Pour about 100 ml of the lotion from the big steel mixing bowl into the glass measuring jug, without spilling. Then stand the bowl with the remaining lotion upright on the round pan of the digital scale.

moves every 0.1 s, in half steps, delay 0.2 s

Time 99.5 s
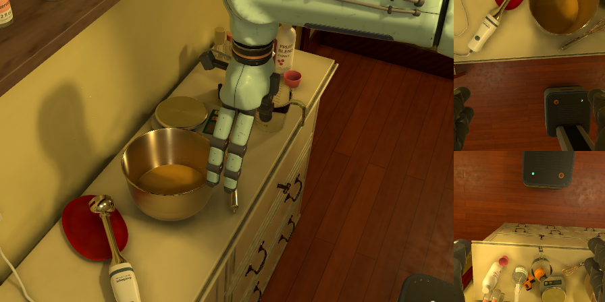C544 R600651535500600500457500410153t500408677i515590678m485590678e689584535 L514667427500600500543500590153t500592677i515409678m485409678e597600397

hold
R506500506 L500500502500504500500t500496500i500504500m500504500
R514500512 L498500504500510502500t500492503i500507502m500507502
R529500523 L498500508500522502500t500499500i500501500m500501500
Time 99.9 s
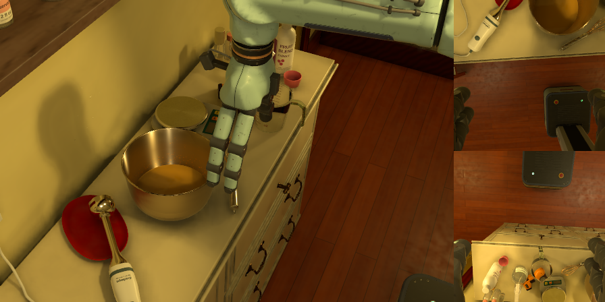C544 R600651535500600500457500410153t500408677i515590678m485590678e689584535 L514667427500600500543500590153t500592677i515410678m485410678e598600397

R541498535 L496500512502534504500t500498499i500502499m500502499
R551500544 L495502518502548506500t500499498i500503499m500503499
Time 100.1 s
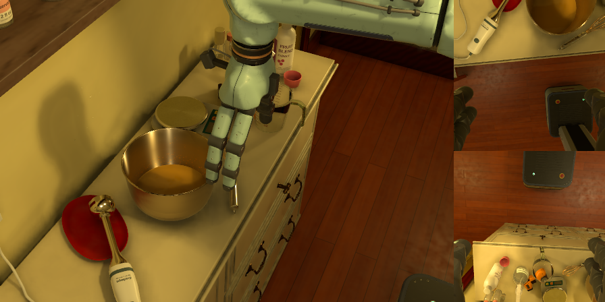C544 R602651536500600500457500410153t500408677i515590678m485590678e690583535 L513667428499600500548500588151t500587678i515414679m485414679e598600397

R558500550 L493504522502564508500t500497499
R562500554 L491508526500576510500t500496500i500505500m500505500
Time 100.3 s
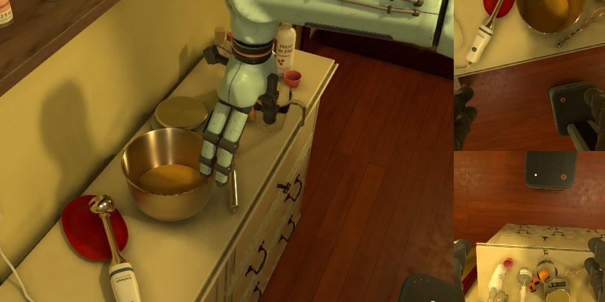C544 R607651541500600500457500410153t500408677i515590678m485590678e694583536 L513667429498600501560500580150t500587677i515415678m485415678e597600397

R562500554 L489512530498584512500t500495500i500505500m500505500
R556498550 L489514530498588512500t500493500i500505500m500505500
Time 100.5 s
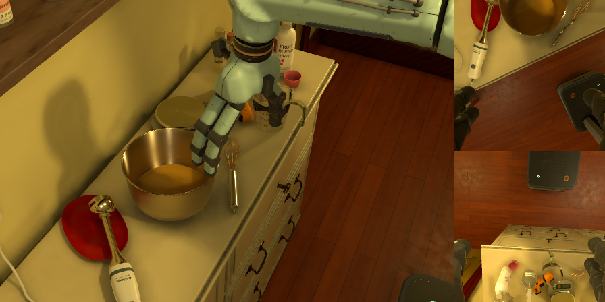C544 R613651546500600500457500410153t500408677i515590678m485590678e700582537 L512668431495600502578502563146t500585676i515417678m485417678e598600397

R547498542 L491516530496588514500t500492500i500505500m500505500
R535500531 L489518528494588514500t500491500i500504500m500504500
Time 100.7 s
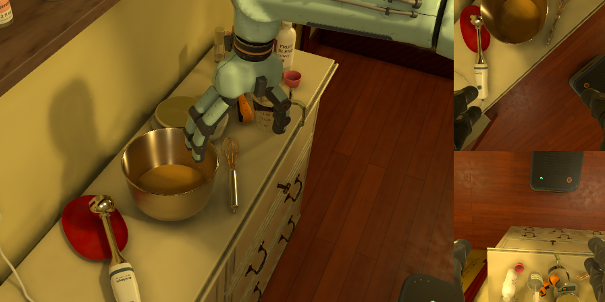C544 R620651552500600500457500410153t500408677i515590678m485590678e706582537 L511669435492600503593506535138t500581677i515421678m485421678e598600396

R525500519 L491518530494588514500t500493500i500505500m500505500
R512500512 L489522530493588516500t500494500i500507500m500507500
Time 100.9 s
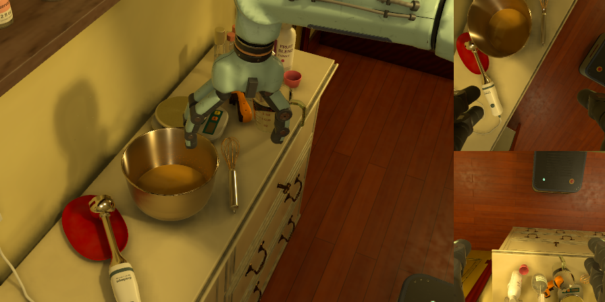C544 R624651556500600500457500410153t500408677i515590678m485590678e711582538 L510671438488599505599511504130t500576677i515424678m485424678e597600396

R504500504 L489524528491588516500t500495500i500505500m500505500
L491524528489586516500t500494500i500506500m500506500
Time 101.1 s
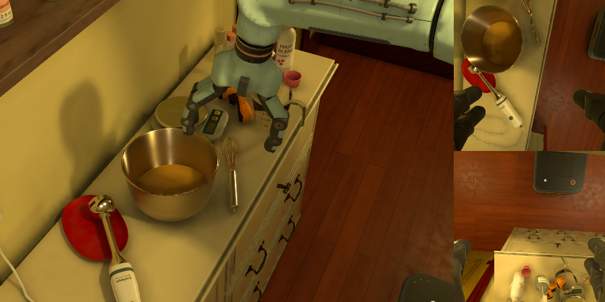C544 R626651558500600500457500410153t500408677i515590678m485590678e713582537 L508673441485599507595516472122t500571677i515427678m485427678e597600395

L491526526489586518500t500494500i500505500m500505500e493508484
L491528526487586518500t500494500i500507500m500507500e491508482
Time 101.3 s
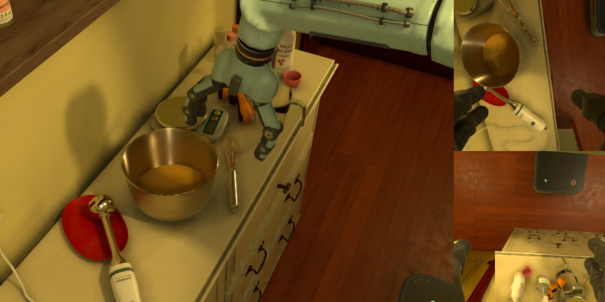C544 R627651558500600500457500410153t500408677i515590678m485590678e713582537 L507675444482598508579520442115t500568677i515431678m485431678e597601394

L491530526485586521500t500494500e492508488
L491532526483586521500t500494500i500507500m500507500e492508492
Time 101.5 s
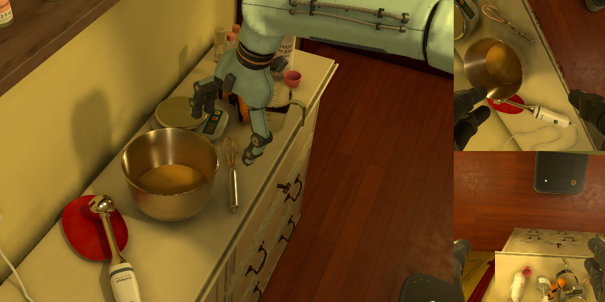C544 R627651558500600500457500410153t500408677i515590678m485590678e713582537 L506678447478597510556521420108t500564677i515434678m485434678e596601393

L493532526481586521500t500494500e492510490
L491532524481584521500t500494500i500507500m500507500
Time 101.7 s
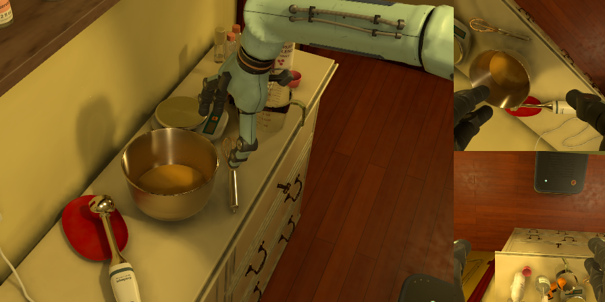C544 R627651558500600500457500410153t500408677i515590678m485590678e713582537 L505682450475596512526519405101t500561677i515437678m485437678e595602392

L491536524479584523500t500494500
L493540522477582523500t500494500i500507500m500507500
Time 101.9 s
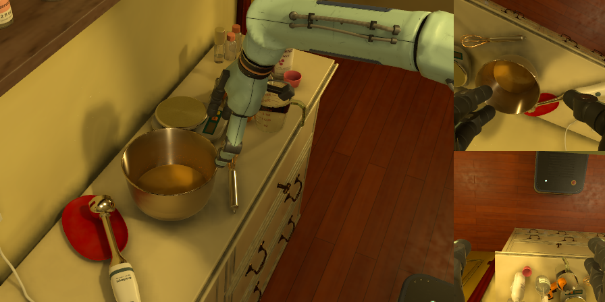C544 R627651558500600500457500410153t500408677i515590678m485590678e713582538 L504685453471595513494512401094t500557677i515441678m485441678e594603391

L495538524475582523500t500495500
L493540522475582525500i500507500m500507500
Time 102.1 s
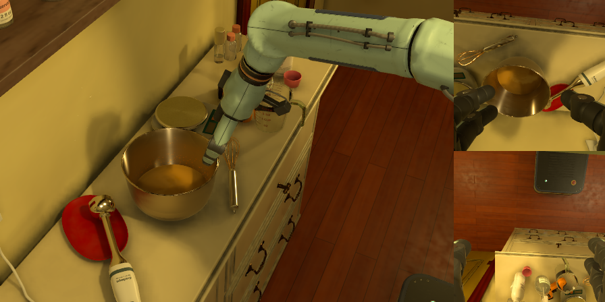C544 R627651558500600500457500410153t500408677i515590678m485590678e713582538 L503689456468594515464503407087t500553677i515445678m485445678e593605390

L493542520473582525500t500496500
L493544518471580525500t500496500i500507500m500507500
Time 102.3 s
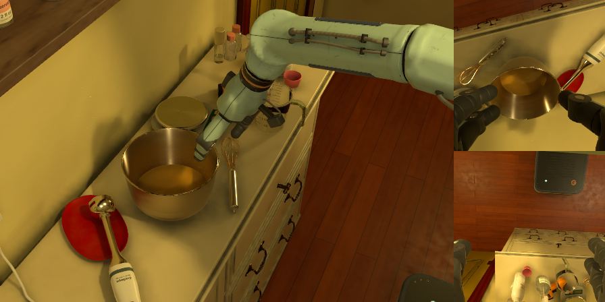C544 R627651558500600500457500410153t500408677i515590678m485590678e713582537 L502693458465592516438490422080t500550677i515448678m485448678e591606390

L495542520471580527500t500495500
L495544518469578527500t500495500i500505500m500505500
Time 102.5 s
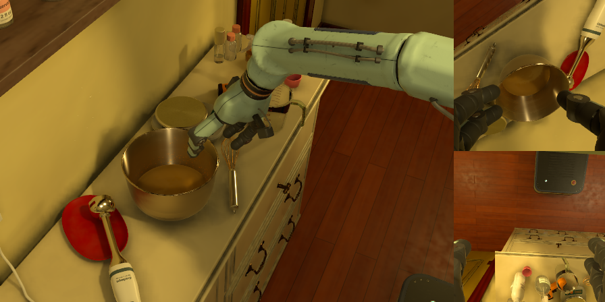C544 R627651558500600500457500410153t500408677i515590678m485590678e713582538 L501698460462591518420477445075t500548677i515452678m485452678e590608390

L495546516469576527500t500495500i500505500m500505500e482520495
L496542512471566523500t500495500i500505500m500505500e484520497
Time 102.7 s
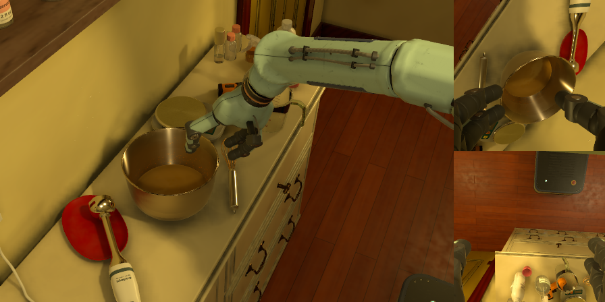C544 R627651558500600500457500410153t500408677i515590678m485590678e713582537 L501702462459589519410464474068t500546677i515455678m485455678e588609390

L498536508475554521500t500496500i500505500m500505500
L498524506481540517500t500494499i500505499m500505499
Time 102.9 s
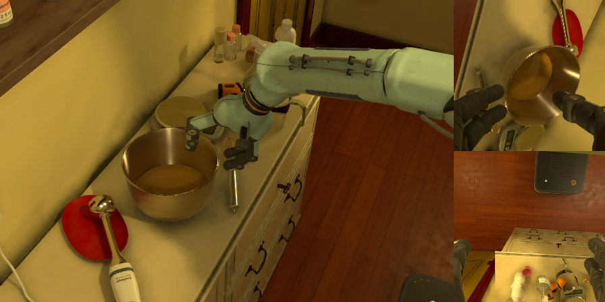C544 R627651558500600500457500410153t500408677i515590678m485590678e713582537 L500707464456587521411454503063t500543677i515458678m485458678e586611389

L498516504488528510500t500485497i500511498m500511498
L500512502492516506500t500498500i500502500m500502500
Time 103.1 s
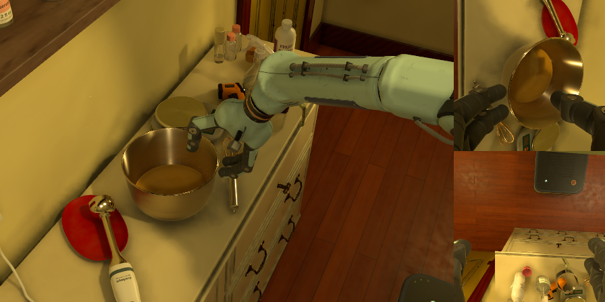C544 R626651558500600500457500410153t500408677i515590678m485590678e713582537 L500710465453586521417449523057t500540677i515460678m485460678e585613389

L500508500496510504500t500504501i500498501m500498501
L500502502498506502500t500508501
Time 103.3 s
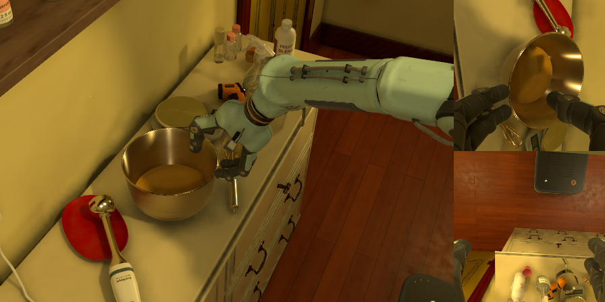C544 R627651558500600500457500410153t500408677i515590678m485590678e713582537 L499712465453585522421448532043t500532675i515466677m485466677e585613390

L500500500
hold
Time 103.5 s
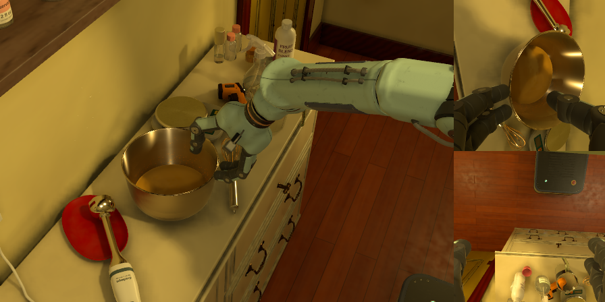C544 R627651558500600500457500410153t500408677i515590678m485590678e713582537 L499713465452585523423447536051t500536676i515464678m485464678e585614390

hold
L500500500i500501500m500501500
L502508500
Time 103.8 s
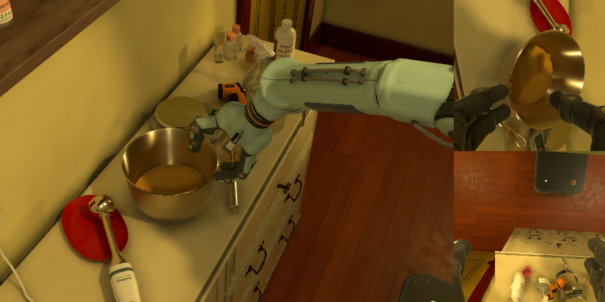C544 R627651558500600500457500410153t500408677i515590678m485590678e713582537 L499713465452585523423447536054t500539676i515463678m485463678e584614389

L502516500t500494499i500505499m500505499
L504526502t500499500i500502500m500502500
L504534502t500497500i500504500m500504500
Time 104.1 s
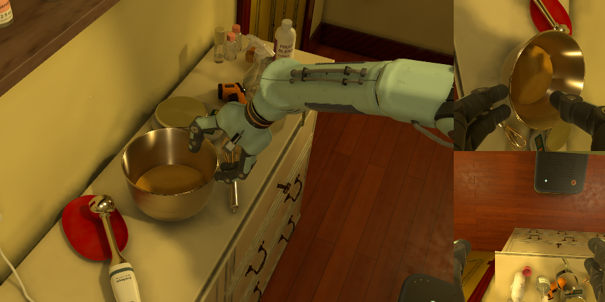C544 R627651558500600500457500410153t500408677i515590678m485590678e713582537 L499713465452585523423447536054t500539676i515463678m485463678e584614390

L506544502t500496500i500504500m500504500
L504548502t500496500i500505500m500505500
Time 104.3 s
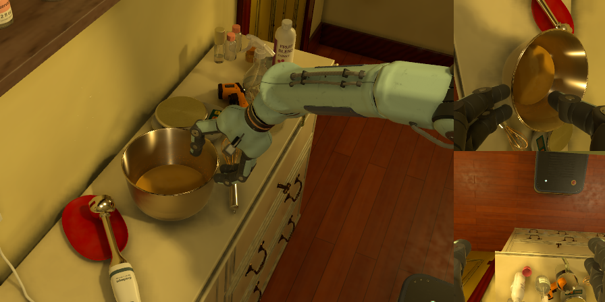C544 R627651558500600500457500410153t500408677i515590678m485590678e713582537 L500716466452585523423447536048t500536676i515466678m485466678e584615390

L502550500t500496500i500505500m500505500
L502550500t500496500i500505500m500505500
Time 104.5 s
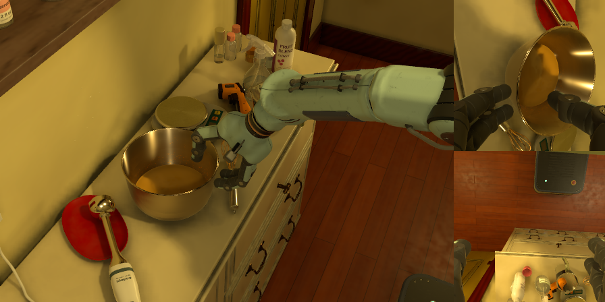C544 R627651558500600500457500410153t500408677i515590678m485590678e713582537 L500720466452585523423447536046t500535676i515467678m485467678e582616391

L502544500i500505500m500505500
L500536500t500496500i500505500m500505500e486520504
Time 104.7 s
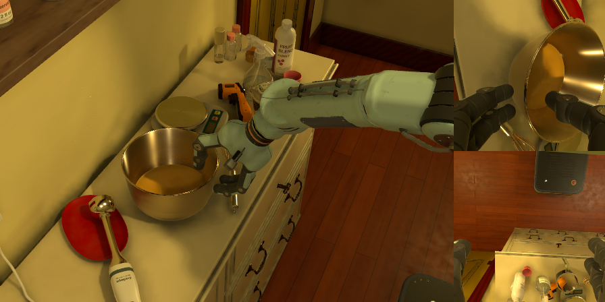C544 R627651558500600500457500410153t500408677i515590678m485590678e713582537 L500726466452585523423447536040t500533676i515470678m485470678e581618392

L500524500t500496500i500505500m500505500e490516500
L500518498i500505500m500505500
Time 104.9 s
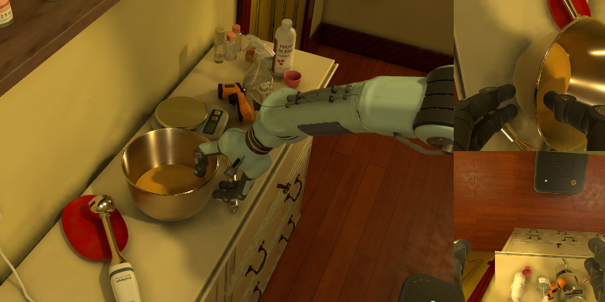C544 R627651558500600500457500410153t500408677i515590678m485590678e713582537 L501731466452585523423447536035t500530676i515473678m485473678e579620394

Lt500496500i500505500m500505500
L500502500t500496501i500505500m500505500
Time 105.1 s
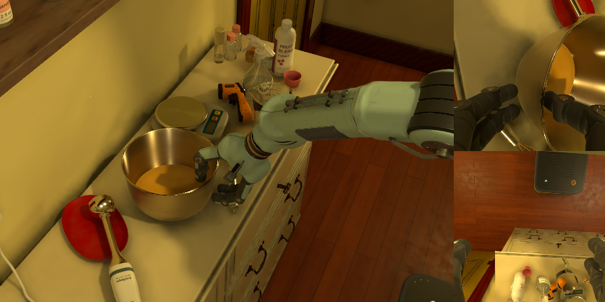C544 R627651558500600500457500410153t500408677i515590678m485590678e713582537 L501734466452585523423447536029t500528676i515476678m485476678e578622394

Li500505500m500505500
Lt500496500i500505500m500505500
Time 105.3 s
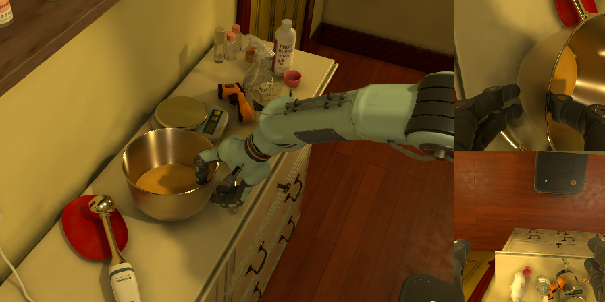C544 R627651558500600500457500410153t500408677i515590678m485590678e713582537 L501735466452585523423447536025t500526676i515479678m485479678e578622394

Lt500495500i500505500m500505500
Lt500495500i500505500m500505500
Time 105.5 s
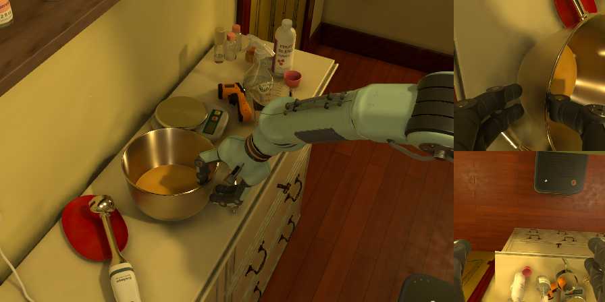C544 R627651558500600500457500410153t500408677i515590678m485590678e713582537 L501735466452585523423447536019t500523677i515482678m485482678e578622394

Lt500495500i500505500m500505500
Lt500495500i500505500m500505500
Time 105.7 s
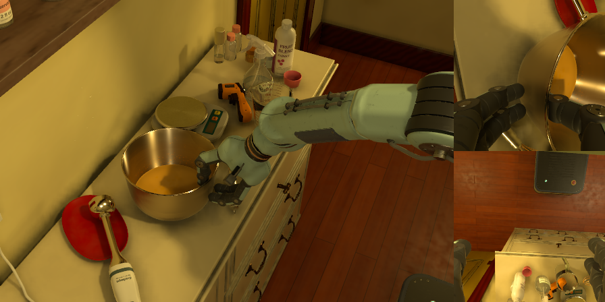C544 R627651558500600500457500410153t500408677i515590678m485590678e713582537 L501735466452585523423447536014t500521677i515485678m485485678e578622394

Lt500495500i500505500m500505500
Lt500495500i500504500m500504500
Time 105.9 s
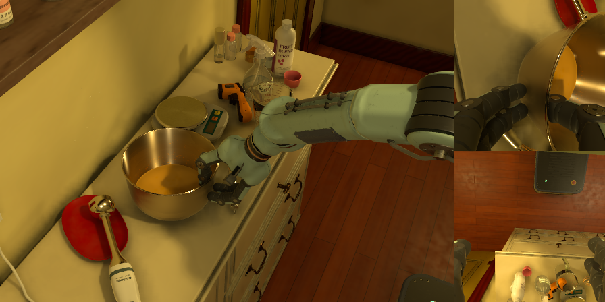C544 R627651558500600500457500410153t500408677i515590678m485590678e713582537 L501735466452585523423447536008t500518677i515488678m485488678e578622394

Lt500496498i500504498m500503498
Lt500485493i500511495m500511495
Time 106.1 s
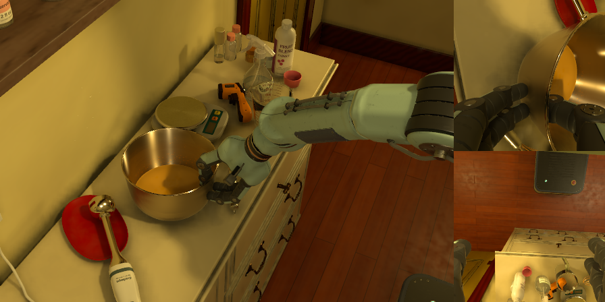C544 R627651558500600500457500410153t500408677i515590678m485590678e713582537 L501735466452585523423447536003t500515677i515490678m485490678e578622394

Lt500476486i500519490m500518490
Lt500473485i500521489m500520490
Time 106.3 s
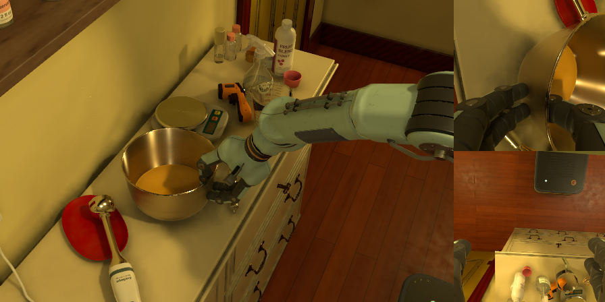C544 R627651558500600500457500410153t500408677i515590678m485590678e713582537 L501735466452585523423447536001t500514677i515491679m485491678e578622394

Lm500520490
hold
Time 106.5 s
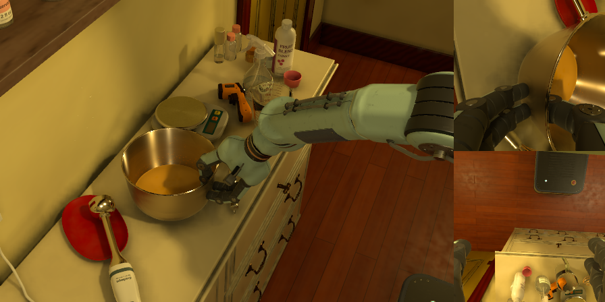C544 R626651558500600500457500410153t500408677i515590678m485590678e713582537 L501735466453585523423447536000t500513676i515492678m485492677e578623394

hold
hold
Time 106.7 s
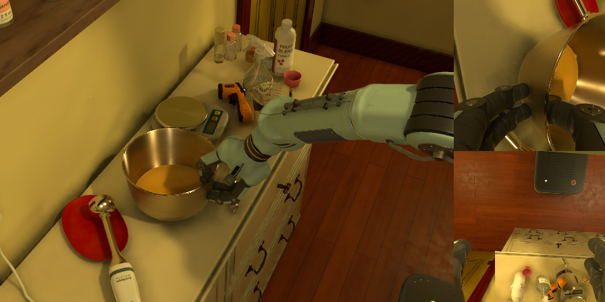C544 R626651558500600500457500410153t500408677i515590678m485590678e713582537 L501735466453585522423448536000t500512676i515492677m485492677e577623394

L500496500
L500494500
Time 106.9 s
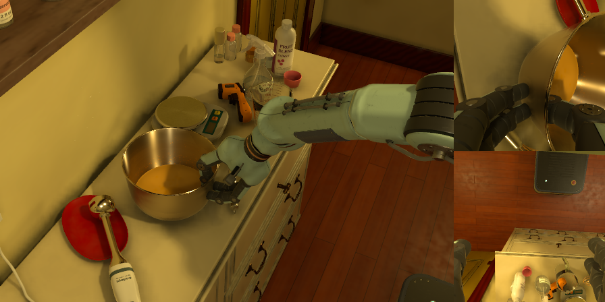C544 R626651558500600500457500410153t500408677i515590678m485590678e713582537 L501735466453586522423448536000t500512676i515492677m485492677e577623394

hold
hold
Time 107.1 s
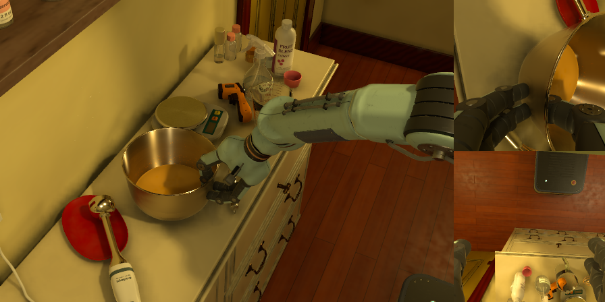C544 R626651558500600500457500410153t500408677i515590678m485590678e713582537 L501735466453586522422448536000t500512676i515492677m485492677e577623394

hold
L498484500
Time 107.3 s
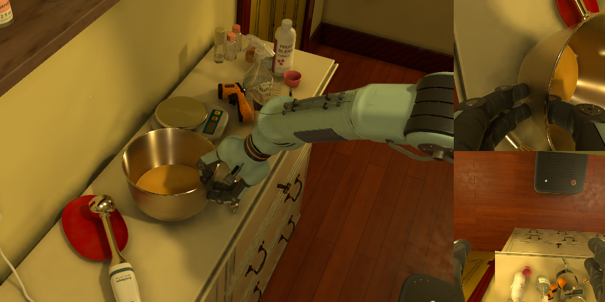C544 R626651558500600500457500410153t500408677i515590678m485590678e713582537 L501735466453586522422448536000t500512676i515492677m485492677e578623394

L498472500
L498460500
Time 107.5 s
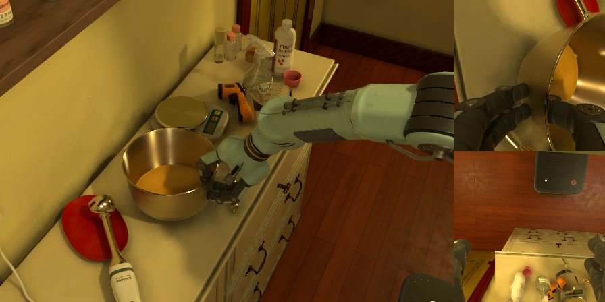C544 R626651558500600500457500410153t500408677i515590678m485590678e713582537 L501735466453586522422448536000t500512676i515492677m485492677e577623394

L498454500502500506500
L500456500
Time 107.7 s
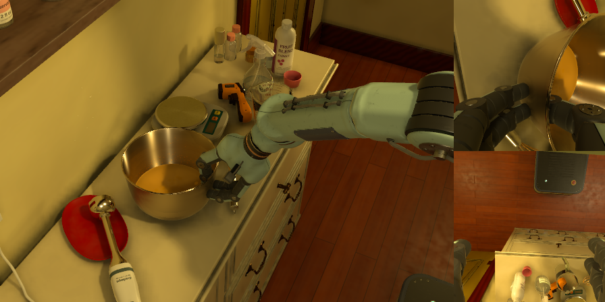C544 R626651558500600500457500410153t500408677i515590678m485590678e713582537 L501733466454586522422449536000t500513676i515492678m485492677e578622393

L500468500
L500482498
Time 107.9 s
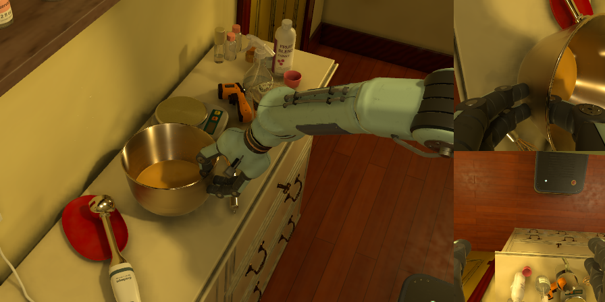C544 R626651558500600500457500410153t500408677i515590678m485590678e713582537 L501729466454586522422449536000t500512676i515492678m485492677e579620393

hold
L498494500502500506500
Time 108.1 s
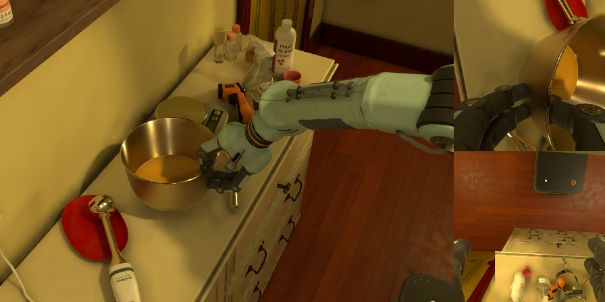C544 R626651558500600500457500410153t500408677i515590678m485590678e713582537 L501726466453586522422448536000t500512676i515492678m485492677e581618392

L498494500502500508500
L500494500
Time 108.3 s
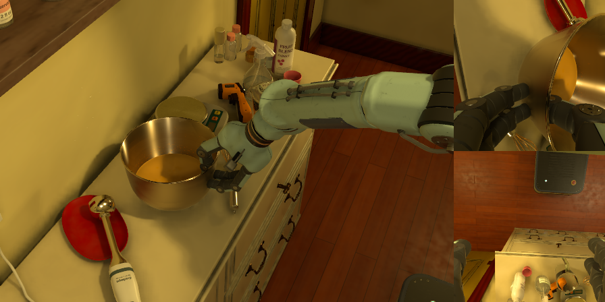C544 R626651558500600500457500410153t500408677i515590678m485590678e713582537 L501726466453586522422449536000t500513676i515492678m485492677e581618392

L500494500504500506500
hold
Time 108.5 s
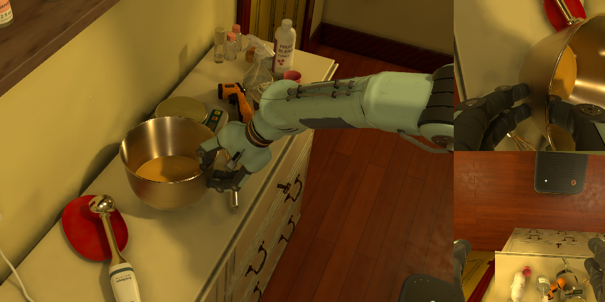C544 R626651558500600500457500410153t500408677i515590678m485590678e713582537 L501726466453585522423448536000t500512676i515492678m485492677e581618392

L500492498502500506500
L500492498
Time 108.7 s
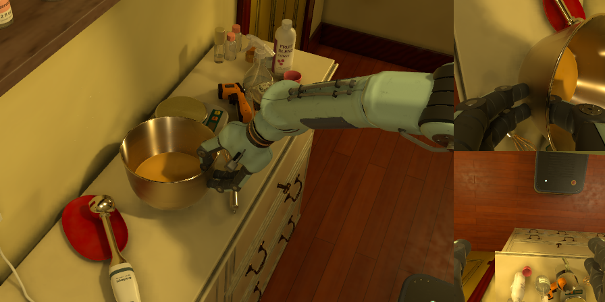C544 R626651558500600500457500410153t500408677i515590678m485590678e713582537 L501726466452585523423447536000t500513676i515492678m485492677e581618392

hold
hold
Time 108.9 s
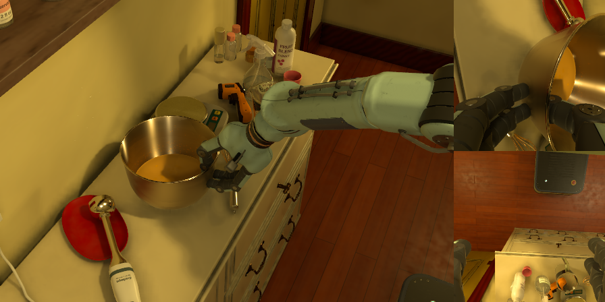C544 R626651558500600500457500410153t500408677i515590678m485590678e713582537 L501726466452585523423447536000t500512676i515492678m485492677e581618392

L500494500502500506500
L502492502500500508500
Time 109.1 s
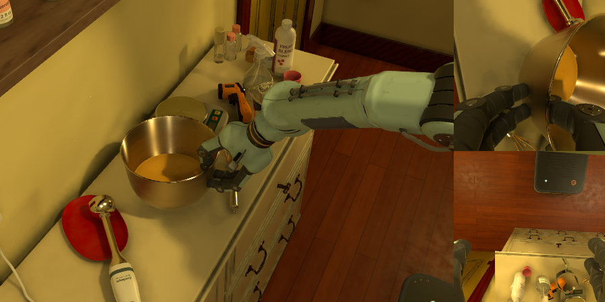C544 R626651558500600500457500410153t500408677i515590678m485590678e713582537 L501725466452585523423447536000t500513676i515492678m485492677e581618392

L504490506496500510500
L510486512494500512500
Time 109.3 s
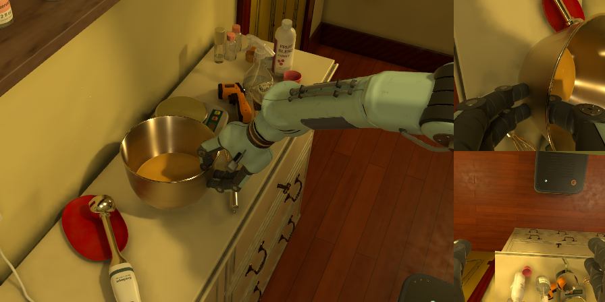C544 R626651558500600500457500410153t500408677i515590678m485590678e713582537 L501726466452584523424447536000t500512676i515492678m485492677e581617392

L517482517491500516500
L525478527487500518500
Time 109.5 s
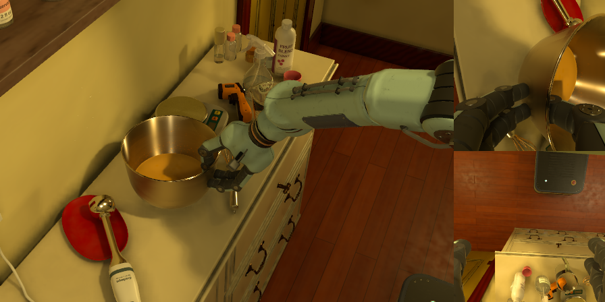C544 R626651558500600500457500410153t500408677i515590678m485590678e713582537 L501725466450584521425446537000t500513676i515492678m485492677e582617394

L535474539485500521500
L546472553483500525500
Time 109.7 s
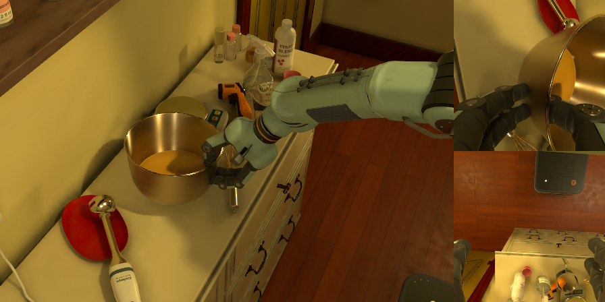C544 R626651558500600500457500410153t500408677i515590678m485590678e713582537 L503724468447583518427444539000t500513676i515492678m485492677e583615397

L556468560481498527500e518482575
L562466568479498527500
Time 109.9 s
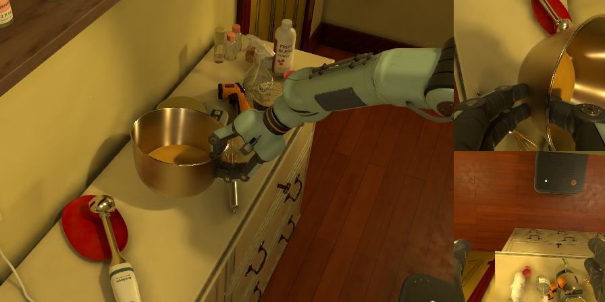C544 R626651558500600500457500410153t500408677i515590678m485590678e713582537 L506722472442581513430443543000t500512676i515492678m485492677e585612403

L564466572479498525500
L564466574479498525500
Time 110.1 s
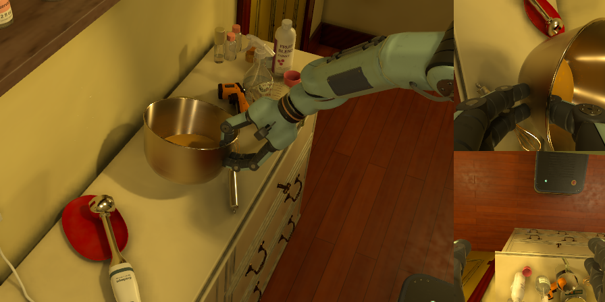C544 R626651558500600500457500410153t500408677i515590678m485590678e713582537 L511719478436577507435441547000t500512676i515493677m485492677e587610410

L566468572479498525500
L566468570481498525500
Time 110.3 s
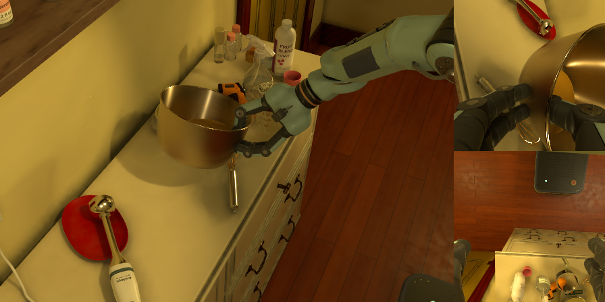C544 R626651558500600500457500410153t500408677i515590678m485590678e713582537 L518716485430572501439440552000t500513676i515494677m485491677e589609420

L562470568481498525500
L554474560481498525500i500517491m500523489
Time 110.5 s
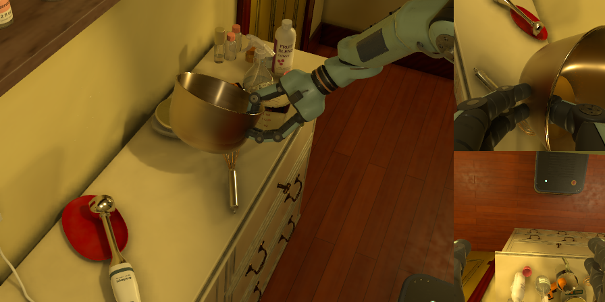C544 R626651558500600500457500410153t500408677i515590678m485590678e713582537 L524713492425566495443440557000t500513676i515494677m485491677e593609430

L548480550481498523500e541518581
L535484537485498519500e534518565
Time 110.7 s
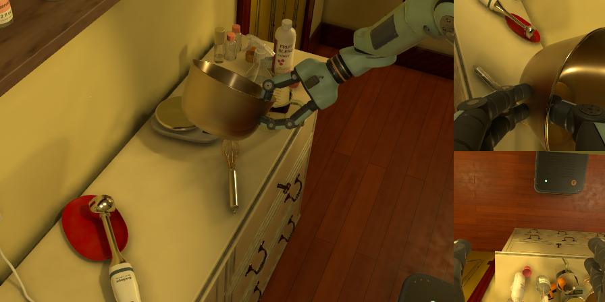C544 R626651558500600500457500410153t500408677i515590678m485590678e713582537 L531710499421560490447441561000t500513676i515495676m485491677e598609441

L523488525489498516500i500514493
L515490516492498514500
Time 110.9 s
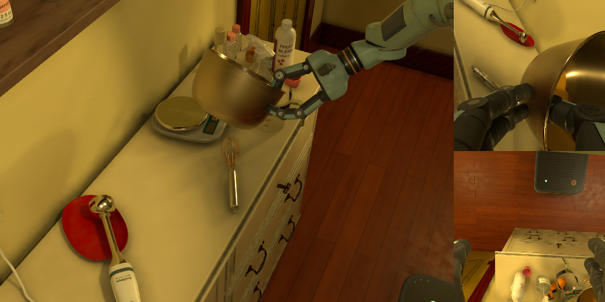C544 R627651558500600500457500410153t500408677i515590678m485590678e713582537 L536708505417554485451443566000t500513676i515496676m485491677e603611450

L510492512496498510500i500512494
L506496506
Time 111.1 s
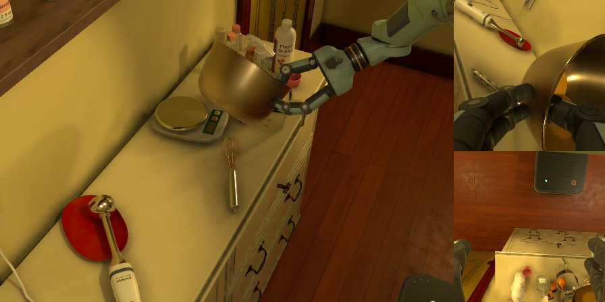C544 R626651558500600500457500410153t500408677i515590678m485590678e713582537 L538706508415549482453444569000t500513676i515497675m485490677e606612455

L504496502502500506500
hold
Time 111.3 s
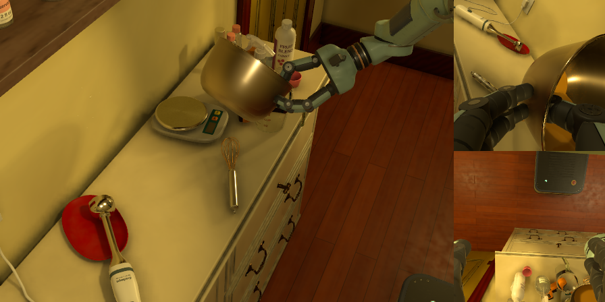C544 R626651558500600500457500410153t500408677i515590678m485590678e713582537 L539706509414546480454445570000t500513676i515497675m485490677e608613458

hold
hold
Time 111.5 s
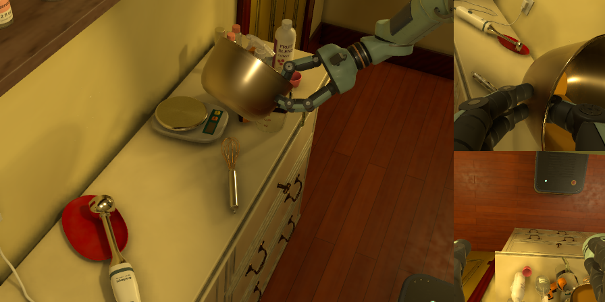C544 R626651558500600500457500410153t500408677i515590678m485590678e713582537 L539706509414546480454445570000t500513676i515497675m485490678e608613459

Li500511495
hold
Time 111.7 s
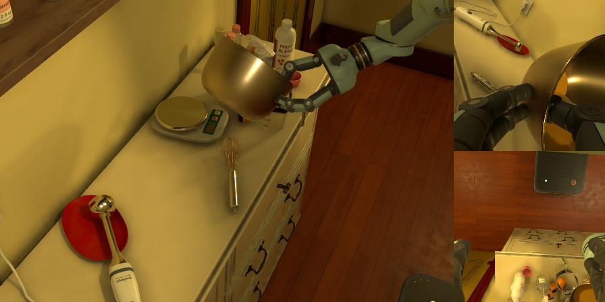C544 R626651558500600500457500410153t500408677i515590678m485590678e713582537 L539706509413546480455445570000t500513676i515497675m485490677e608613459

L502498500
hold
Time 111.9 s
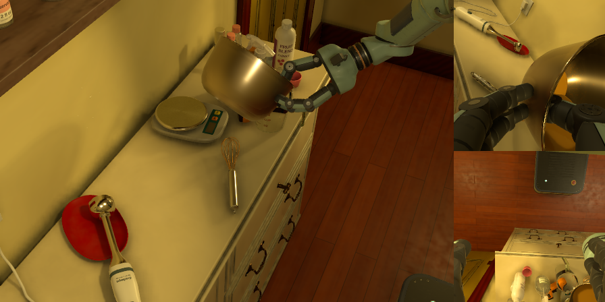C544 R626651558500600500457500410153t500408677i515590678m485590678e713582537 L539706509413546480455445570000t500513676i515497676m485490678e608613459

hold
hold
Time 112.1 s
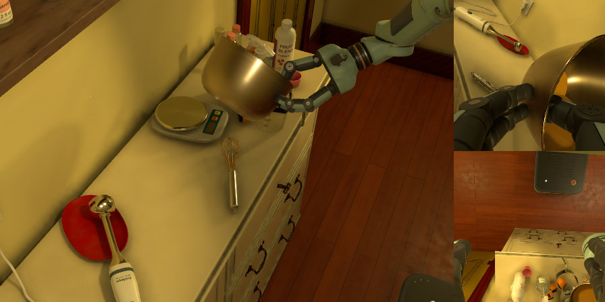C544 R626651558500600500457500410153t500408677i515590678m485590678e713582537 L539706509413546480455445570000t500513676i515497676m485490678e608613459

hold
L502496500502498506500
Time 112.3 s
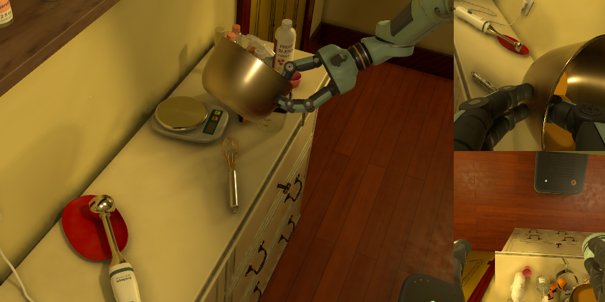C544 R626651558500600500457500410153t500408677i515590678m485590678e713582538 L540706509413546480455445570000t500513676i515497676m485490678e608613459

L502498502t500472484i500510495m500524488
L502498502500498506500
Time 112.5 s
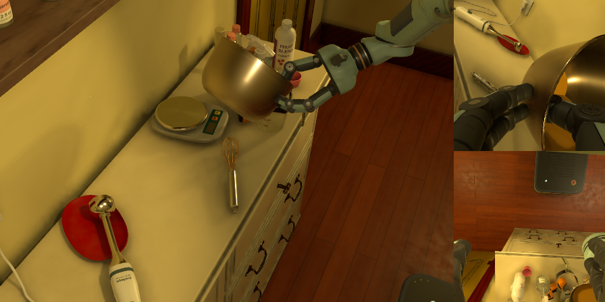C544 R626651558500600500457500410153t500408677i515590678m485590678e713582538 L540706509413546480455445570000t500513676i515497676m485490678e608613459

L502498502498498506500
L504496502498498508500
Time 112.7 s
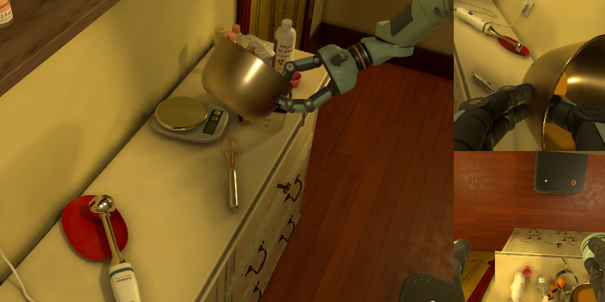C544 R626651558500600500457500410153t500408677i515590678m485590678e713582537 L540706509413545479455445570000t500513676i515497676m485490678e609614460

L504496502498498508500
L502496502500498508500i500509496m500525488
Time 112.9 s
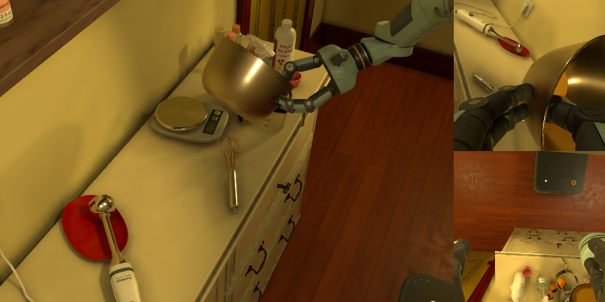C544 R626651558500600500457500410153t500408677i515590678m485590678e713582537 L540706509413544478454446571000t500513676i515497676m485490677e609615461

L502498502500498508500
L502498502498498508500
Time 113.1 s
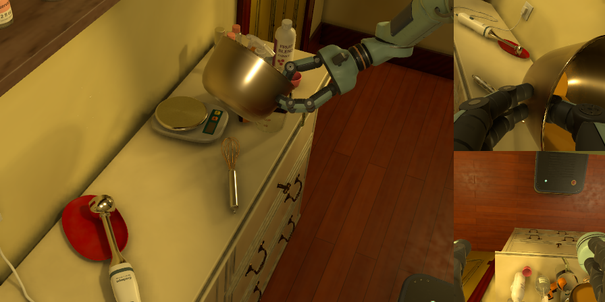C544 R626651558500600500457500410153t500408677i515590678m485590678e713582537 L540706510413542476455446571000t500513676i515497676m485490677e610615463

L504496502498498508500
L504496502
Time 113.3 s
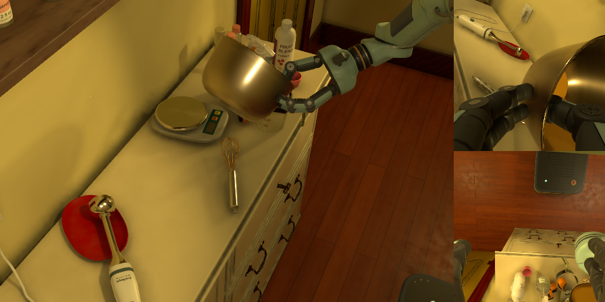C544 R626651558500600500457500410153t500408677i515590678m485590678e713582537 L540706510412541475455447571000t500513676i515497676m485490677e611616464

L502496502500500506500
L502496502498500508500
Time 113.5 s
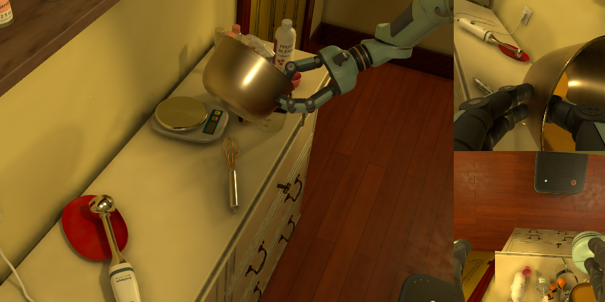C544 R626651558500600500457500410153t500408677i515590678m485590678e713582537 L540706510412539474455447572000t500513676i515497676m485490677e611617465

hold
L504494502500498508500i500508497
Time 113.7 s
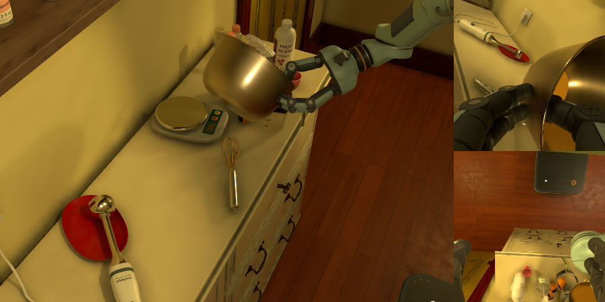C544 R626651558500600500457500410153t500408677i515590678m485590678e713582537 L540706510412539473455448573000t500513676i515497676m485490677e612617466

L502494500500498508500
L502496500498500506500
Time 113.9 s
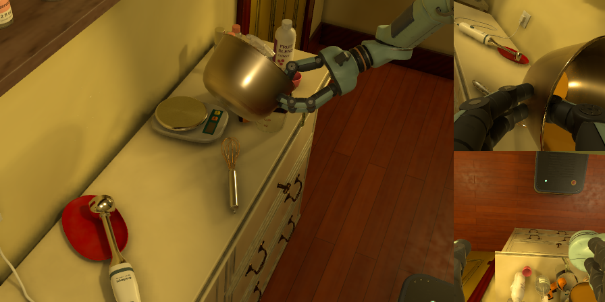C544 R626651558500600500457500410153t500408677i515590678m485590678e713582537 L541706510411537473456448573000t500513676i515497676m485490677e613618467

L502496502498500506500
L504496502
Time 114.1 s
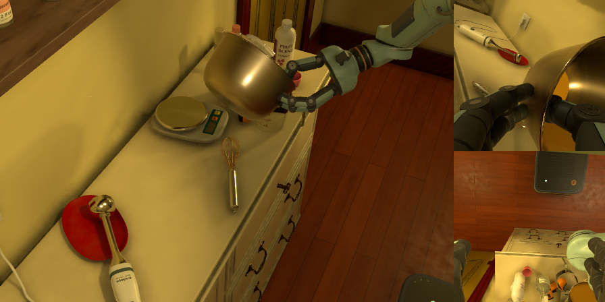C544 R626651558500600500457500410153t500408677i515590678m485590678e713582537 L541706511411535472456448574000t500513676i515498676m485490677e613618468

L504496502500500508500
L502496500500500508500
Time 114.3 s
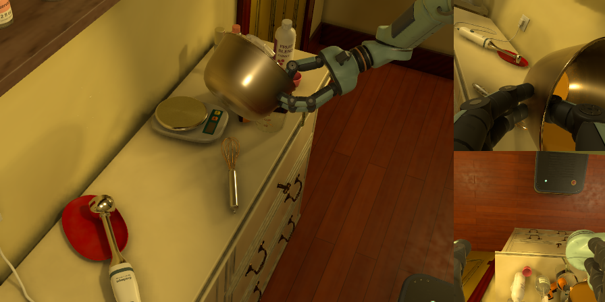C544 R626651558500600500457500410153t500408677i515590678m485590678e713582537 L541706511411534471457450575000t500513676i515498676m485490677e614619469

L502496502500498508500t500471483i500506497
L502494502500498506500
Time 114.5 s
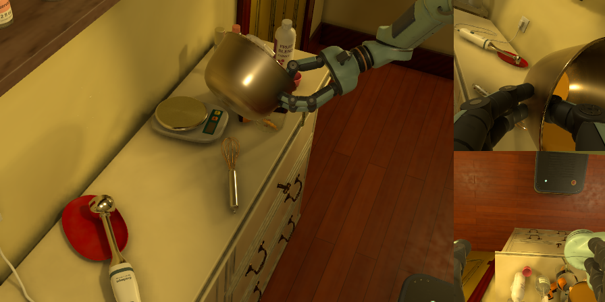C544 R626651558500600500457500410153t500408677i515590678m485590678e713582537 L541706511410533471457450575000t500513676i515498676m485490677e615619470

hold
L502496500502500506500
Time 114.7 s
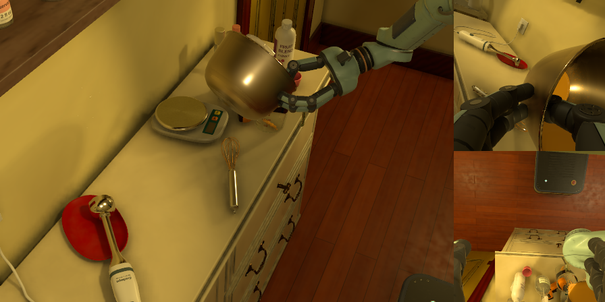C544 R626651558500600500457500410153t500408677i515590678m485590678e713582537 L541706511410532470457450575000t500513676i515498676m485490677e615620471

hold
hold
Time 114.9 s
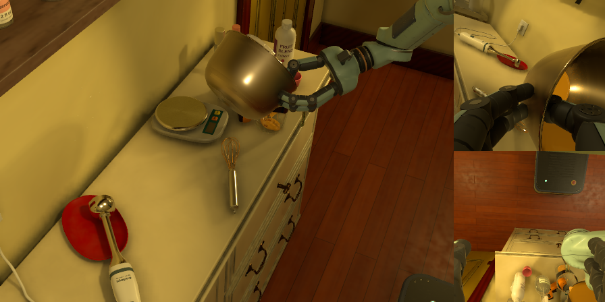C544 R626651558500600500457500410153t500408677i515590678m485590678e713582537 L541705511410531470457451576000t500513676i515498676m485490677e616620471

L502496500502500504500
hold
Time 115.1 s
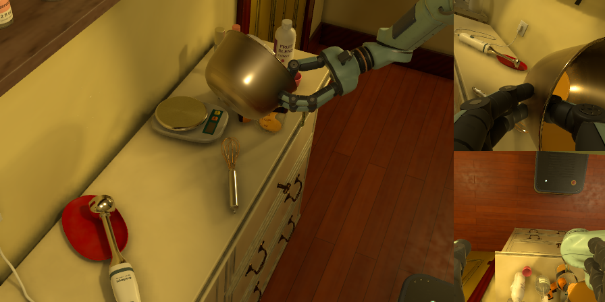C544 R626651558500600500457500410153t500408677i515590678m485590678e713582537 L541705511410530470458450576000t500513676i515498676m485489677e616620472

hold
L502496500502500506500
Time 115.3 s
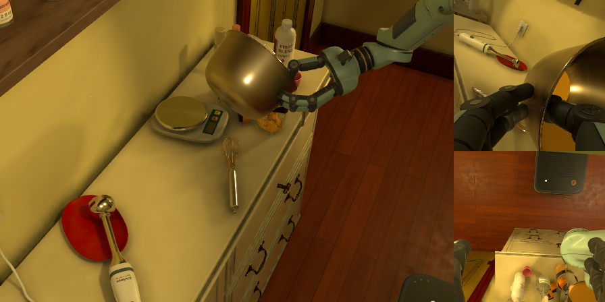C544 R626651558500600500457500410153t500408677i515590678m485590678e713582537 L541705511410530470458450576000t500513676i515498676m485489677e616620472

hold
Li500505498m500526487
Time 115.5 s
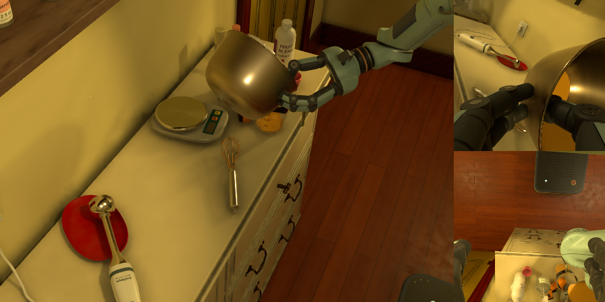C544 R626651558500600500457500410153t500408677i515590678m485590678e713582537 L541705511410530469458451576000t500513676i515498676m485489677e616620472

L502496502502500504500
hold
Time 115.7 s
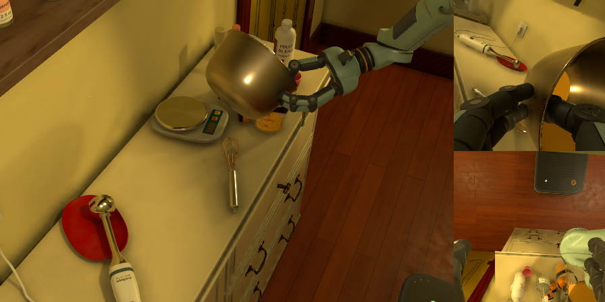C544 R626651558500600500457500410153t500408677i515590678m485590678e713582537 L541705511409529469458451576000t500513676i515498676m485489677e616620472

hold
hold
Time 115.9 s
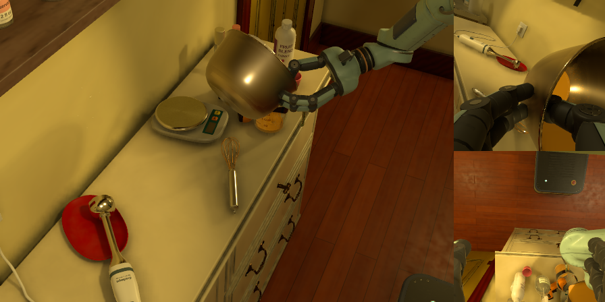C544 R626651558500600500457500410153t500408677i515590678m485590678e713582537 L541705511409529469458451576000t500513676i515498676m485489677e617621472

L500498500502500504500
hold
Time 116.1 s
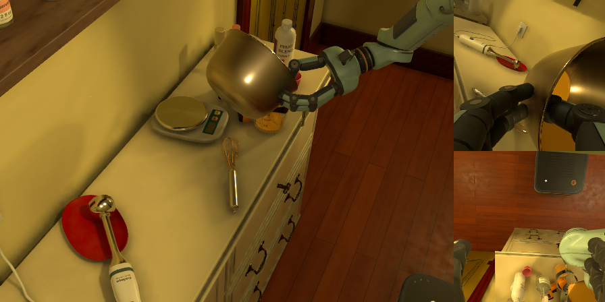C544 R626651558500600500457500410153t500408677i515590678m485590678e713582537 L542705511409529469458451576000t500513676i515498676m485489677e617621472

L502496500
L502496500502500506500
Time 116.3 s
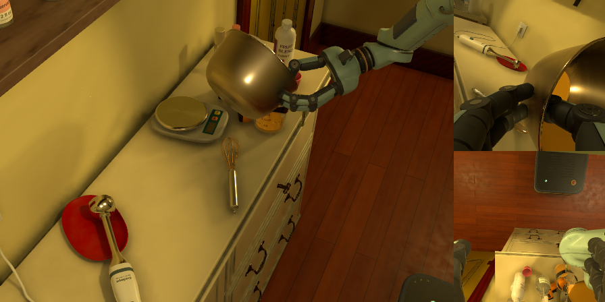C544 R626651558500600500457500410153t500408677i515590678m485590678e713582537 L541705511409529469458451576000t500513676i515498676m485489677e617621472

hold
hold
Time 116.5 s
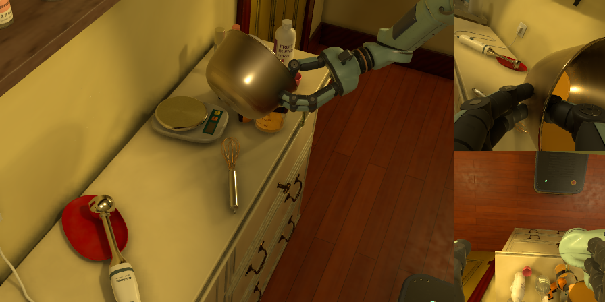C544 R626651558500600500457500410153t500408677i515590678m485590678e713582537 L541705511409529469458451577000t500513676i515498676m485489677e617621472

hold
hold
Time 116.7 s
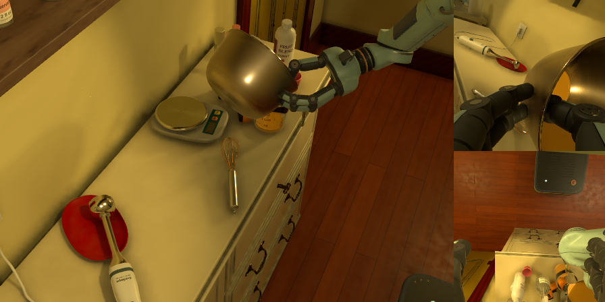C544 R626651558500600500457500410153t500408677i515590678m485590678e713582537 L542705511409528469459451577000t500513676i515498676m485489677e617621473

Li500504499m500527487
hold
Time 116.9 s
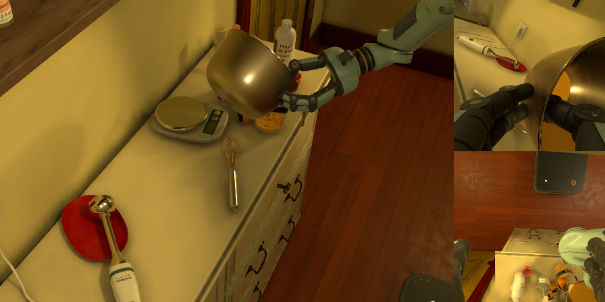C544 R626651558500600500457500410153t500408677i515590678m485590678e713582537 L541705511409528469459451577000t500513676i515498676m485489677e617621473

hold
hold
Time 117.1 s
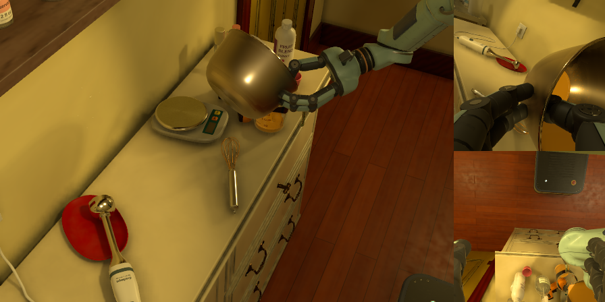C544 R626651558500600500457500410153t500408677i515590678m485590678e713582537 L542705511409528469459451577000t500513676i515497676m485489677e617621473

L500496500
hold
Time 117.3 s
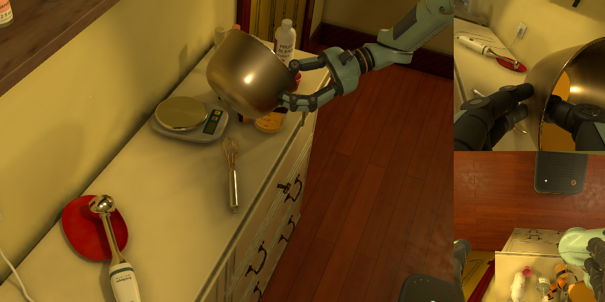C544 R626651558500600500457500410153t500408677i515590678m485590678e713582537 L542705511409528469459451577000t500513676i515497677m485489677e617621473

L498496500502498504500
hold
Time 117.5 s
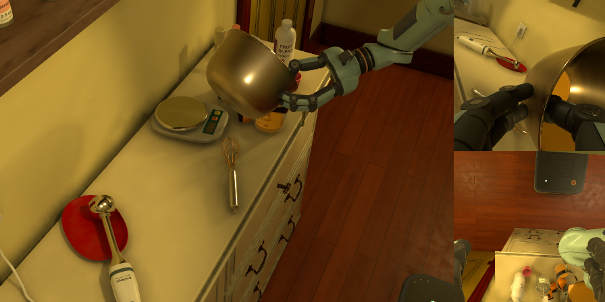C544 R626651558500600500457500410153t500408677i515590678m485590678e713582537 L541705511409528469459451577000t500513676i515497677m485489677e617621473

L500496502502500504500
L500494502
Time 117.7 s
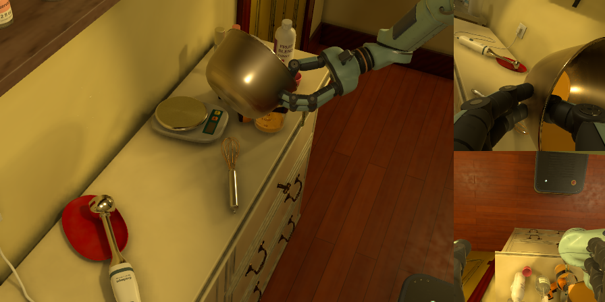C544 R626651558500600500457500410153t500408677i515590678m485590678e713582537 L541705511409528469458451577000t500513676i515498677m485489677e617621473

hold
L500496500502500506500t500471482
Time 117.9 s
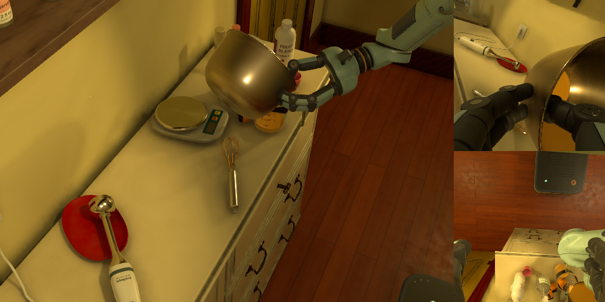C544 R626651558500600500457500410153t500408677i515590678m485590678e713582537 L541705512409528468458452577000t500513676i515497677m485489677e617621473

hold
L502498500502500504500
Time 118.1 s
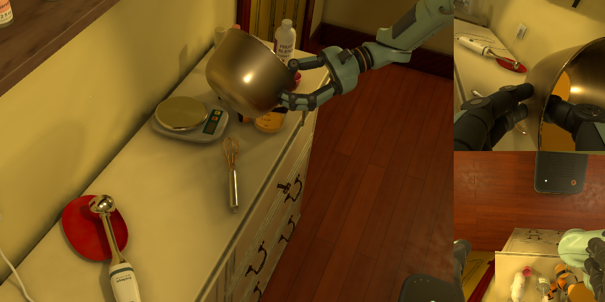C544 R626651558500600500457500410153t500408677i515590678m485590678e713582537 L541705512409528469458451577000t500513676i515497677m485489677e617621473

hold
L500496500
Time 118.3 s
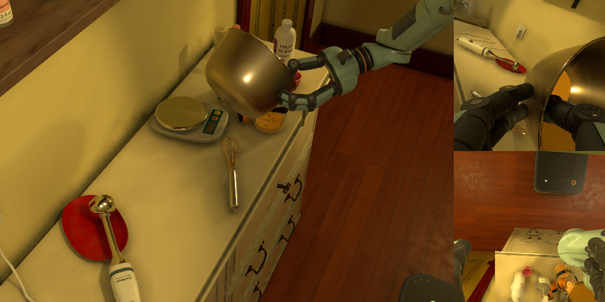C544 R626651558500600500457500410153t500408677i515590678m485590678e713582537 L541705512409527468459451577000t500513676i515497677m485489677e617622474

L500496500
hold
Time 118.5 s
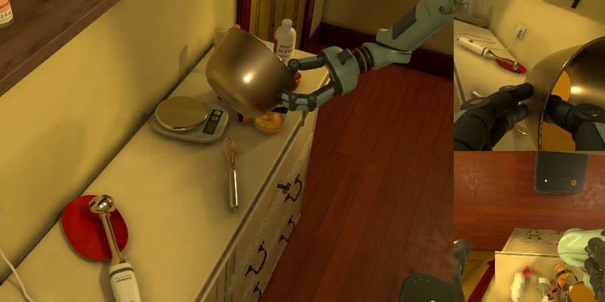C544 R626651558500600500457500410153t500408677i515590678m485590678e713582537 L541705512409527468459452577000t500513676i515497677m485489677e617622474

hold
hold
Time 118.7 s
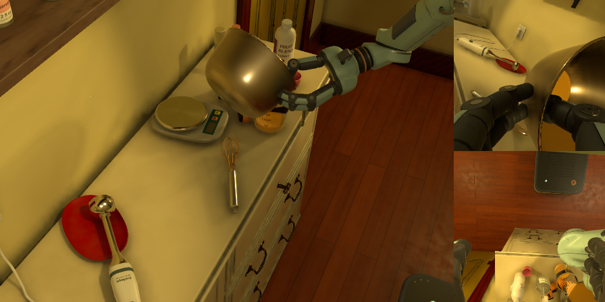C544 R626651558500600500457500410153t500408677i515590678m485590678e713582537 L541705512409527468459452577000t500513676i515497677m485489677e617622473

hold
hold
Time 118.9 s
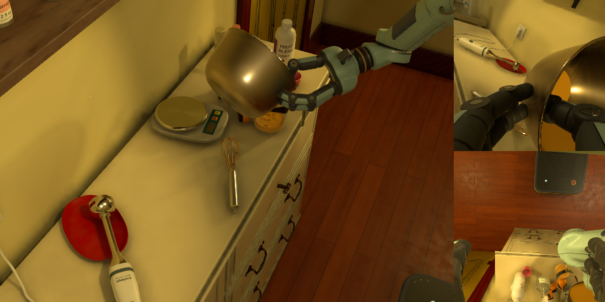C544 R626651558500600500457500410153t500408677i515590678m485590678e713582537 L541705512409527468459452577000t500513676i515497677m485489677e617622473

hold
hold
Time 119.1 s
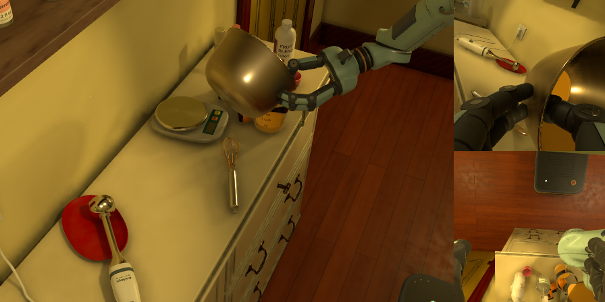C544 R626651558500600500457500410153t500408677i515590678m485590678e713582537 L541705512409527468459452577000t500513676i515497677m485489677e617622473

Li500503499
L502496500502500504500
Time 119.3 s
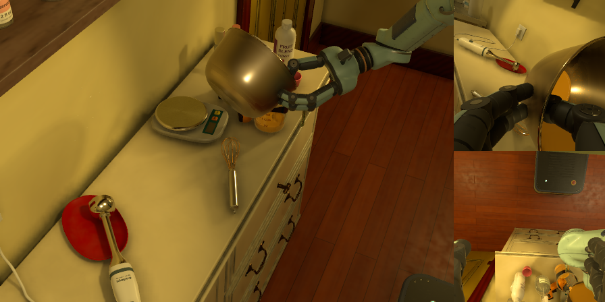C544 R626651558500600500457500410153t500408677i515590678m485590678e713582537 L541705512409527468459452577000t500513676i515497677m485489677e617622473

hold
hold
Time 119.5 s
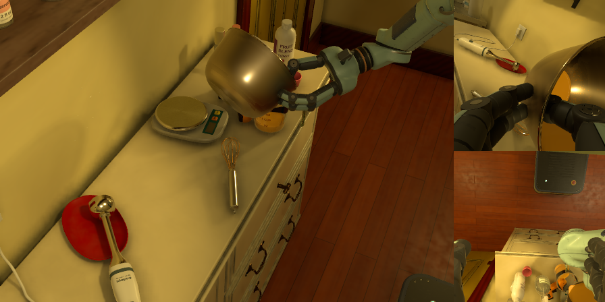C544 R626651558500600500457500410153t500408677i515590678m485590678e713582537 L541705512409527468459452577000t500513676i515497677m485489677e617622473

hold
L500498500
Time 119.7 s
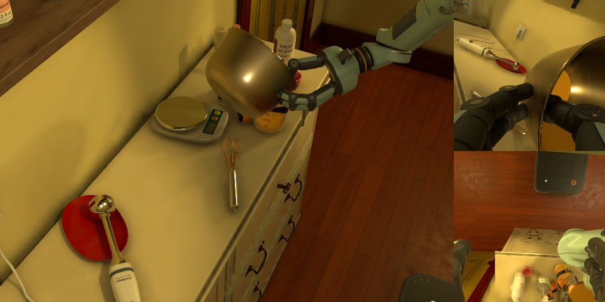C544 R626651558500600500457500410153t500408677i515590678m485590678e713582537 L541705512409527468459452577000t500513676i515497677m485489677e617622474

hold
hold
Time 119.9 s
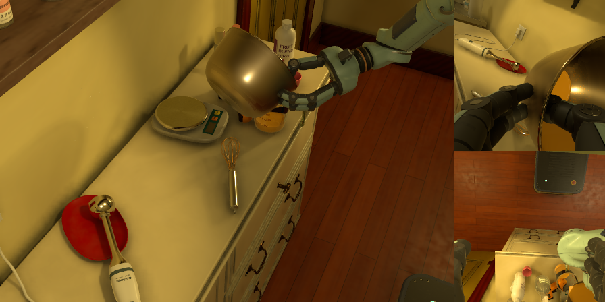C544 R626651558500600500457500410153t500408677i515590678m485590678e713582537 L541705512409527468459452577000t500513676i515497677m485489677e617622474

hold
hold
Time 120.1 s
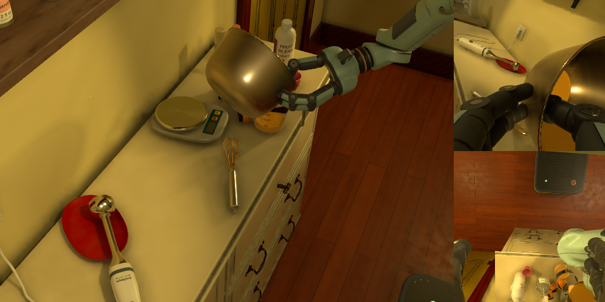C544 R626651558500600500457500410153t500408677i515590678m485590678e713582537 L541705512409527468459452577000t500513676i515497677m485489677e617622474

hold
L502496500502500506500
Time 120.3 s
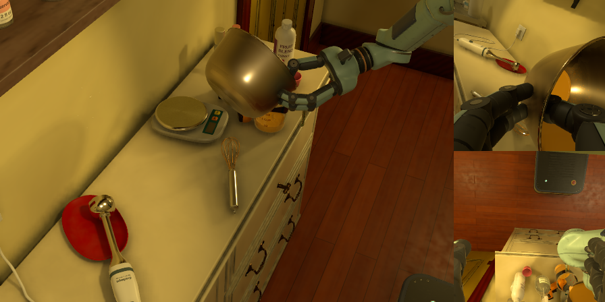C544 R626651558500600500457500410153t500408677i515590678m485590678e713582537 L541705512409527468459452577000t500513676i515497677m485489677e617622474

hold
hold
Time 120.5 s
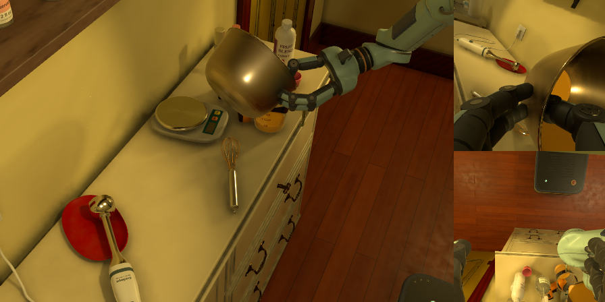C544 R626651558500600500457500410153t500408677i515590678m485590678e713582537 L541705512409527468459452577000t500513676i515497677m485489677e617622474

hold
L500498498504500502500
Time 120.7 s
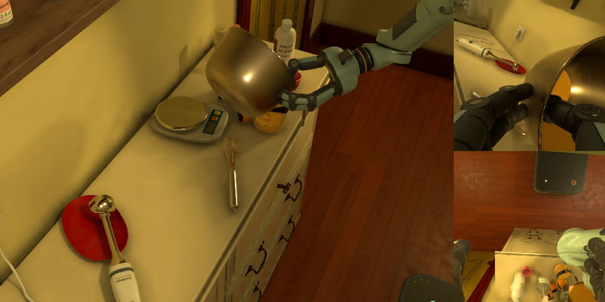C544 R626651558500600500457500410153t500408677i515590678m485590678e713582537 L541705512409526468459452577000t500513676i515497677m485489677e618622474

L498498498506500500500
L498498498508500498500
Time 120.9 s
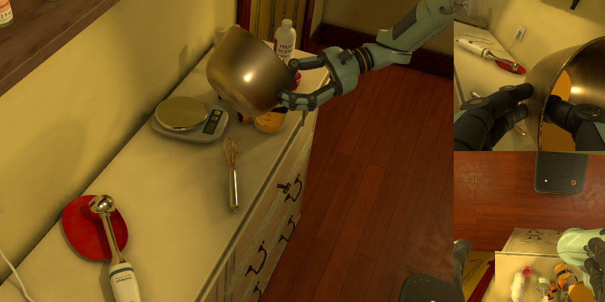C544 R626651558500600500457500410153t500408677i515590678m485590678e713582537 L541705512409526468459452577000t500513676i515497677m485489677e618622474

L498498498508500498500
L498498496508502498500
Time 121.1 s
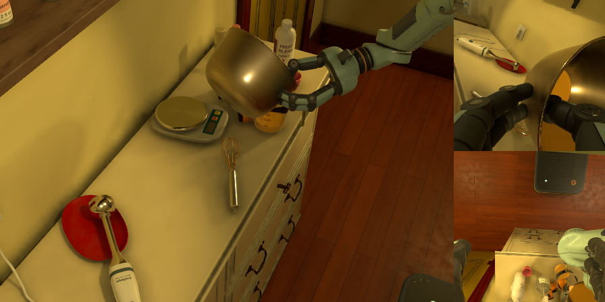C544 R626651558500600500457500410153t500408677i515590678m485590678e713582537 L541705512409528469459451577000t500513676i515497677m485489677e617621473

L498500496510502498500
L498500496510502498500
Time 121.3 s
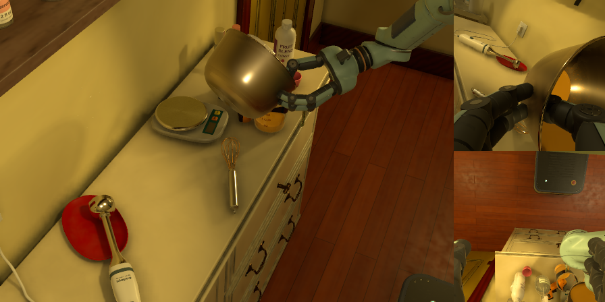C544 R626651558500600500457500410153t500408677i515590678m485590678e713582538 L540705511410530469457451576000t500513676i515497677m485489677e616621472

L498498498508500500500
L498498498506500500500
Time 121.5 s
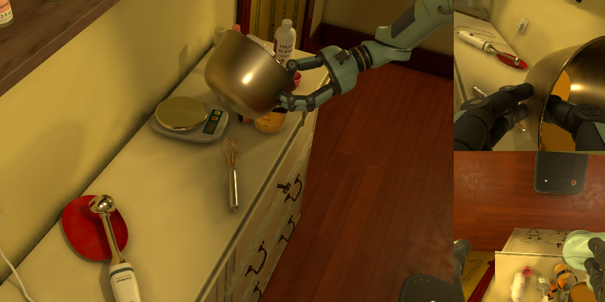C544 R626651558500600500457500410153t500408677i515590678m485590678e713582538 L540706511410533471457450575000t500513676i515497677m485489677e615619470

L500498500506500500500
hold
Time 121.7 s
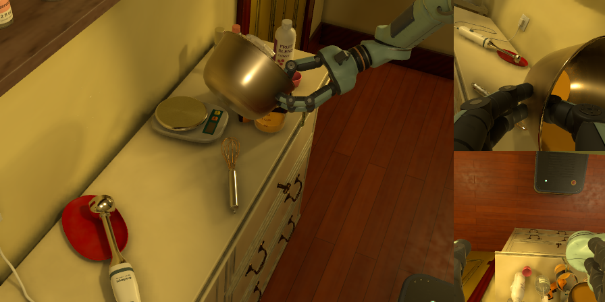C544 R626651558500600500457500410153t500408677i515590678m485590678e713582538 L540706511411535471456449574000t500513676i515497677m485489677e614619469

hold
hold
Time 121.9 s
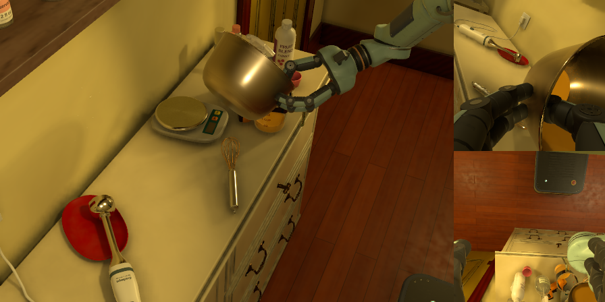C544 R626651558500600500457500410153t500408677i515590678m485590678e713582537 L540706511411537472456449573000t500513676i515497677m485489677e613618468

L500496500504500502500
L498494500506502502500e490496488
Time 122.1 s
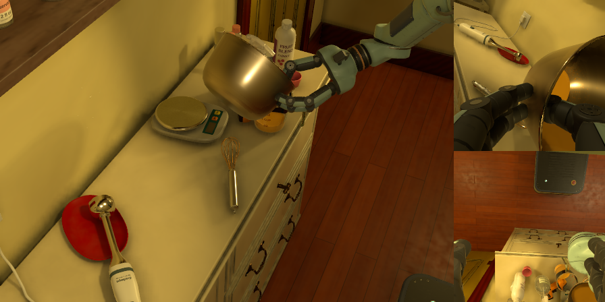C544 R626651558500600500457500410153t500408677i515590678m485590678e713582538 L540706511411537472455449573000t500513676i515497677m485489677e613618468

L496490502508502500500
L494486504510502498500
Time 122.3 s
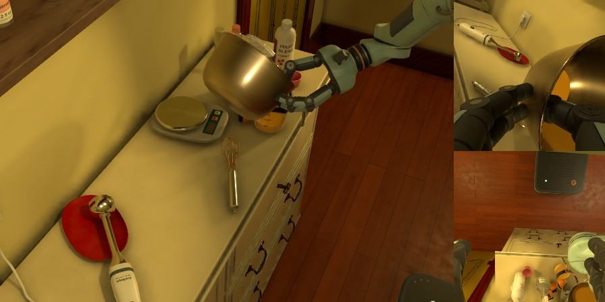C544 R626651558500600500457500410153t500408677i515590678m485590678e713582538 L540706511412537472455449573000t500513676i515497677m485489677e613618467

L490482508514502494500
L482480511518502489500
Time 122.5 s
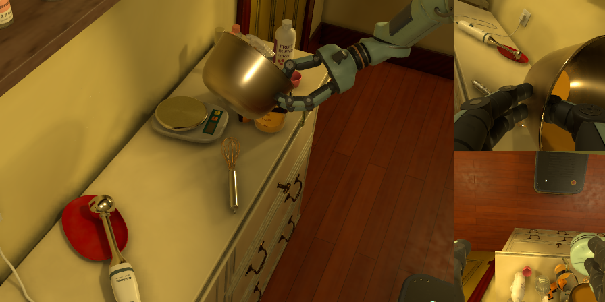C544 R626651558500600500457500410153t500408677i515590678m485590678e713582537 L539705511412539474455448572000t500513676i515497677m485489677e611617465

L474482513522502487500
L465486517524504485500
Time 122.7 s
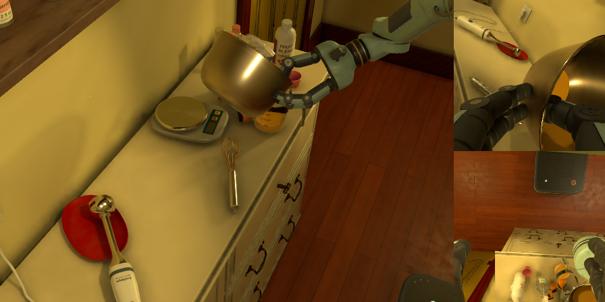C544 R627651558500600500457500410153t500408677i515590678m485590678e713582538 L538704512413543476454447571000t500512676i515497677m485489677e610616463

L459492521527504481500
L453496526529504481500
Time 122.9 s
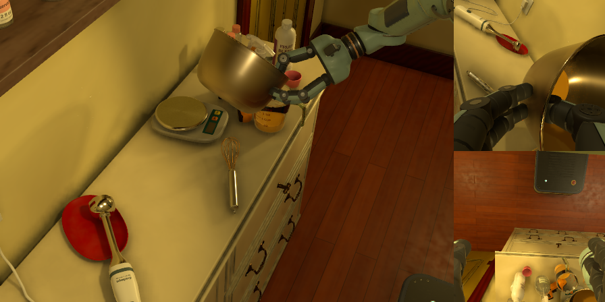C544 R626651558500600500457500410153t500408677i515590678m485590678e713582537 L536703513416549479451445567000t500512676i515496677m485489677e607614458

L449504528529504481500
L449512528529504481500
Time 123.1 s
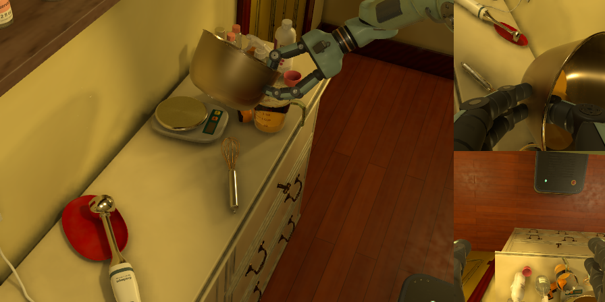C544 R627651558500600500457500410153t500408677i515590678m485590678e713582537 L531702516420557485447443563000t500512676i515495677m485490677e603614454

L449518528529502479500e445534464
L451524530529502479500t500471482i500508497e445540468
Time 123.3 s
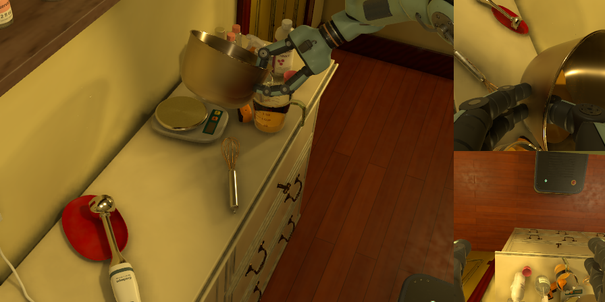C544 R626651558500600500457500410153t500408677i515590678m485590678e713582537 L526703519424565491443442558000t500512676i515494678m485490677e598615449

L453530530529502481500
L457532527529504483500
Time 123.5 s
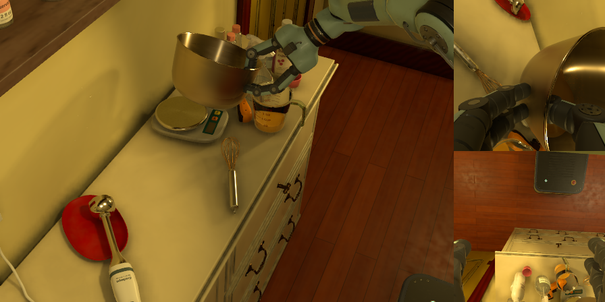C544 R627651558500600500457500410153t500408677i515590678m485590678e713582537 L521706522430572498438442553000t500512676i515493678m485490677e593618446

L467532525527502483500
L475532521524502485500i500510496
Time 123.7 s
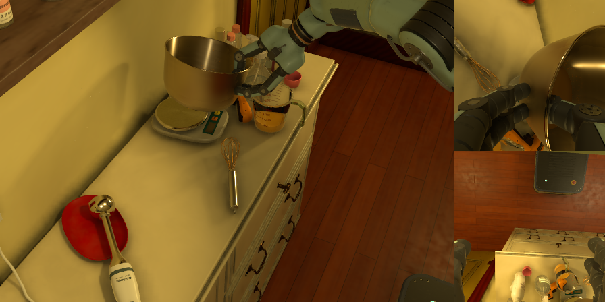C544 R626651558500600500457500410153t500408677i515590678m485590678e713582537 L516709525437577505433442547000t500512676i515493678m485490677e587623443

L483528517520502489500
L488522514518502491500
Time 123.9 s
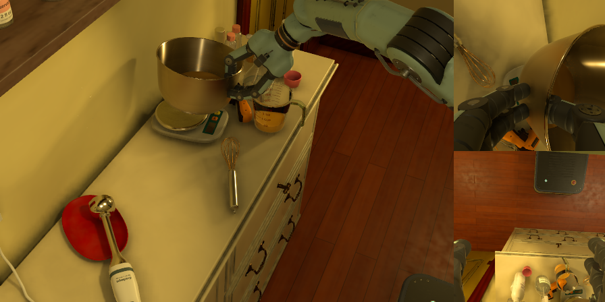C544 R626651558500600500457500410153t500408677i515590678m485590678e713582537 L512713528443581512429444543000t500512676i515493678m485491677e583628441

L494512510514500496500
L496506504510500500500
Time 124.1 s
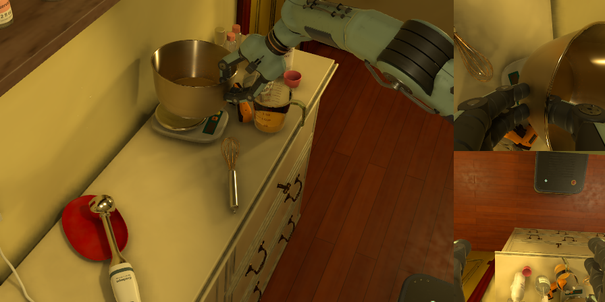C544 R626651558500600500457500410153t500408677i515590678m485590678e713582537 L510717529448583518426445539000t500512676i515492678m485491677e580632439

L498502504506500502500
Li500512495m500524488
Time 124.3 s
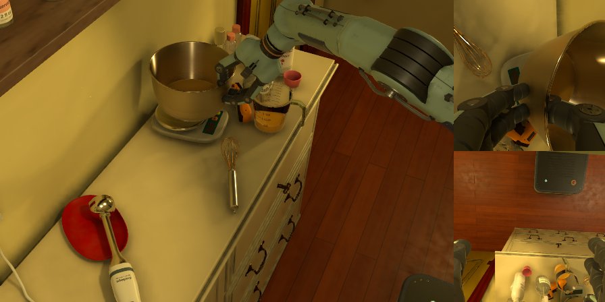C544 R626651558500600500457500410153t500408677i515590678m485590678e713582537 L509719531451584521424446537000t500512676i515492678m485491677e578634438

hold
hold
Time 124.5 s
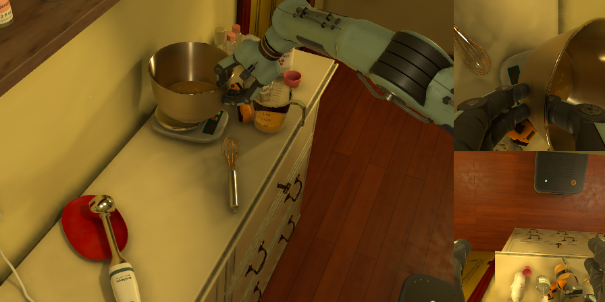C544 R626651558500600500457500410153t500408677i515590678m485590678e713582537 L509720531451584523424446536000t500512676i515492678m485491677e577635438

L494498502500500504500
L484500507496498502500
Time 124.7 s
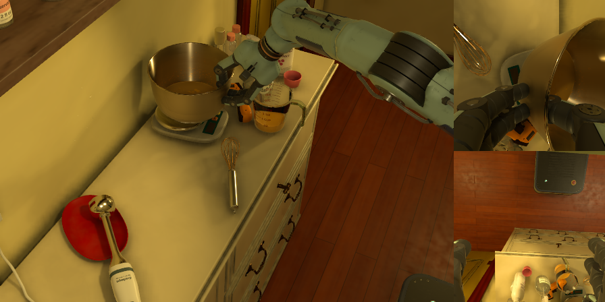C544 R626651558500600500457500410153t500408677i515590678m485590678e713582537 L509720531451584523424446536000t500512676i515492678m485491677e577635438

L480504509494496502500
L482506509496496504500
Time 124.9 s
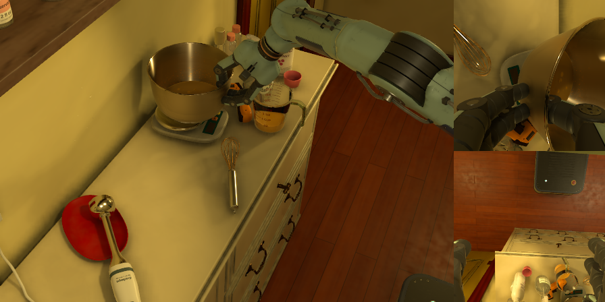C544 R626651558500600500457500410153t500408677i515590678m485590678e713582537 L508720531451584523424446536000t500512676i515492678m485491677e577636438

L490508504498498504500
L496508500
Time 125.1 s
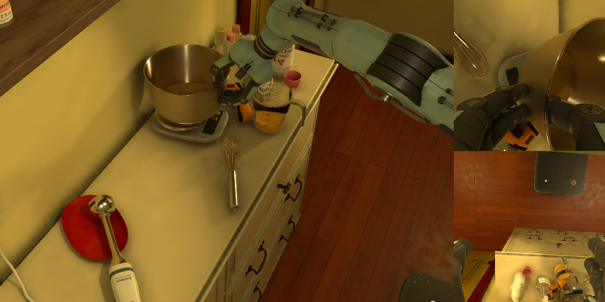C544 R626651558500600500457500410153t500408677i515590678m485590678e713582537 L506721532452586519423448537000t500512676i515492678m485491677e578638442

L498506500
L498502500
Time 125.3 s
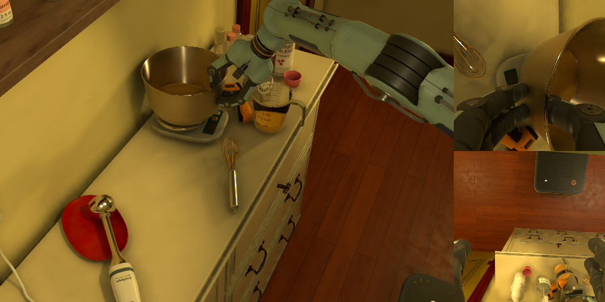C544 R626651558500600500457500410153t500408677i515590678m485590678e713582537 L505723533452586518422449537000t500512676i515492678m485491677e578640444

L500502500
L502502500
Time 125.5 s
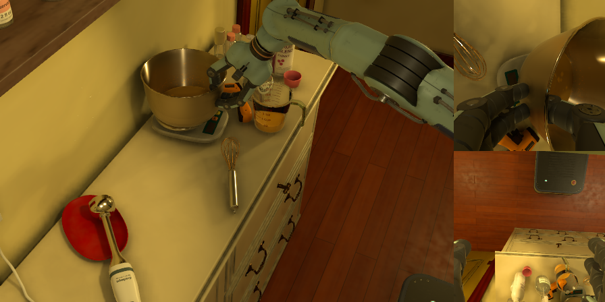C544 R626651558500600500457500410153t500408677i515590678m485590678e713582537 L505724533452586517422449537000t500512676i515492678m485491677e578641444

L500502500i500513495
L500502500
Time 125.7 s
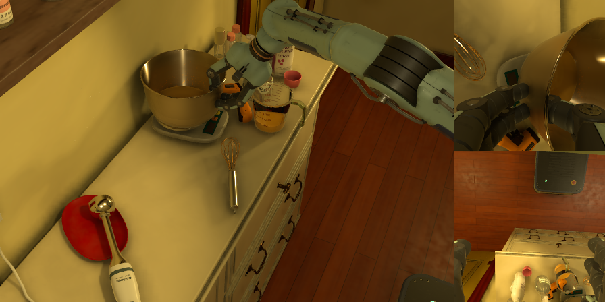C544 R626651558500600500457500410153t500408677i515590678m485590678e713582537 L505724533452586517422449537000t500512676i515492678m485491677e578641444

hold
hold
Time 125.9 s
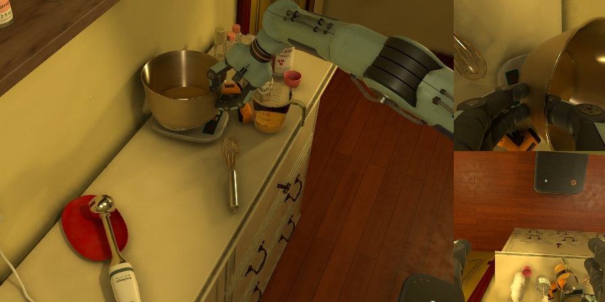C544 R626651558500600500457500410153t500408677i515590678m485590678e713582537 L505725533452586517422449537000t500512676i515492678m485491677e578641444

hold
L500502500498500500500t500485493i500507498m500512495
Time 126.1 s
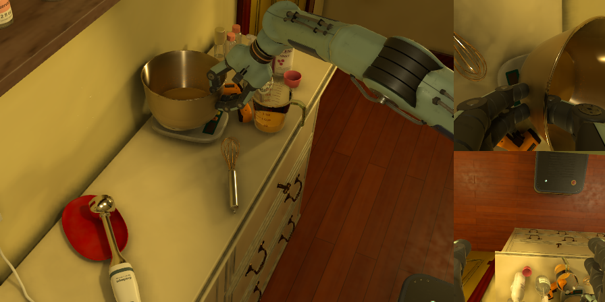C544 R626651558500600500457500410153t500408677i515590678m485590678e713582537 L505726533452586518422449537000t500512675i515492678m485491677e577641444

Lt500499500i500501500m500501500
L500502500t500501500i500499500m500499500
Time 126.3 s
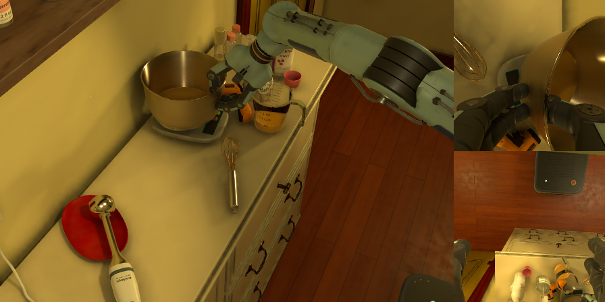C544 R626651558500600500457500410153t500408677i515590678m485590678e713582537 L505726533452586518422449537000t500512675i515492678m485491677e577641444

hold
Lt500500499i500498500m500498500
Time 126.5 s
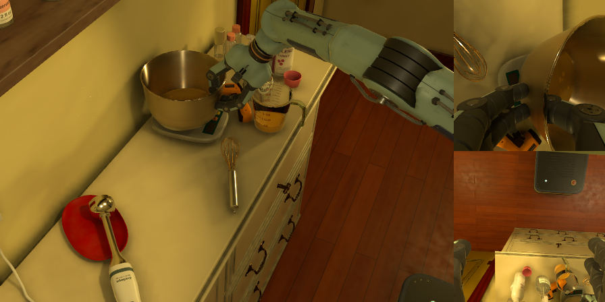C544 R627651558500600500457500410153t500408677i515590678m485590678e713582537 L505726533452586517422450537000t500513676i515492678m485491677e578642445

Lt500500499m500498500
Lt500504499i500494500m500494500
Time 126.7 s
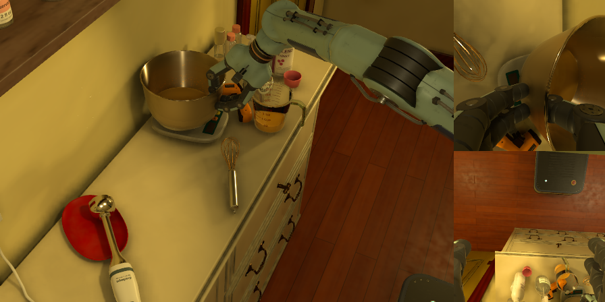C544 R627651558500600500457500410153t500408677i515590678m485590678e713582537 L505726533452586517422449537002t500515676i515491678m485491677e578642445

Lt500507500i500491500m500493501
Lt500507500m500494501
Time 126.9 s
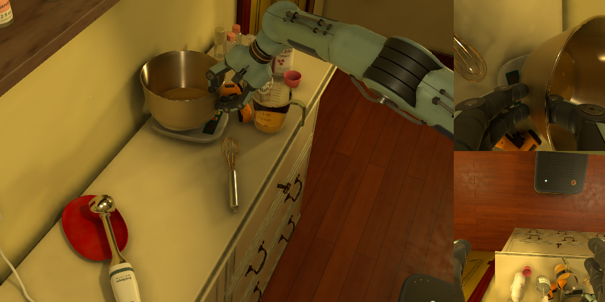C544 R627651558500600500457500410153t500408677i515590678m485590678e713582538 L505726533452586517422449537003t500515676i515490678m485489677e578642445

Lt500503501
Lt500499501
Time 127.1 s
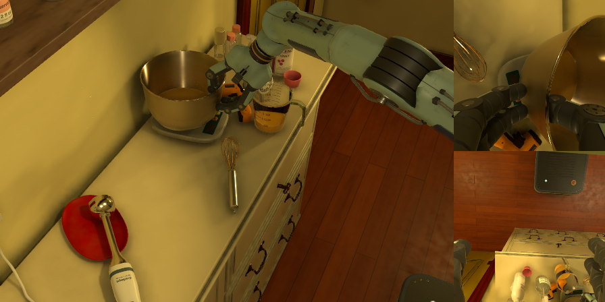C544 R627651558500600500457500410153t500408677i515590678m485590678e713582538 L505726533452586517422449537010t500518676i515486678m485486677e578642445

Lt500500501i500498500m500497500
hold
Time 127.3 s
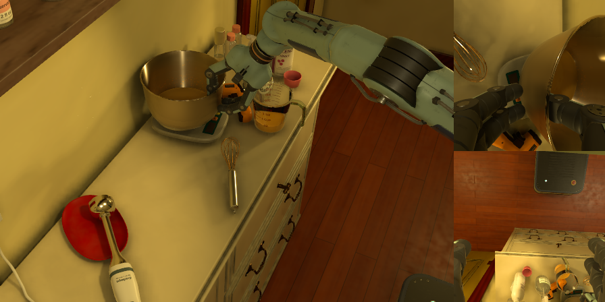C544 R627651558500600500457500410153t500408677i515590678m485590678e713582537 L505726533452586517422449537017t500522676i515482678m485483678e578642445

Lt500501500
Lt500502500i500498500m500497500
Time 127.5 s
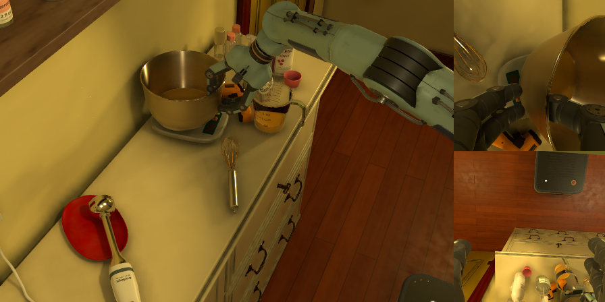C544 R627651558500600500457500410153t500408677i515590678m485590678e713582537 L505726533452586517422449537017t500521677i515481678m485482678e578642445

Lm500498500
hold
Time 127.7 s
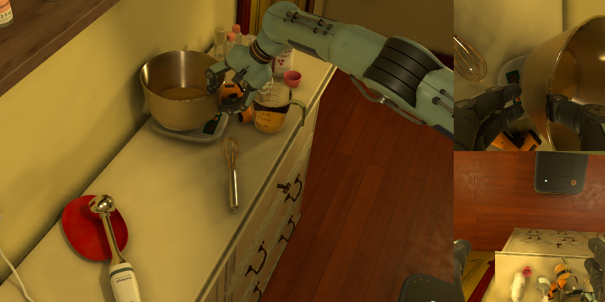C544 R627651558500600500457500410153t500408677i515590678m485590678e713582537 L505726533452586517422449537019t500522677i515480678m485480678e578642445

L500498500i500499500m500499500
L500488500t500504500i500496500m500496500
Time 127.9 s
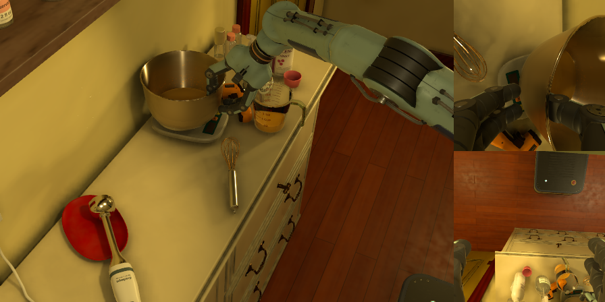C544 R627651558500600500457500410153t500408677i515590678m485590678e713582537 L505726533452586517422449537022t500523677i515479678m485479678e578642445

L500474500t500507500i500492500m500492500
L502456500t500510500i500490500m500490500
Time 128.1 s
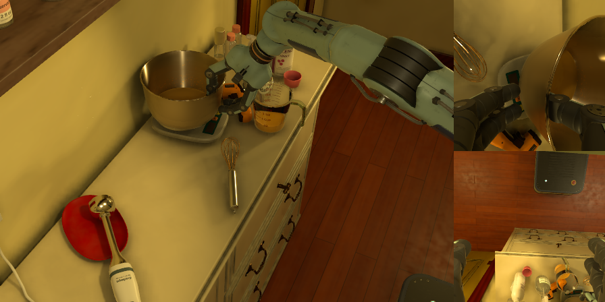C544 R627651558500600500457500410153t500408677i515590678m485590678e713582537 L505726533452586517422449537023t500523677i515478678m485478678e578642445

L502442498t500511500i500489500m500489500
L506426496t500510500i500490500m500490500e508470486
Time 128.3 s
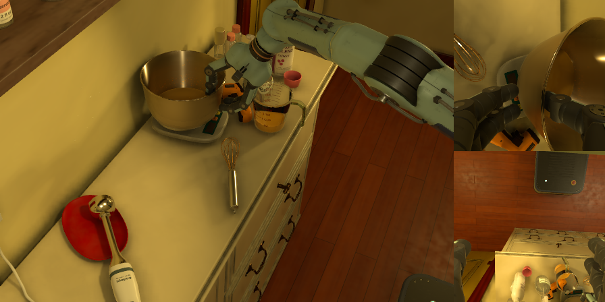C544 R627651558500600500457500410153t500408677i515590678m485590678e713582537 L504723533452586517422449537029t500527677i515475678m485475678e578641445

L516420493m500493500e511460480
L535426483
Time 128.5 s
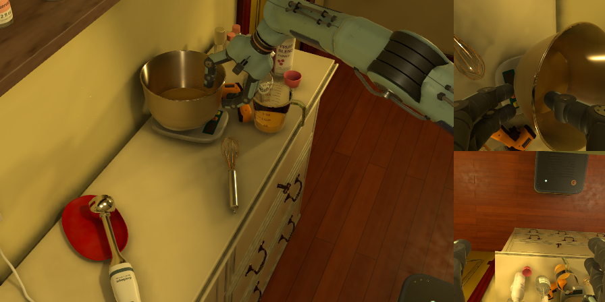C544 R627651558500600500457500410153t500408677i515590678m485590678e713582537 L505718532452586517422449537043t500533677i515468679m485468678e579638444

L555438476
L565448470
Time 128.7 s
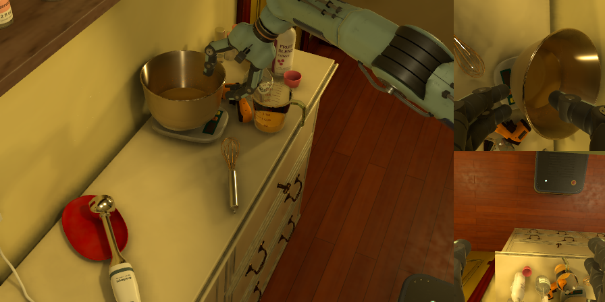C544 R626651558500600500457500410153t500408677i515590678m485590678e713582537 L506709532452586517422449537053t500539677i515463679m485463678e580634442

L565454470
L557462472500500498500
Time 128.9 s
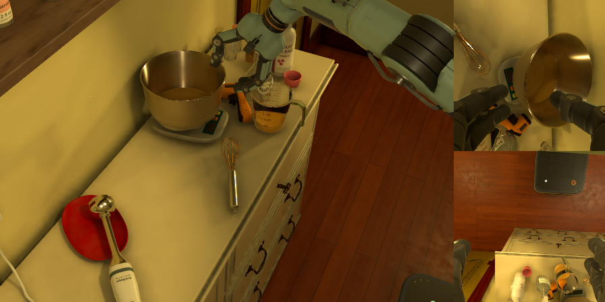C544 R627651558500600500457500410153t500408677i515590678m485590678e713582538 L512702529451586517423449537055t500540677i515462679m485462678e582627438

L545470479
L530480485
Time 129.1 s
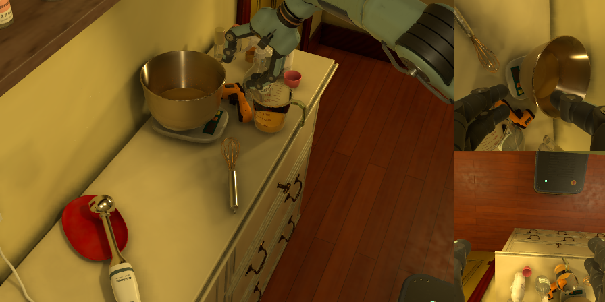C544 R627651558500600500457500410153t500408677i515590678m485590678e713582538 L518697526451585517423448537056t500540677i515462679m485462678e585620433

L520488491
L510494496
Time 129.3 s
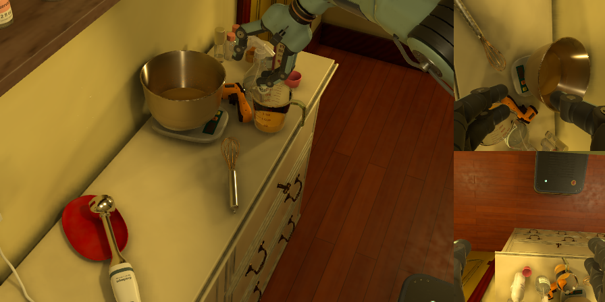C544 R627651558500600500457500410153t500408677i515590678m485590678e713582538 L524694524451586518423448537056t500540677i515462679m485462678e587615430

hold
hold
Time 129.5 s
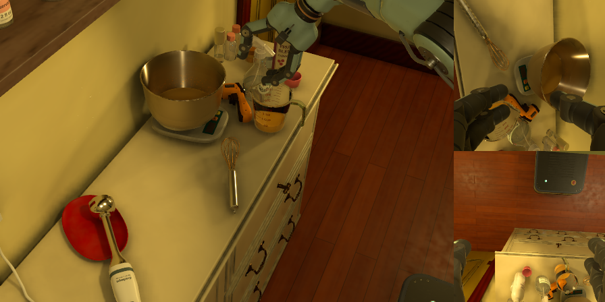C544 R627651558500600500457500410153t500408677i515590678m485590678e713582537 L526693523452586517422449537056t500540677i515462679m485462678e588613429

hold
hold
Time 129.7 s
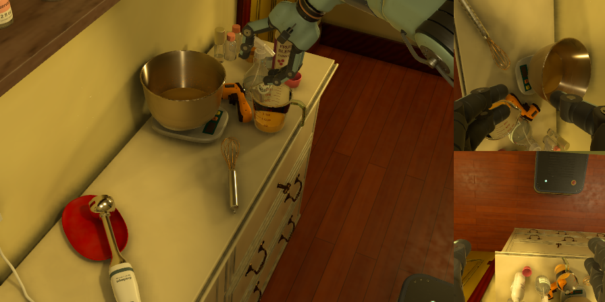C544 R627651558500600500457500410153t500408677i515590678m485590678e713582538 L526692522452586517422449537056t500540677i515462679m485462678e588613428

hold
hold
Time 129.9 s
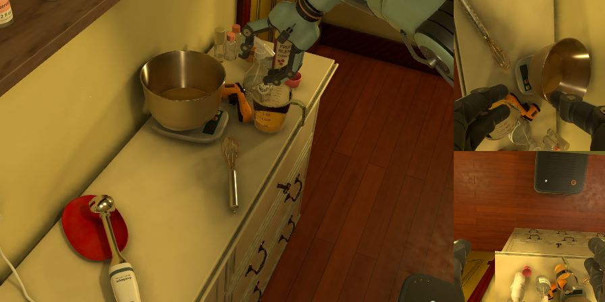C544 R627651558500600500457500410153t500408677i515590678m485590678e713582538 L526692522452586517422449537056t500540677i515462679m485462678e588613429

hold
hold
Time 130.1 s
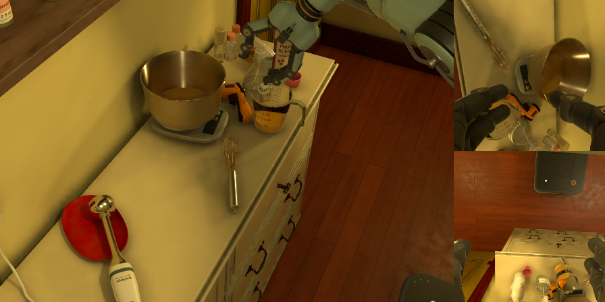C544 R627651558500600500457500410153t500408677i515590678m485590678e713582537 L526692522452586517422449537056t500540677i515462679m485462678e588613429

hold
hold
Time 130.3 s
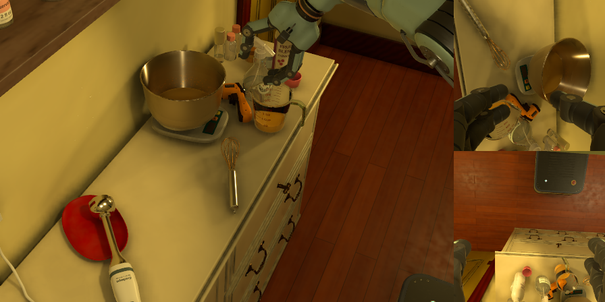C544 R627651558500600500457500410153t500408677i515590678m485590678e713582537 L526692522452586517422449537056t500540677i515462679m485462678e588613429

hold
hold
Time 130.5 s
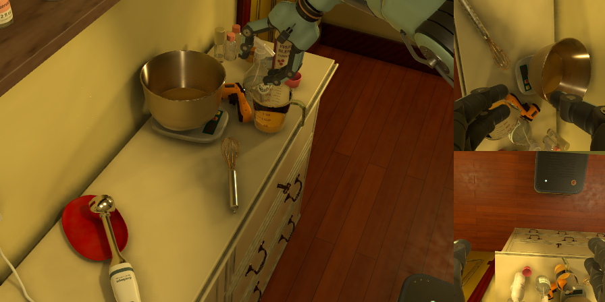C544 R627651558500600500457500410153t500408677i515590678m485590678e713582537 L526692522452586517422449537056t500540677i515462679m485462678e588613429

hold
hold
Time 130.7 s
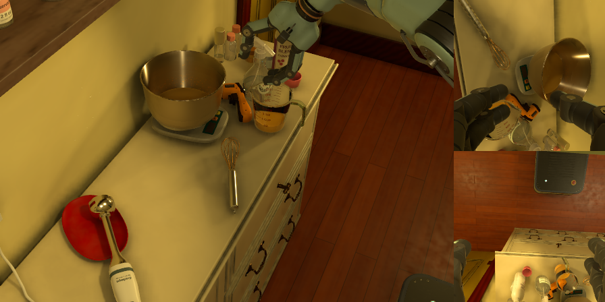C544 R627651558500600500457500410153t500408677i515590678m485590678e713582537 L526692522452586517422449537056t500540677i515462679m485462678e588613429

hold
hold
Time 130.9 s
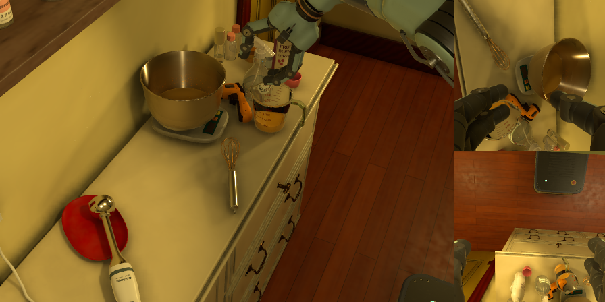C544 R627651558500600500457500410153t500408677i515590678m485590678e713582537 L526692522452586517422449537056t500540677i515462679m485462678e588613429

hold
hold
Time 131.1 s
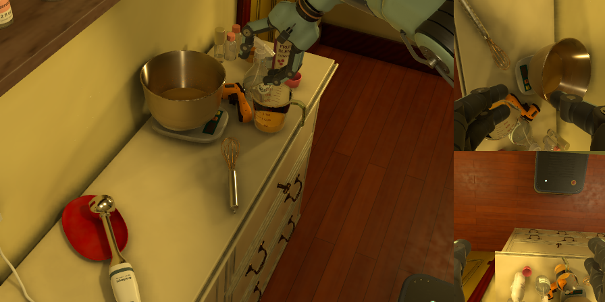C544 R627651558500600500457500410153t500408677i515590678m485590678e713582538 L526692522452586517422449537056t500540677i515462679m485462678e588613429

done
